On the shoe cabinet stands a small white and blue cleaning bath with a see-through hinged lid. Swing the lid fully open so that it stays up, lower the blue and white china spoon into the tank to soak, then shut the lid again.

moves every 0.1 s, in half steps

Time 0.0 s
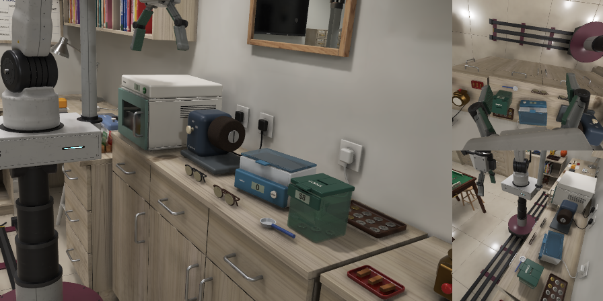C516 R466516494501599486423510563126e370437585

hold
R505504504503500499500
R511510509507500494500
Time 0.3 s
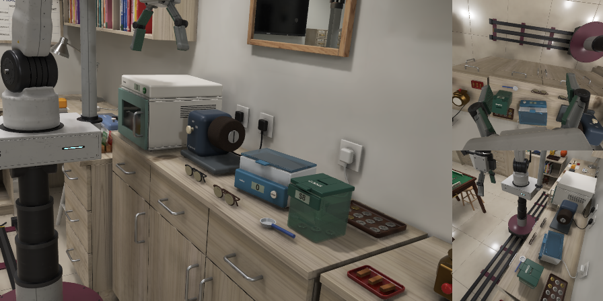C516 R467516494501599487423510563126e370437585

R526524520514500489500
R543540532521502483500
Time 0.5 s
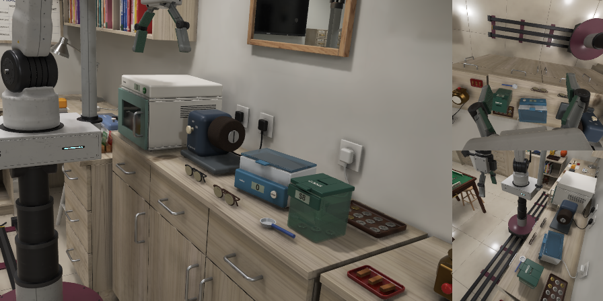C516 R468518495504599489423510564126e370437584

R561554546527502477500
R574566556533502473500
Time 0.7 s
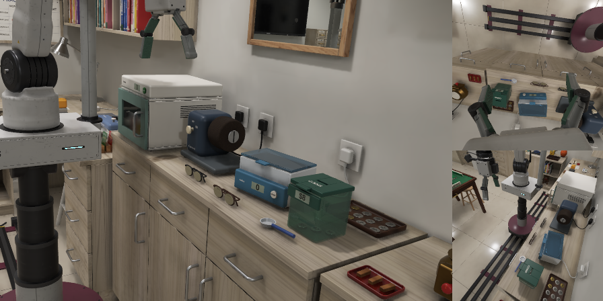C516 R472522498509600496424509565126e372438583

R583574564537502470500
R588580569537502470500
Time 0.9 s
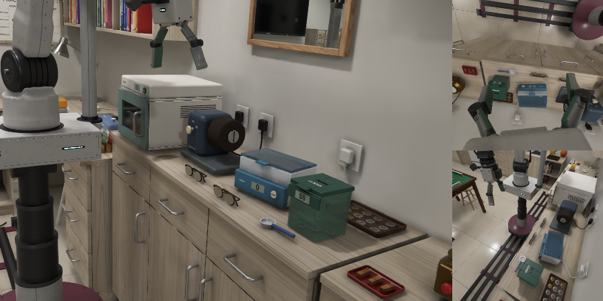C516 R478527503516598505425509566126e374439581

R591584572536502472500
R593584573535502474460
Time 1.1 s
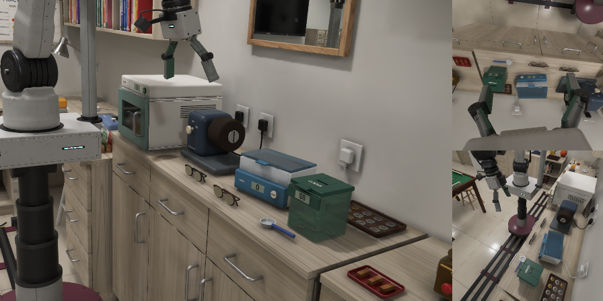C516 R486534509524596515426508567126e377440578

R593584573533502475460
R594584574529502478460
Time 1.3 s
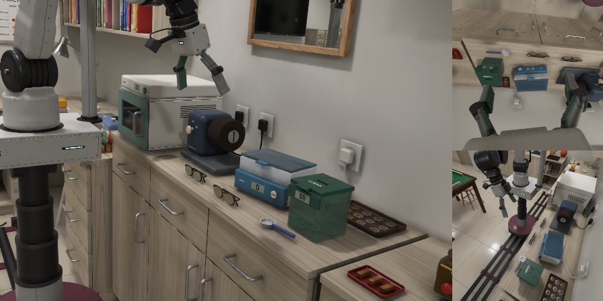C516 R493541515530592524427506569118e382442576

R593586573526502481460
R591586572524502484460
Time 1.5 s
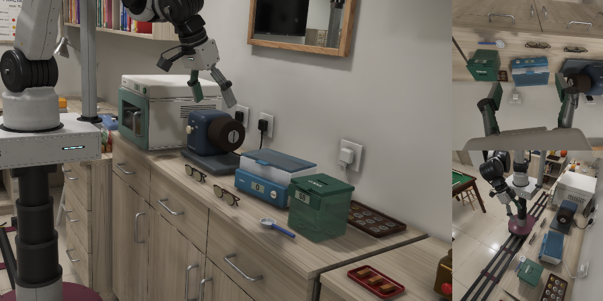C516 R500547520535589530428505569091e387444573

R590588574522502485469
R588590573519504486500
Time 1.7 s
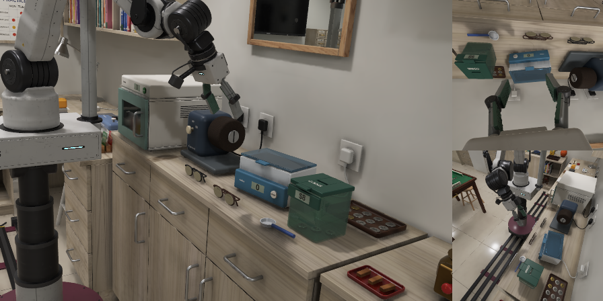C516 R507554526539585535429504570062e392447571

R584592572516504489500
R582594568514504493500
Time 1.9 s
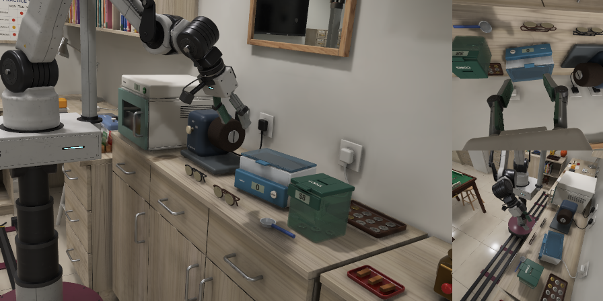C516 R514562532542582539430503571060e398450569

R577592564511502496500
R569588558508502497500
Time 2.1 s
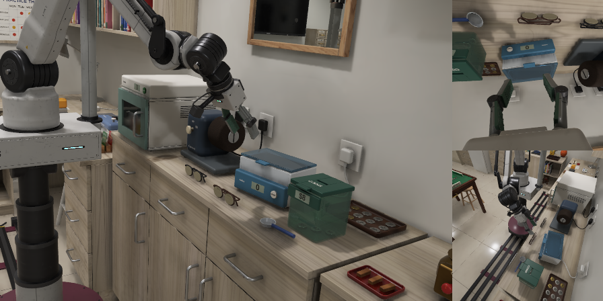C516 R521569538544580541430501572060e405454567

R554574547505502498500
R537556536
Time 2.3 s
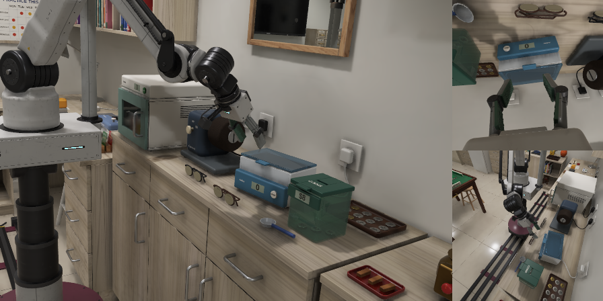C516 R525576542544579542431500572060e410458567

R522536520
R511520509
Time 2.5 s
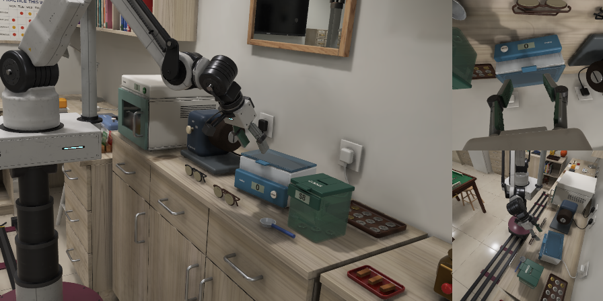C516 R528579544545579543431500572060e413460566

R505508504
hold
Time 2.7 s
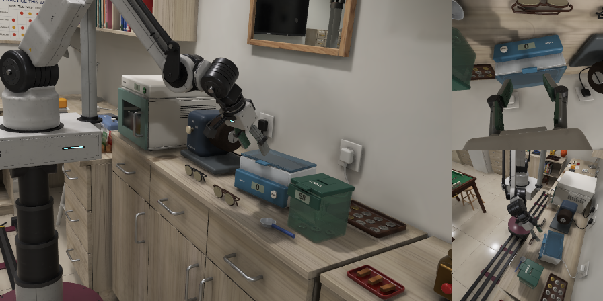C516 R528580544545579543431500572060e413460566

hold
hold
R504508506
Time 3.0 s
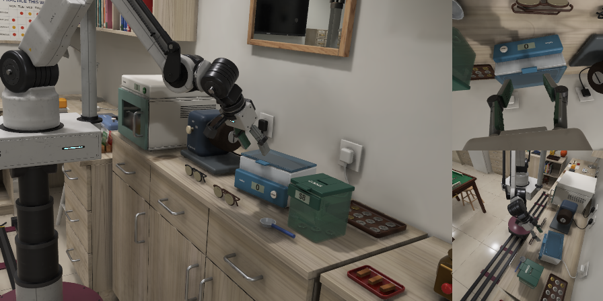C516 R528580545545579543431500572060e413460566

R508520512500502500500
R516536524
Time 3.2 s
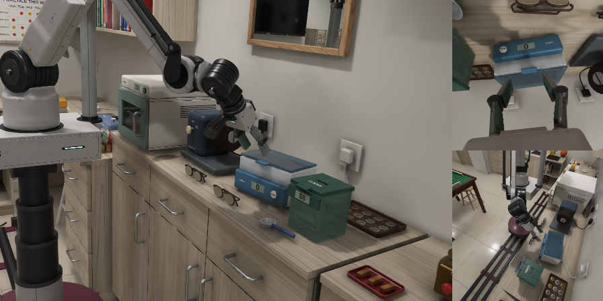C516 R529581545545579542431500572060e414461566

R522548529
R524548530
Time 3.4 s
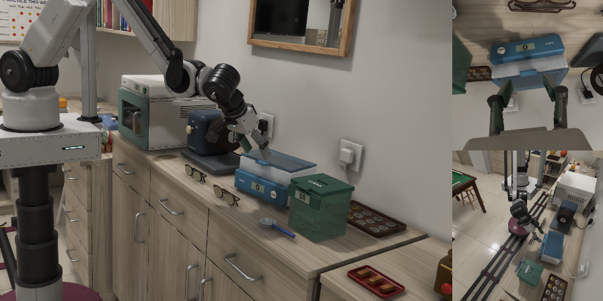C516 R530585548545579542431500573060e416462567

R522542525
R516532518
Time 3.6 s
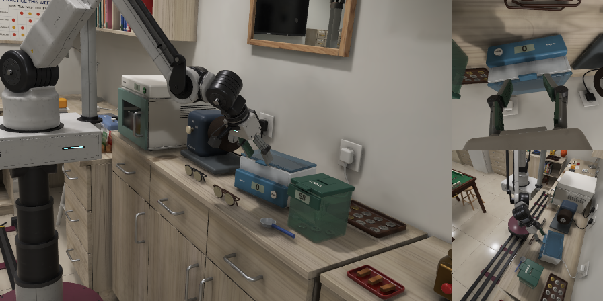C516 R532589550545579542432500573060e419464567

R511522514
R508514508
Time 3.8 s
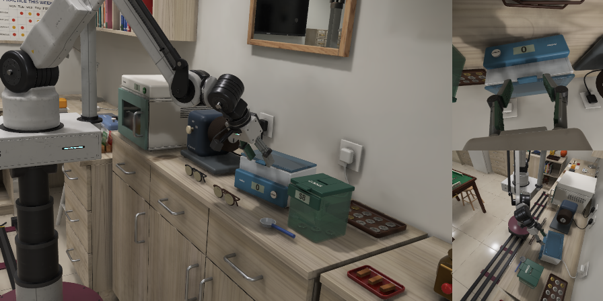C516 R533591551545579542432500573060e420466567

R505510504
R503506503
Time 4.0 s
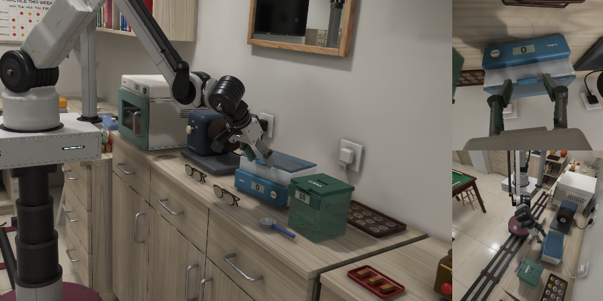C516 R534592552545579542432500573060e421466567

hold
hold
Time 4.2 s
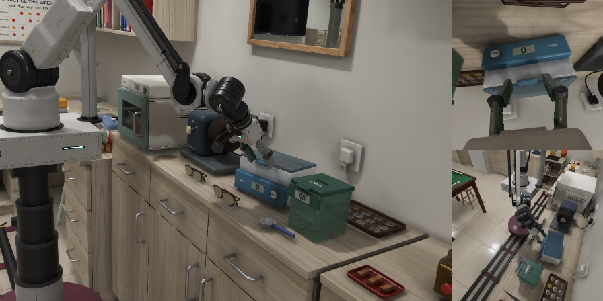C516 R534592552545579542432500573060e421466567

R500500500500502500476
hold
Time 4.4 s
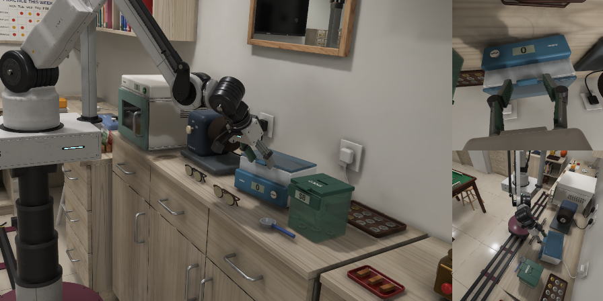C516 R534592552545579542432500573058e421466567

hold
hold
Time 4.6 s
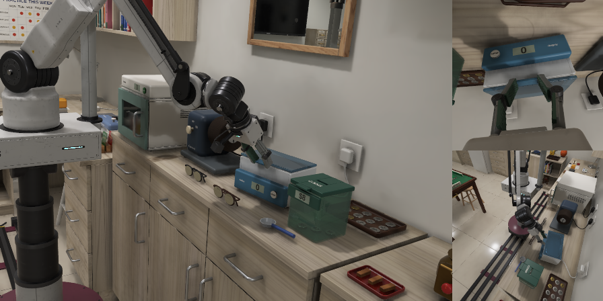C516 R534592552545579542432500573040e421466567

hold
hold
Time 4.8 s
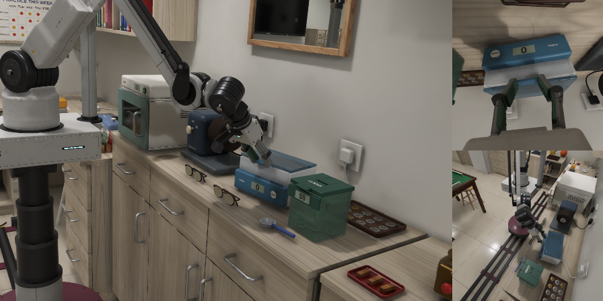C516 R534592552545579542432500574040e421466567

R499494502499500502495
R499484502
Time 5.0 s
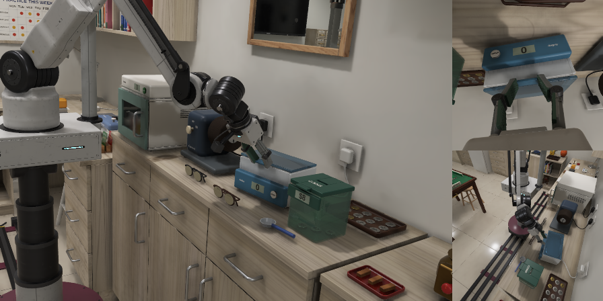C516 R534592552545579541432500574040e421466567

R501464503498500504500
R504444506496500505500
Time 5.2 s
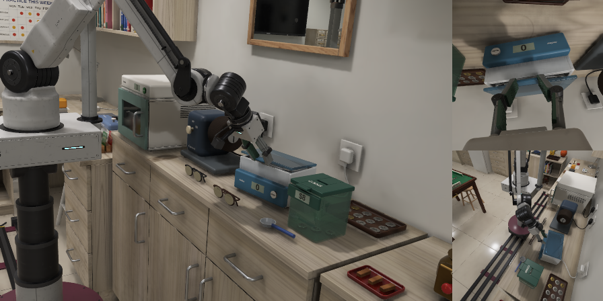C516 R534589552544580541432500574041e420465568

R512422512494498508500
R522404520493498510500
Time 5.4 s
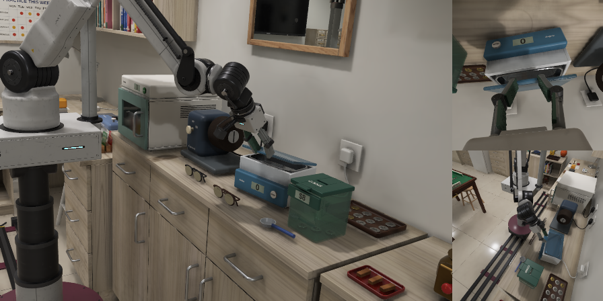C516 R535583553542582539432500573041e418462570

R538396534491500511500
R553392549489500510500
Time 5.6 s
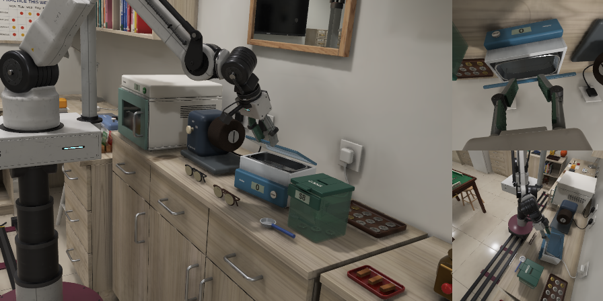C516 R538574555539585536432500573041e416459573

R569400563488500512500
R581412574488500512500
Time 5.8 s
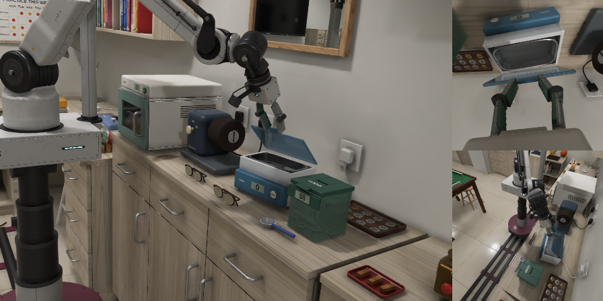C516 R543566560536587533432500573041e415458577

R588432579489500510506
R589454582491500511504
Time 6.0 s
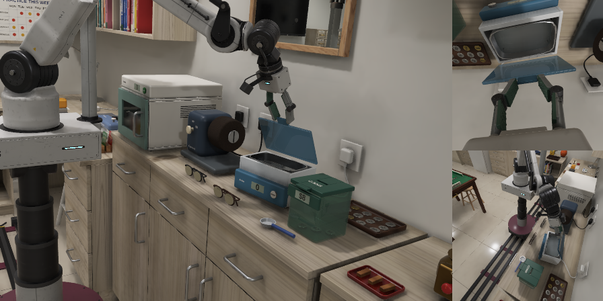C516 R550561566533590530432500573041e417458580

R583472575492500509500
R572488566492500508500
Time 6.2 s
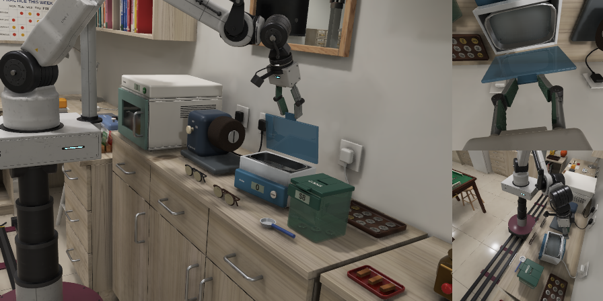C516 R556559572530591527432500574041e420460583

R556498553495500507500
R542504540
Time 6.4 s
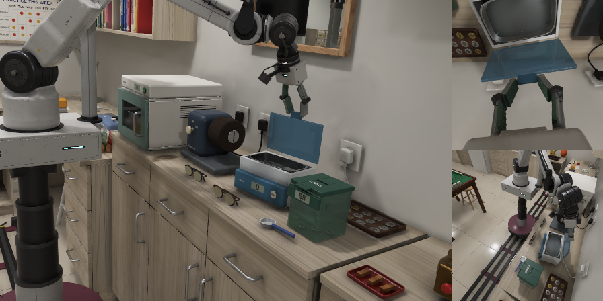C516 R560558576528592525432501574041e424463585

R529504528498498504500
R520504520
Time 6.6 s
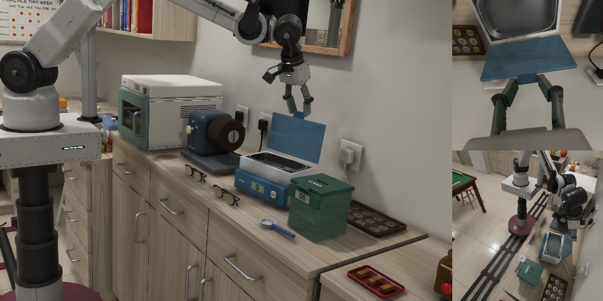C516 R563559578527593525432500573040e426465586

R511504514
hold
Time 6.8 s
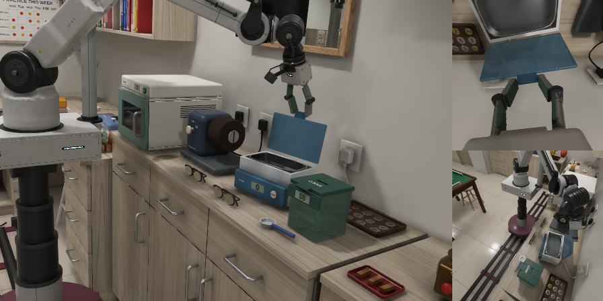C516 R563559579527593525432500573040e427466586

hold
R501502503500500500500
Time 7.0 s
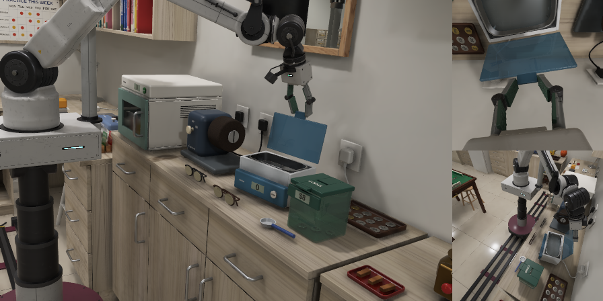C516 R564559579527593525432500573040e427466587

hold
hold
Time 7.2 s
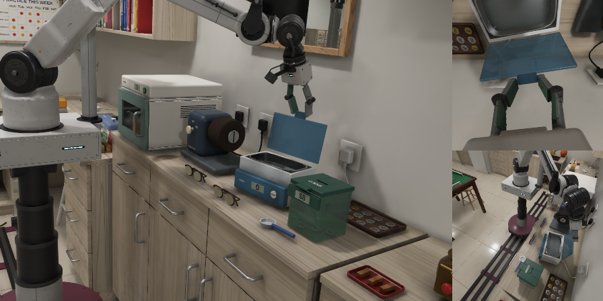C516 R564559579527593525432500573040e427466587

hold
R500500500
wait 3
R500500500500500500518
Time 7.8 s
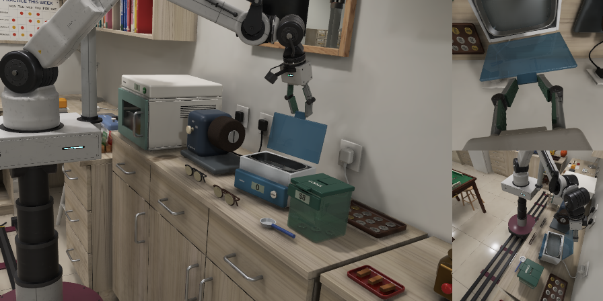C516 R564559579527593525432500573040e427466587

hold
hold
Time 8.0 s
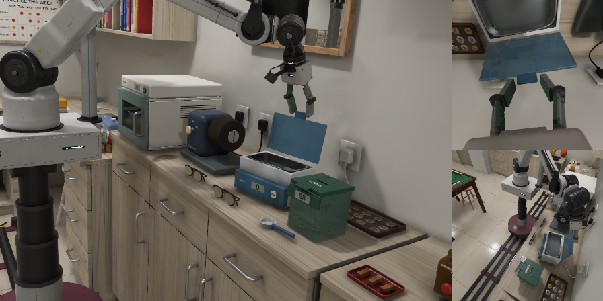C516 R564559579527593525432500573056e427466587

R500500500
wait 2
R498496499
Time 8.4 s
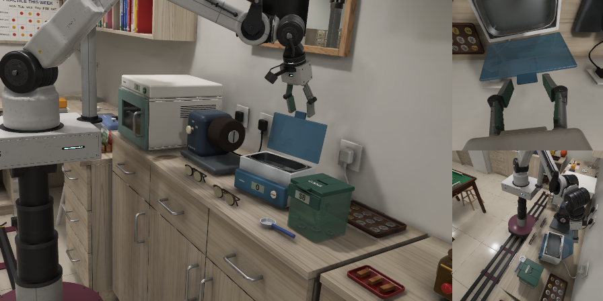C516 R564559579527593525432500573059e427466587

R493484495501498498500
R482474481497494497500
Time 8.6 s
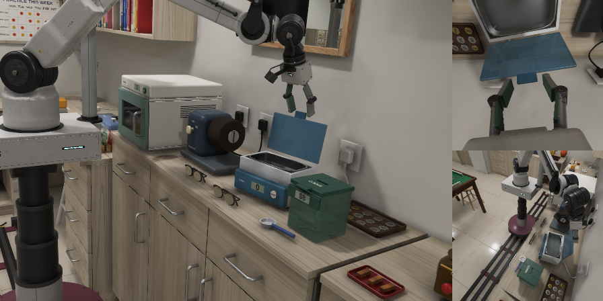C516 R563558579527593525432500573059e427465587

R466470457491486490500
R451480431487476485500
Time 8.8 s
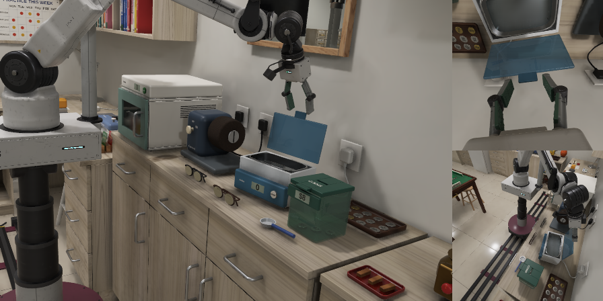C516 R561556577528593524430503571059e424463586

R442500412480468480500
R438522401477464477500
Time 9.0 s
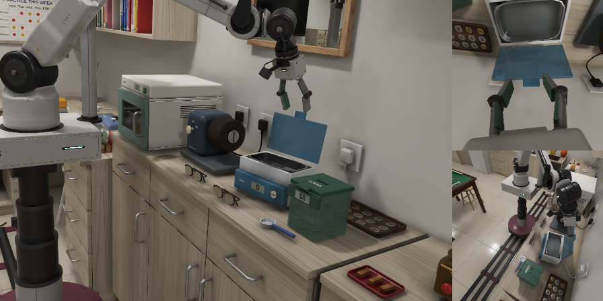C516 R557555570531592523425509565059e420460584

R436534400475464478500
R435540400472464479500
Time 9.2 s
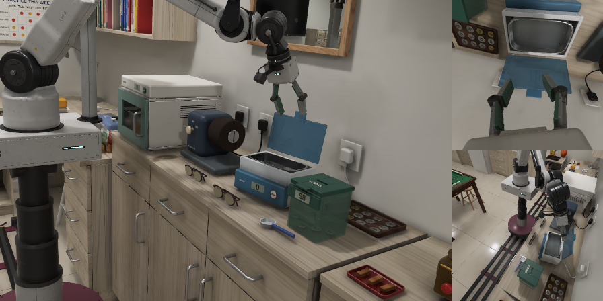C516 R552558562535592520419519556059e416458582

R435542398469464480500
R437542399467464481468
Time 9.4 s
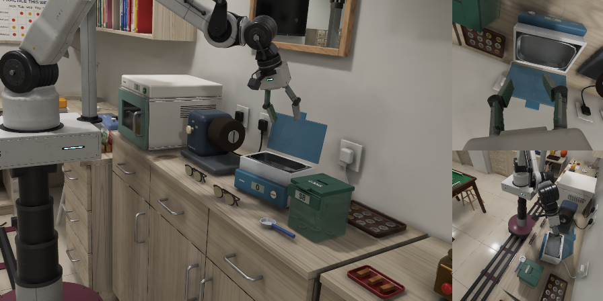C516 R547561554539591516416528546059e413456580

R437542399465464485500
R437542399464464487500
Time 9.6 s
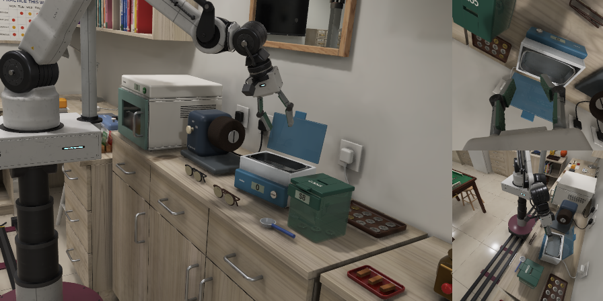C516 R542564546542590512413536534044e411454578

R438542401464466489500
R440544402463466490500
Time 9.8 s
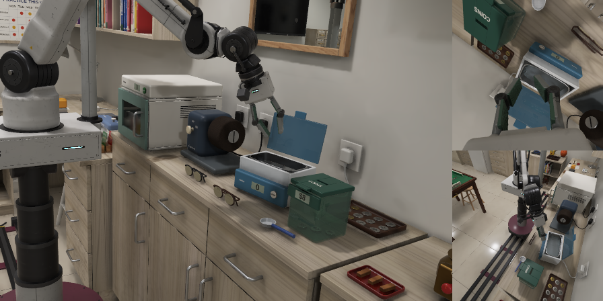C516 R538568538544589508412542522027e409454576

R442546403462466492500
R448550403461466494500
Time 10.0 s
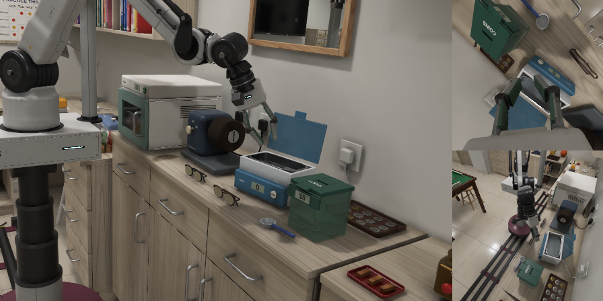C516 R533571530546588503412546509027e408454574

R456558405460468498500
R469568410459468500500
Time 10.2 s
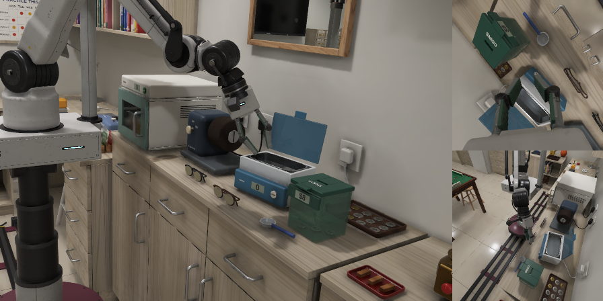C516 R529575522548588498412548496027e408454571

R486578417458468501500
R501588426457470503500
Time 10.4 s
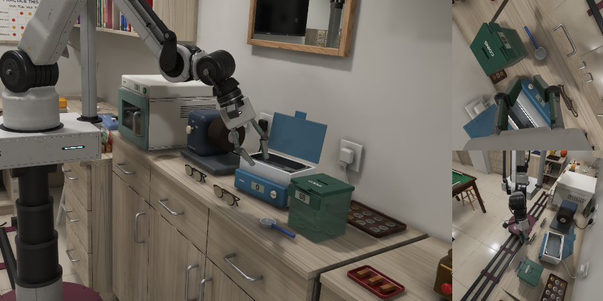C516 R528581515549587492413547483027e410457569

R518594438458470506500
R530596450459470508500
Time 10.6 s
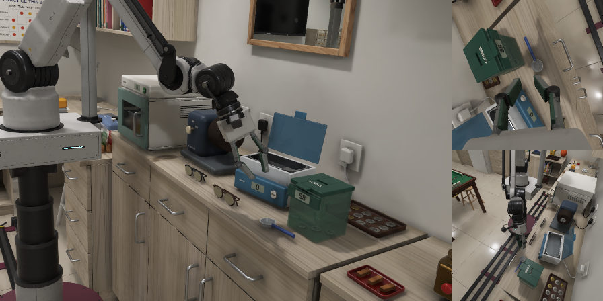C516 R529589510549586486415543470027e414461566

R539590460461472509500
R539580471467476510500
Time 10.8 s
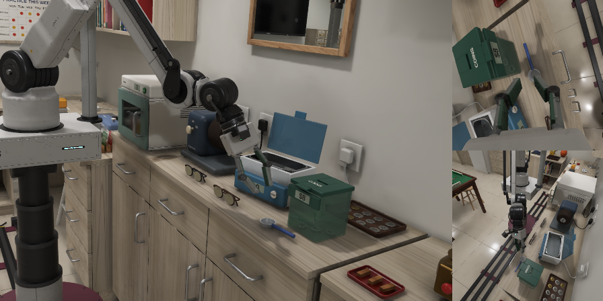C516 R532596506548585481417538459027e419466563

R533564479475484507500
R523546486482490505500
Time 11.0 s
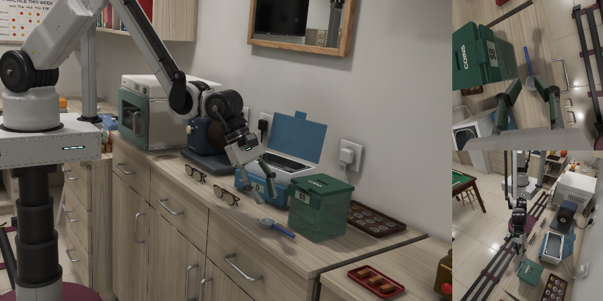C516 R535602504548585477419532451027e424471562

hold
R506512496
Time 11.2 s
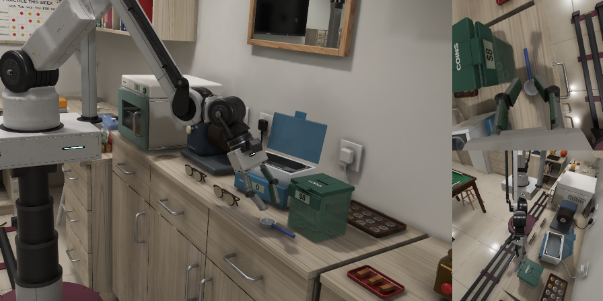C516 R536605504547584475419530449027e426473562

R503504499
hold
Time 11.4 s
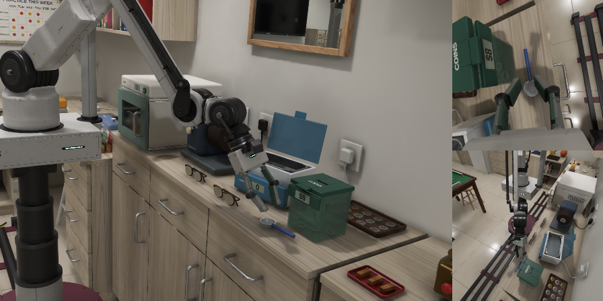C516 R536605503547584474420529448027e426474562

hold
R506514496499500502500
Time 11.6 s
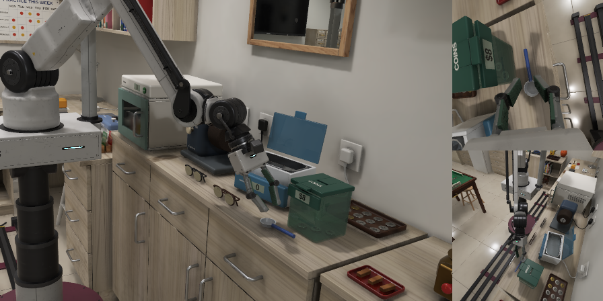C516 R536605503547584474419529448027e426474562

R512528492498500504500
R522546485
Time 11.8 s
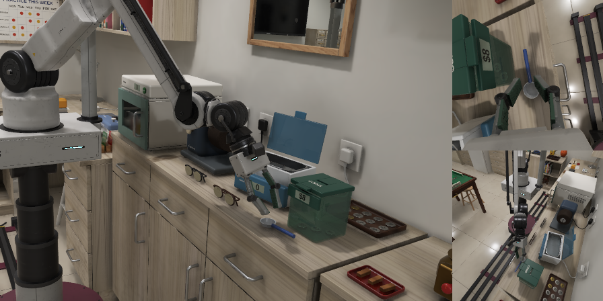C516 R538608503546585474419528448026e427475561

R525556483498502506500
R524552484
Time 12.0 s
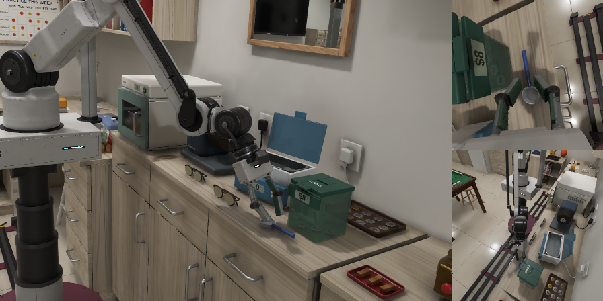C516 R540612501545585473419527448027e430479560

R520540489
R512526492
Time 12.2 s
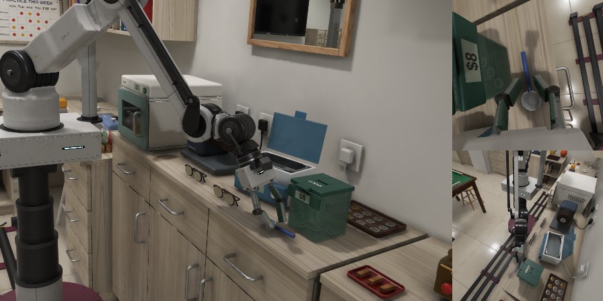C516 R541616500544585473418526449027e432483559

R506516496
R503508497
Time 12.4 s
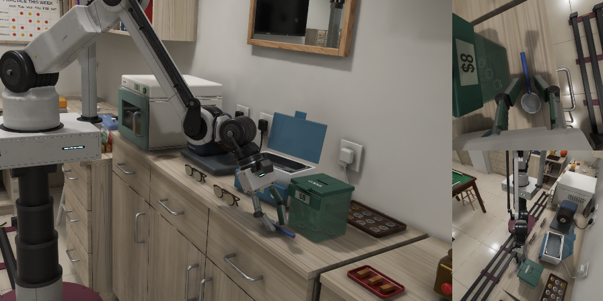C516 R542617500544585473418526449027e433484559

hold
hold
R500500500500500500481
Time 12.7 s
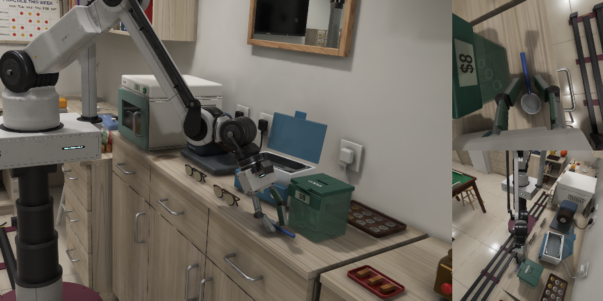C516 R542617500544585473418526449027e434484558

hold
hold
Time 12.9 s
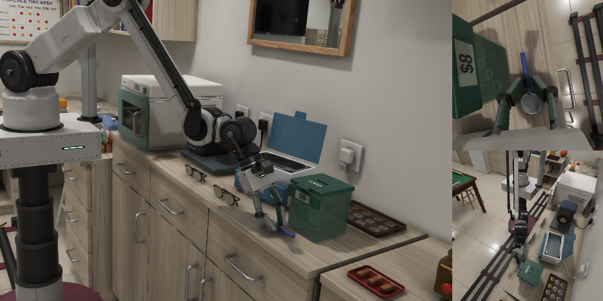C516 R542617500544585473418526449013e434484558

hold
hold
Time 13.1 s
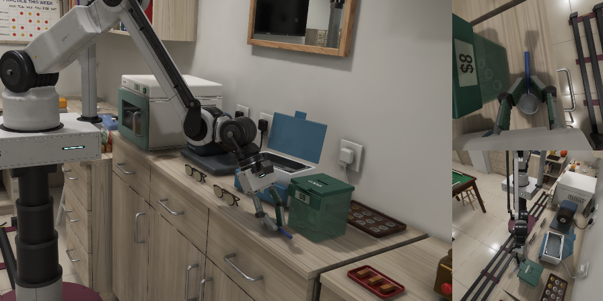C516 R542617500544585473418526449012e434484558

R500500500500500500495
R497494501
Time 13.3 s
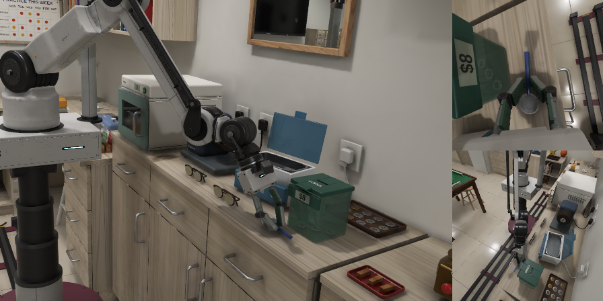C516 R542617500544585473418526449011e434484558

R491484505
R481462514
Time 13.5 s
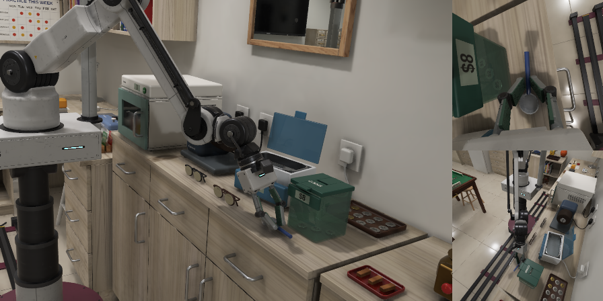C516 R541616500544585473418526449011e433484559

R469438521
R457414529
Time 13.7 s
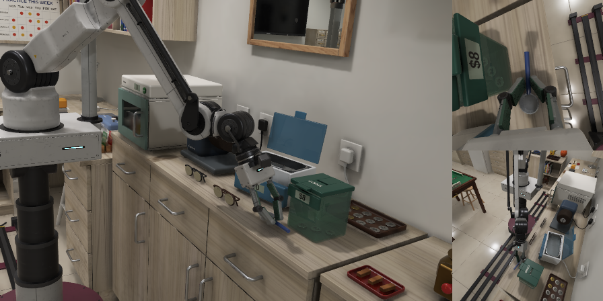C516 R539612502544585472418526449011e431480560

R446398533500498500500
R443390541499496502500
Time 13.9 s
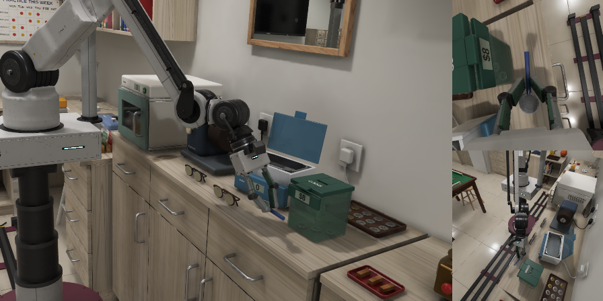C516 R536604504544585473418526448011e426473563

R446386549497494503500
R457390564496492505500
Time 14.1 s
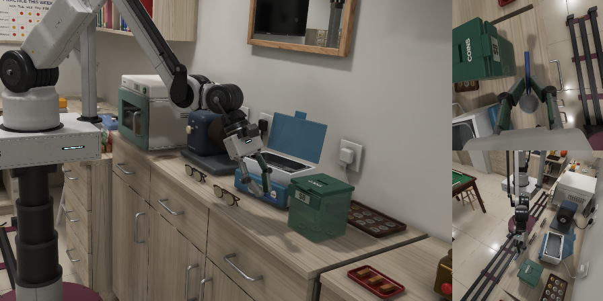C516 R531595507544586473419525447011e420465566

R472398579496492505500
R493416597496490505500
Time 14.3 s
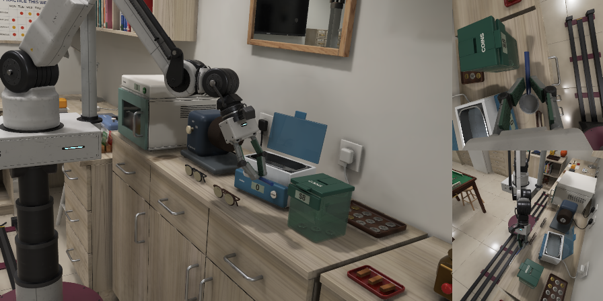C516 R528587513543586473420523445011e414459571

R515436611496490505500
R535456620496490505500
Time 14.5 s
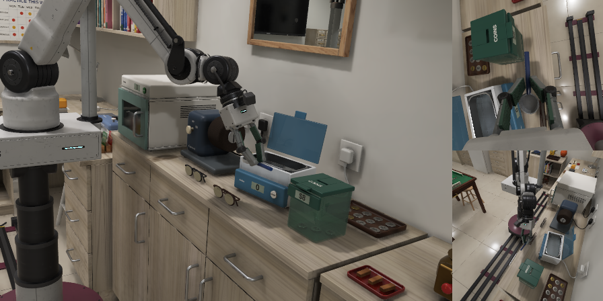C516 R528581522543586473421521442011e411455576

R549474624496490505500
R558484623498492506500
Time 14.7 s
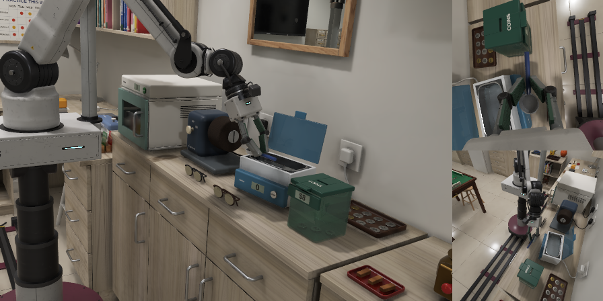C516 R532578531543586473422519440011e410454581

R561492625498490506500
R564496624498490504500
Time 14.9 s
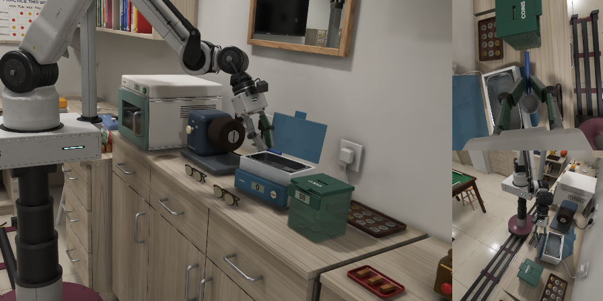C516 R536577541542587473423518438011e412454584

R564498624497490503500
R557510614497492503500
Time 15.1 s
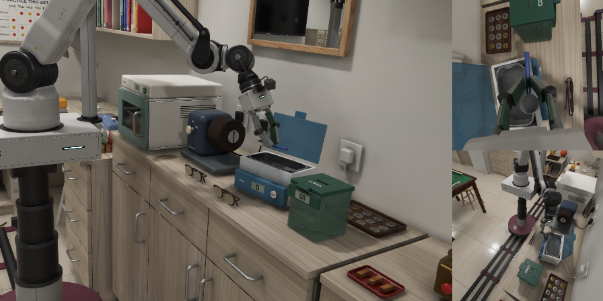C516 R541577551542587473425516436011e415455588

R549528598498492504500
R536542572498494504500
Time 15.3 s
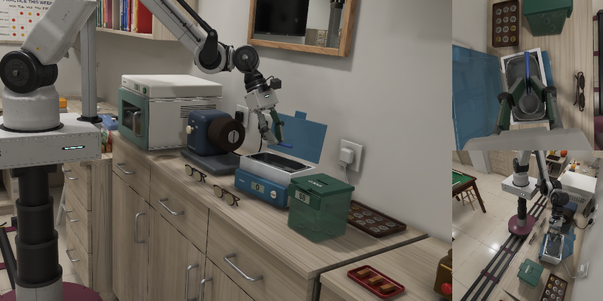C516 R545578560541587473426515434011e418457591

R523546543
R510536522
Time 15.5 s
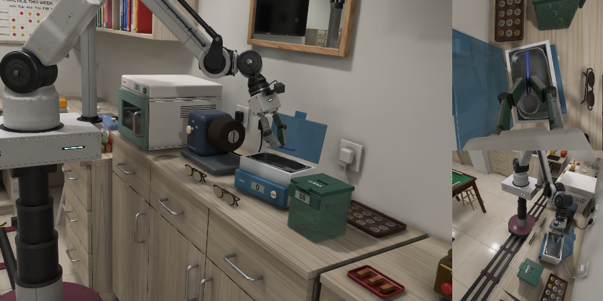C516 R548582564541587474427514433011e421459593

hold
hold
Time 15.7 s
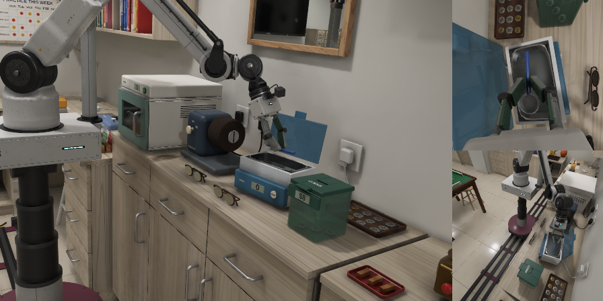C516 R548585565541587474427514433011e422461593

hold
hold
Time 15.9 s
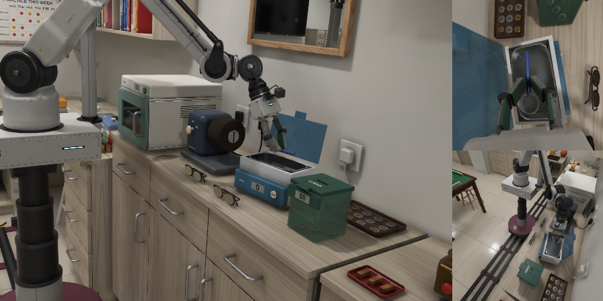C516 R548585566541587474427514433011e422461593

R500512500
R500524500
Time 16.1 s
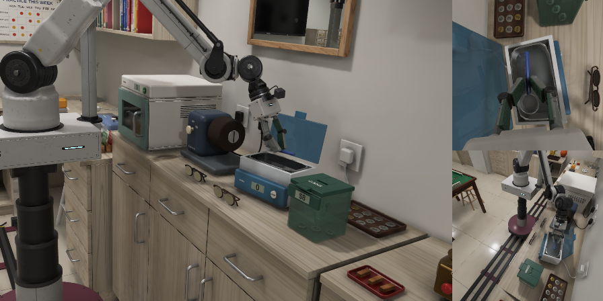C516 R548586566541587474427514433011e423461593

R500546500
R500562500
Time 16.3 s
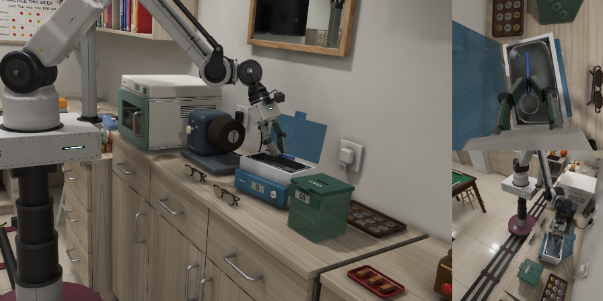C516 R548589566541587474427514433011e424462593

R500572500
R500572500
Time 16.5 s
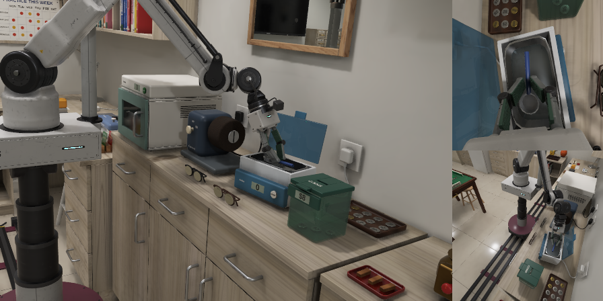C516 R548595565541587474427514433011e427465593

R500558500
R500544500
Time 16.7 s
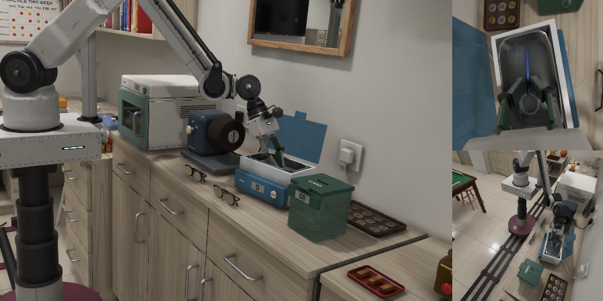C516 R548600565541587474427514433011e430468592

R500528500
R500518500
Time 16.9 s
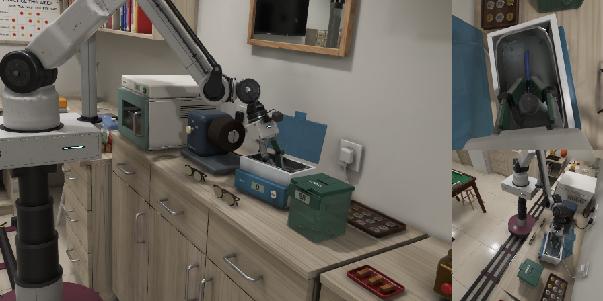C516 R548602565541587474427514433011e431469592

hold
hold
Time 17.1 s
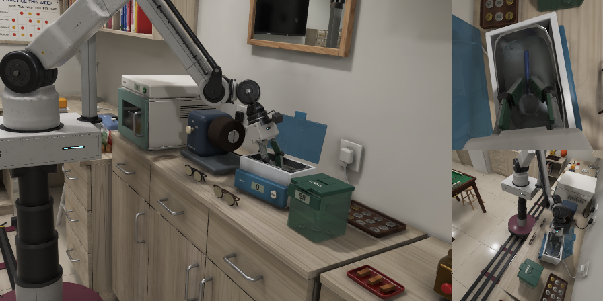C516 R548603566541587474427514433011e432470592

hold
hold
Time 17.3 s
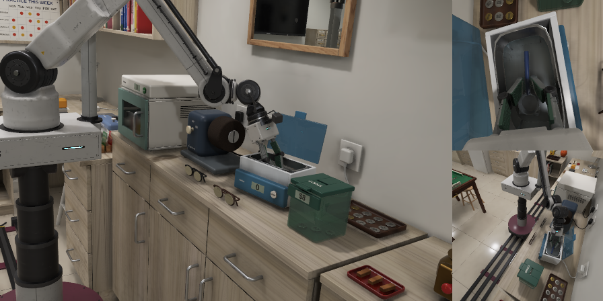C516 R548603566541587474427514433011e432470592

hold
R500500500500500500510
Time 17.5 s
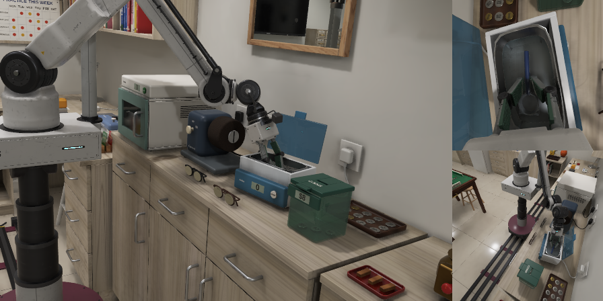C516 R548603566541587474427514433012e432470592

hold
hold
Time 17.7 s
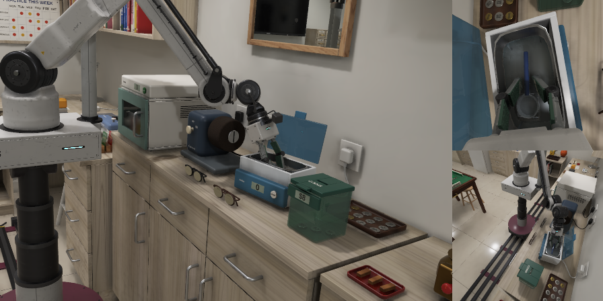C516 R548603566541587474427514433022e432470592

hold
R500498500
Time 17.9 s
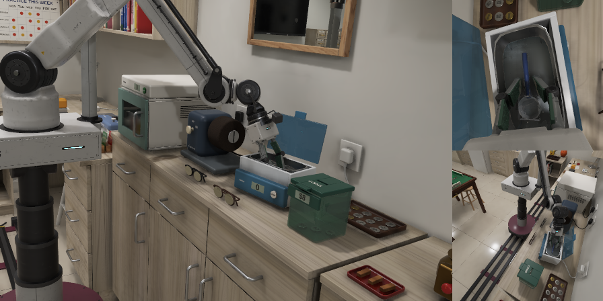C516 R548603566541587474427514433022e432470592

R500484500
R500464500
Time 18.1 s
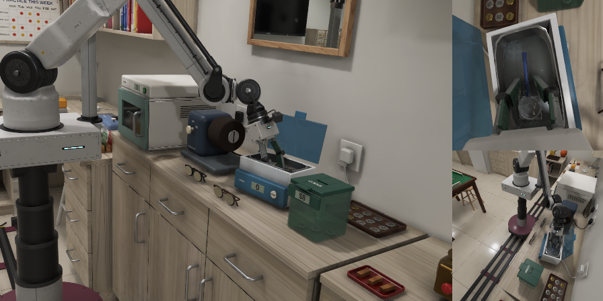C516 R548602566541587474427514433022e432469592

R501432503
R501402503
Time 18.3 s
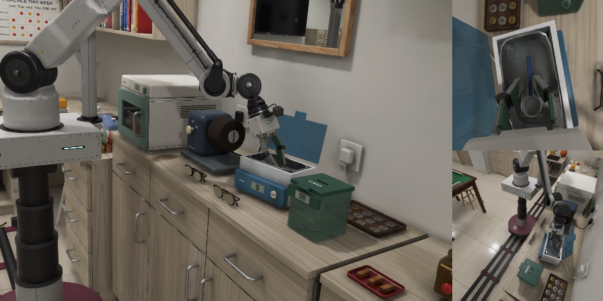C516 R548596566541588474427514433022e429467592

R500378504
R500364504500498500519
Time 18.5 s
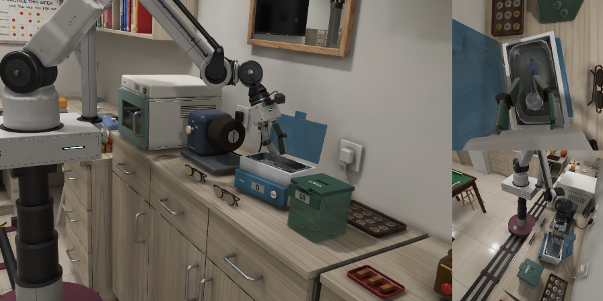C516 R548586566540588474427514433022e425463593

R500356504
R505356509
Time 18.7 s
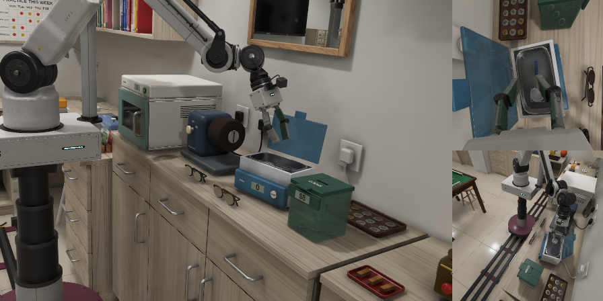C516 R548575566540588474427514433037e419458594

R517360521
R533374534
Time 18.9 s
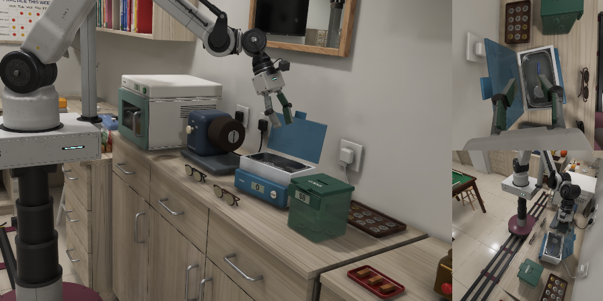C516 R550564568540588474427514432041e414454595

R554408552
R565446561
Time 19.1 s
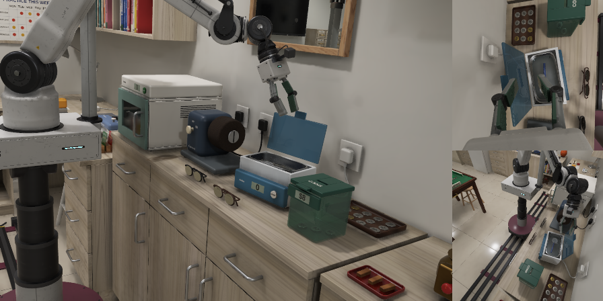C516 R554556572540588474427513432041e413453596

R563478556
R549494543
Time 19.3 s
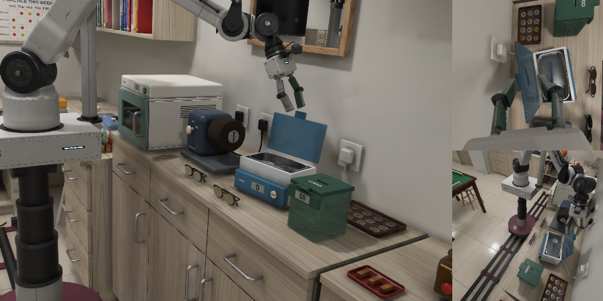C516 R559555577540588474427513432041e415455598

R528500525
hold
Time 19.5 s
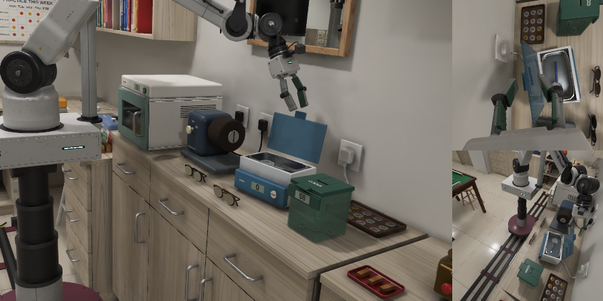C516 R561555578540588474427514433041e417456599

hold
hold
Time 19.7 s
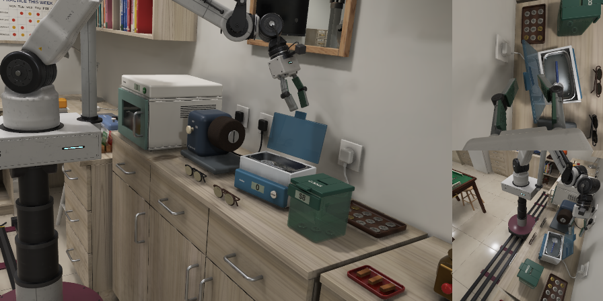C516 R561555579541588474428514432041e418456599

hold
hold
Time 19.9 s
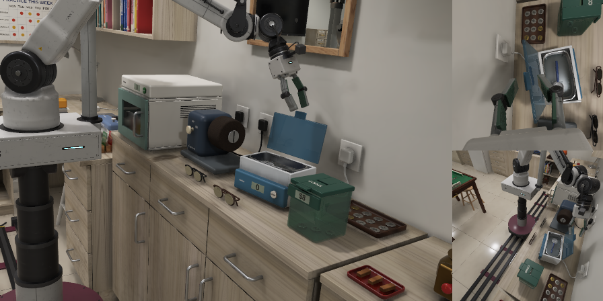C516 R561555579541588474428514432041e418456599

hold
hold
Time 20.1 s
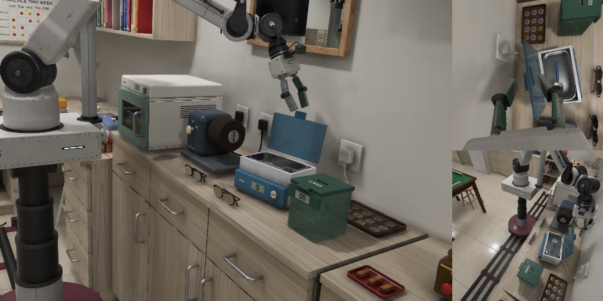C516 R561555579541588474428514432041e418456599

hold
hold
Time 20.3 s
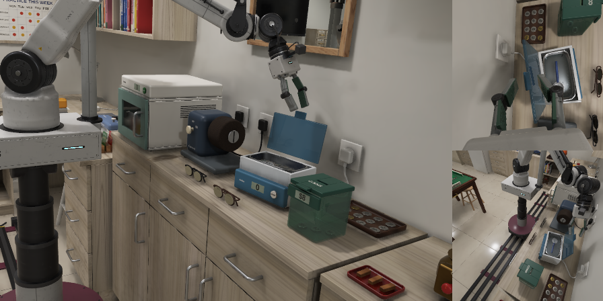C516 R561555579541588474428514432041e418456599

hold
hold
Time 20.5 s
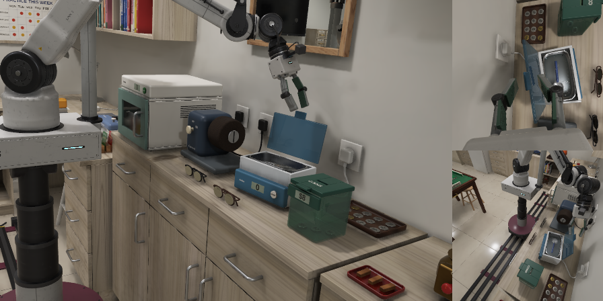C516 R561555579541588474428514432041e418456599

hold
hold
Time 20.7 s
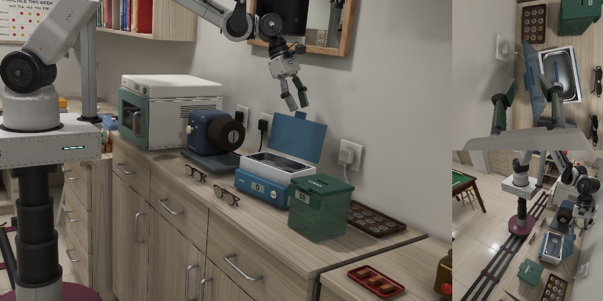C516 R561555579541588474428514432041e418456599

hold
R500508500
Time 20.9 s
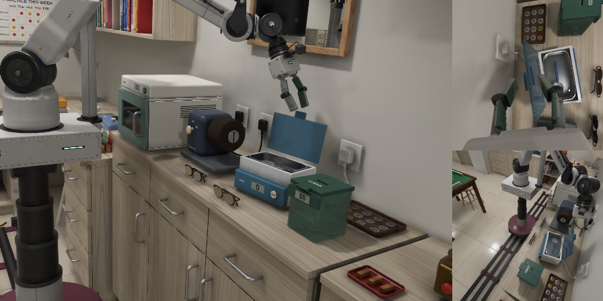C516 R561555579541588474428514432041e418456599

R497518497
R492526492
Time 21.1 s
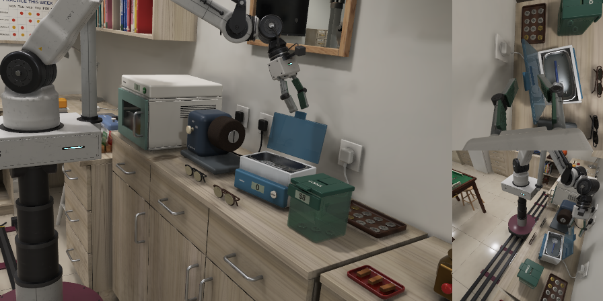C516 R561556579541588474428514432041e418457599

R486528487
R476518479
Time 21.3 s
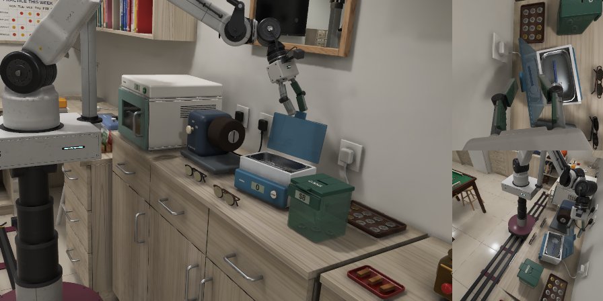C516 R560559578541587474428514432041e418457598

R465508470
R448502454
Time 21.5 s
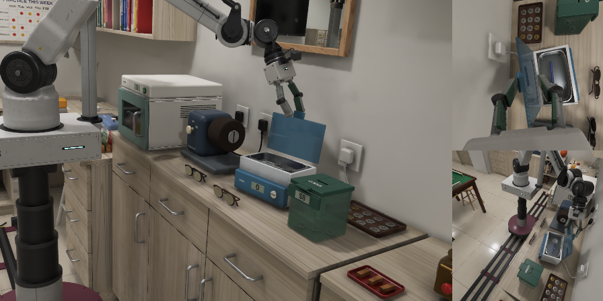C516 R557559575541587474428514432041e417456598

R434506441
R420518428
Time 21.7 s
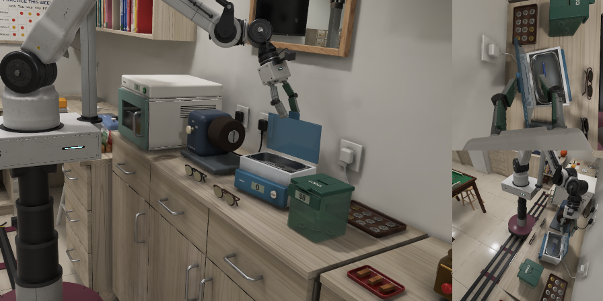C516 R552560570541587474428514432041e414454596

R414536421
R412556421
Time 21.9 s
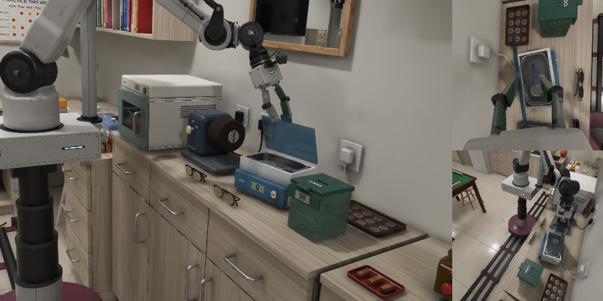C516 R545563564541587474428514432041e410452594

R417572425
R429586437
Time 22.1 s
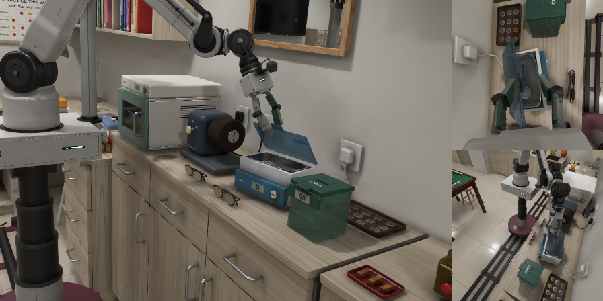C516 R539568558541587474428514432041e408451592

R442594449
R458590462
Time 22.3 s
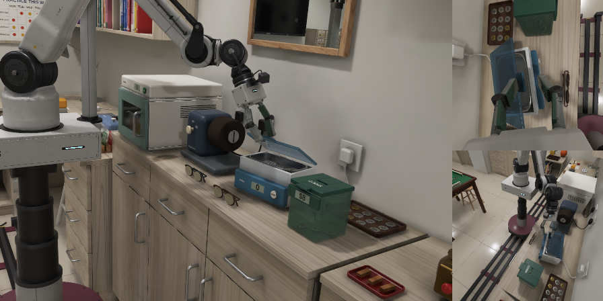C516 R534576554542587474428514432041e409451590

R472582475
R482566486
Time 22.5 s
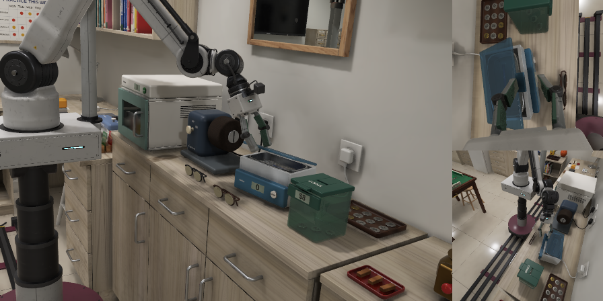C516 R532582552541587474428514432041e411453588

R491552492
R495536496
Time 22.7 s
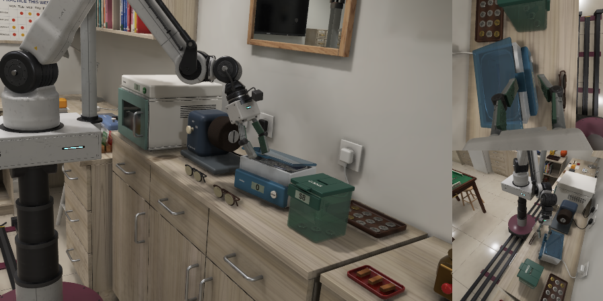C516 R531586551541587474428514432041e414455587

R497524497
R498516499
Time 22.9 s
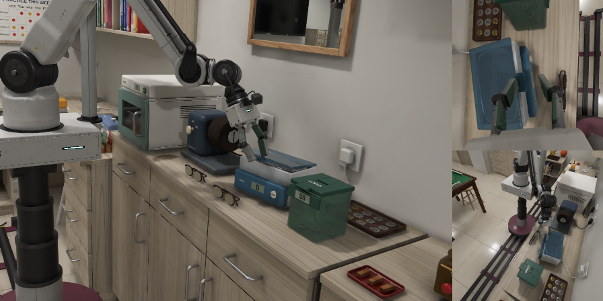C516 R531588551541587474428514432041e415456587

R500510500
R500508500
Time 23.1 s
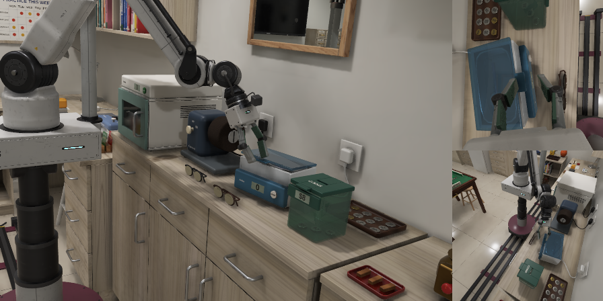C516 R531589551541587474428514432041e416456587

R500506500
R500506500
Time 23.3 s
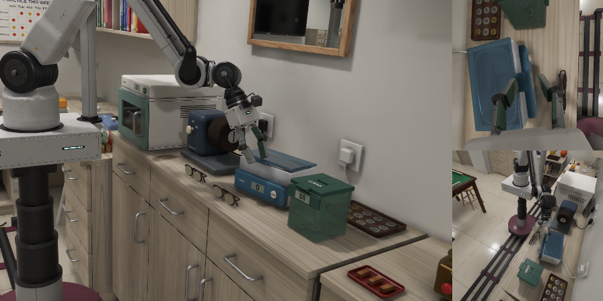C516 R531589551541588474428514432041e416456587

hold
R500504500
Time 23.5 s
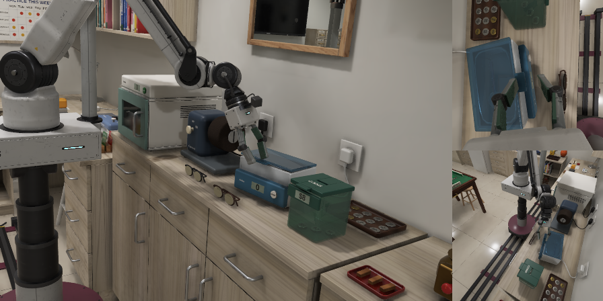C516 R531590551541588474428514432041e416457587

R500504500
R500506500
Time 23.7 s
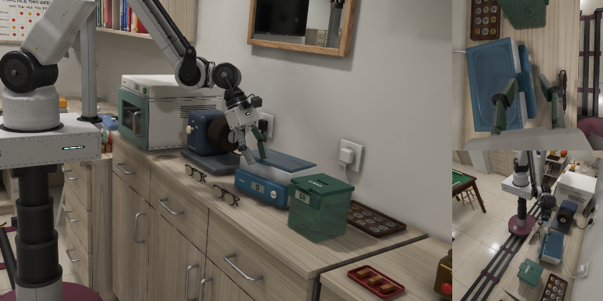C516 R531590551541588474428514432041e416457587

hold
hold
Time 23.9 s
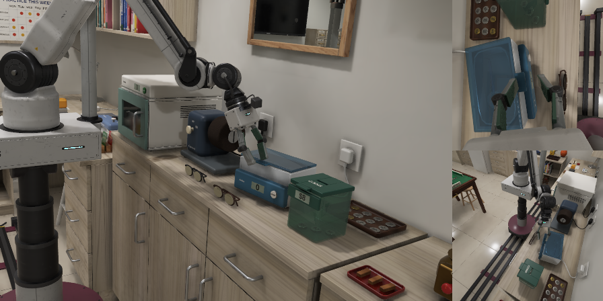C516 R531590551541588474428514432041e417457587

hold
hold
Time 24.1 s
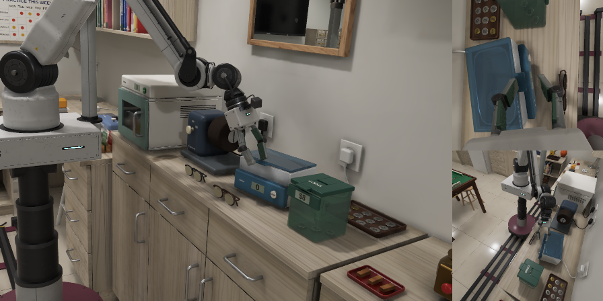C516 R531590551541588474428514432041e417457587

hold
hold
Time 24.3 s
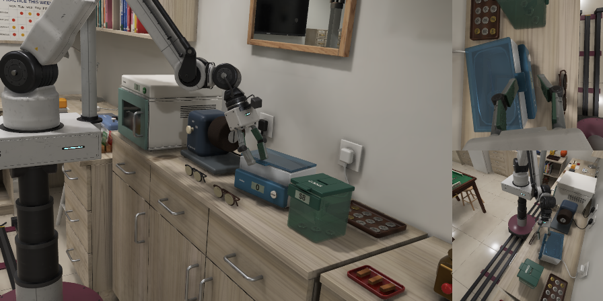C516 R531590551541588474428514432041e417457587

hold
hold
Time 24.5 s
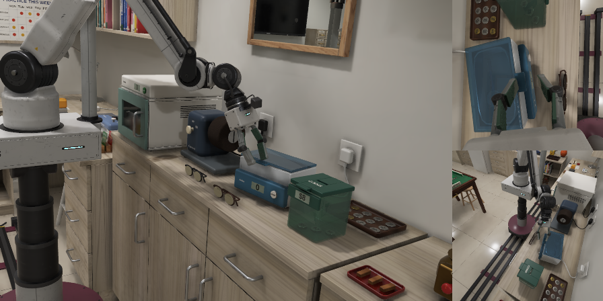C516 R531590551541588474428514432041e417457587

hold
hold
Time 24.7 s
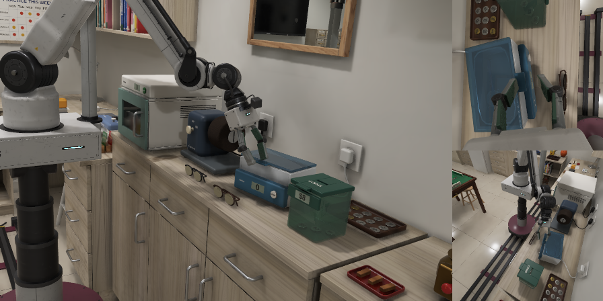C516 R531590551541588474428514432041e417457587

hold
R500488500
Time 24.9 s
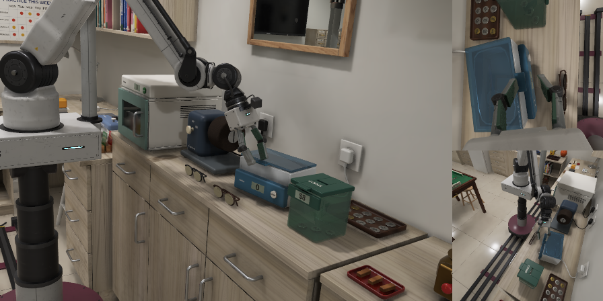C516 R531590551541588474428514432041e417457587

R496470500500500500540
R484440497500500500540
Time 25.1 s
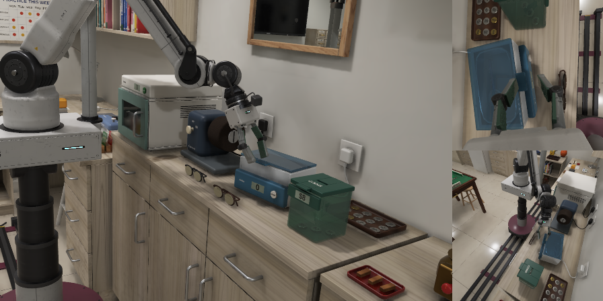C516 R531588551541588474428514432043e416456587

R468416493500500500540
R445400487500500500540
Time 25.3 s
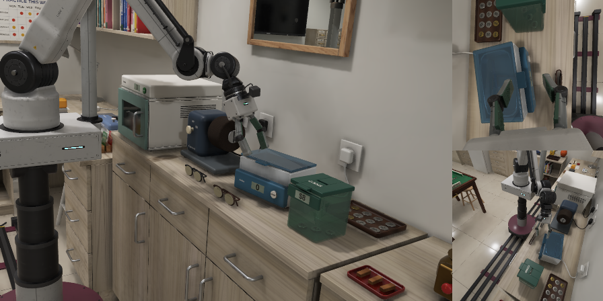C516 R528581550541588474428514432066e411453587

R427396483500500500540
R418400482498500499540
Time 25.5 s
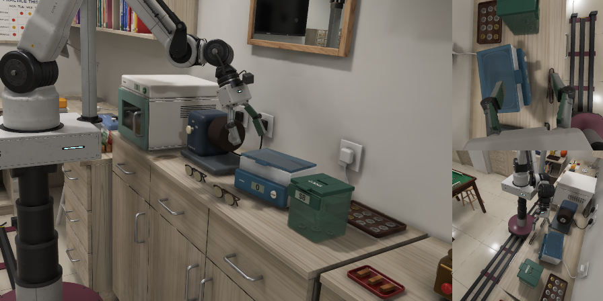C516 R522573549541588474428514432094e403448588

R422412484498500499539
R437432486
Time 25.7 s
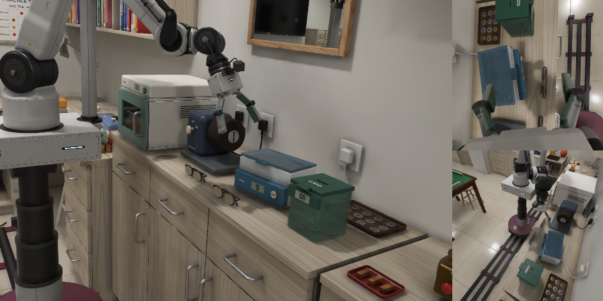C516 R516565547541587474428514432122e394443590

R455452489
R475472493
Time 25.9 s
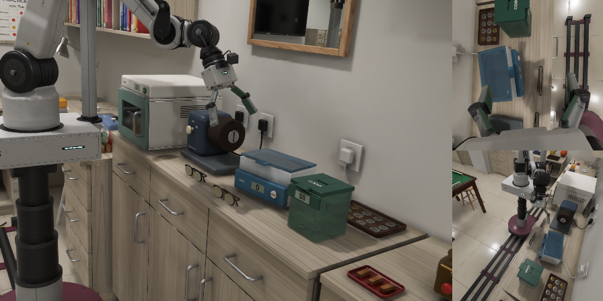C516 R512562547541587474428514432126e388441591

R488486497
hold
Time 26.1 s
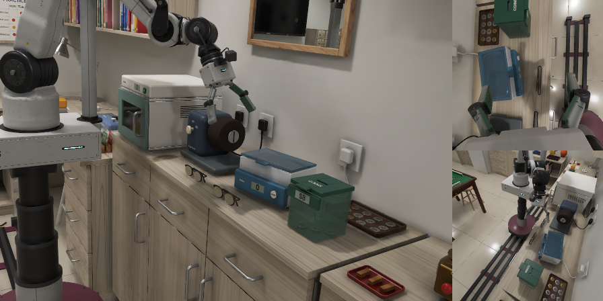C516 R512561546541587474428514432126e386440591

hold
hold
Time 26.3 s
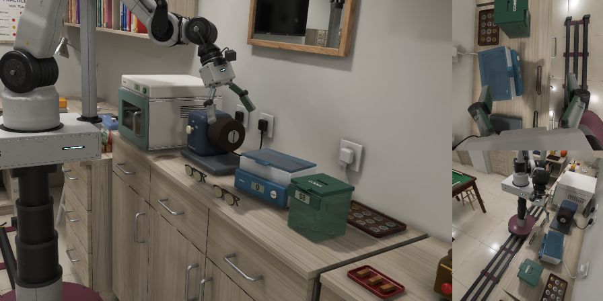C516 R511561546541587474428514432126e386440591

hold
hold
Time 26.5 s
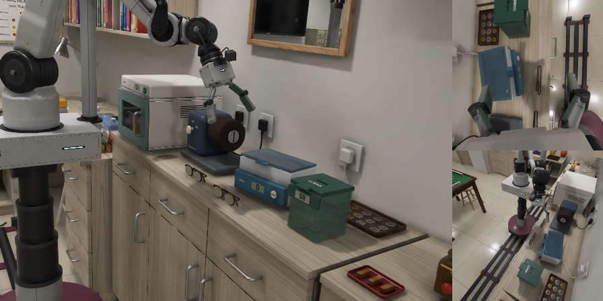C516 R512561546541587474428514432126e386440591

hold
hold
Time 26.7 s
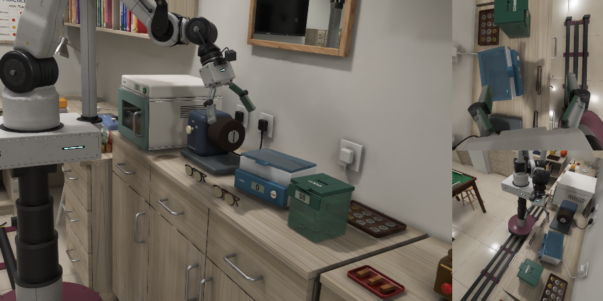C516 R512561546541587474428514432126e386440591

hold
hold
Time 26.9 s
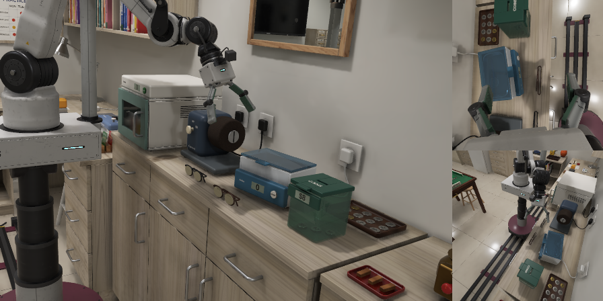C516 R512561546541587474428514432126e386440591

hold
hold
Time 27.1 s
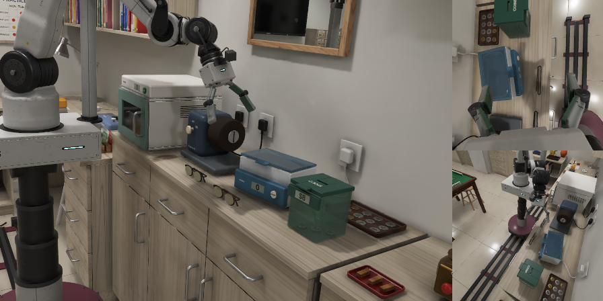C516 R512561546541587474428514432126e386440591

hold
hold
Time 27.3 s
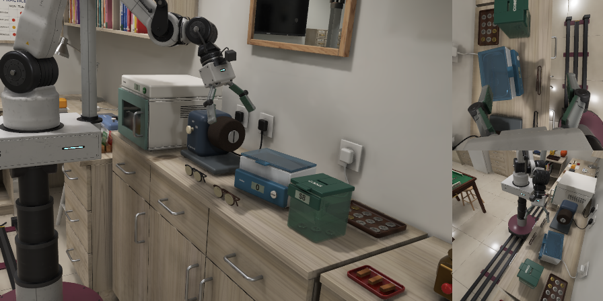C516 R512561546541587474428514432126e386440591

hold
hold
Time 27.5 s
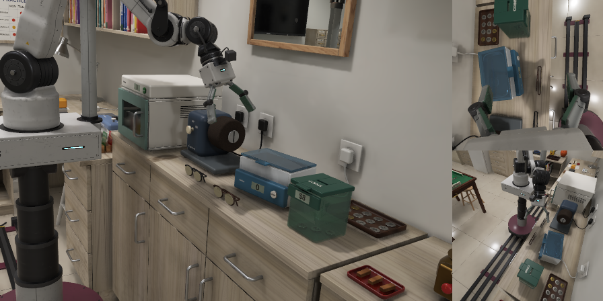C516 R512561546541587474428514432126e386440591

hold
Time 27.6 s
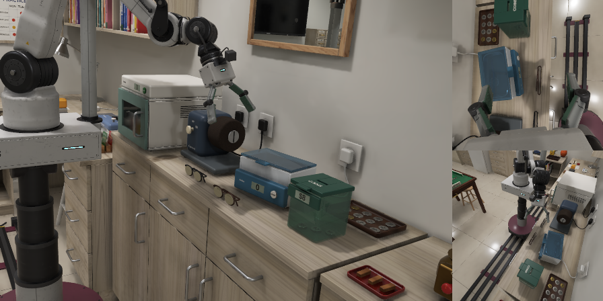C516 R512561546541587474428514432126e386440591

hold
hold
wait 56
done
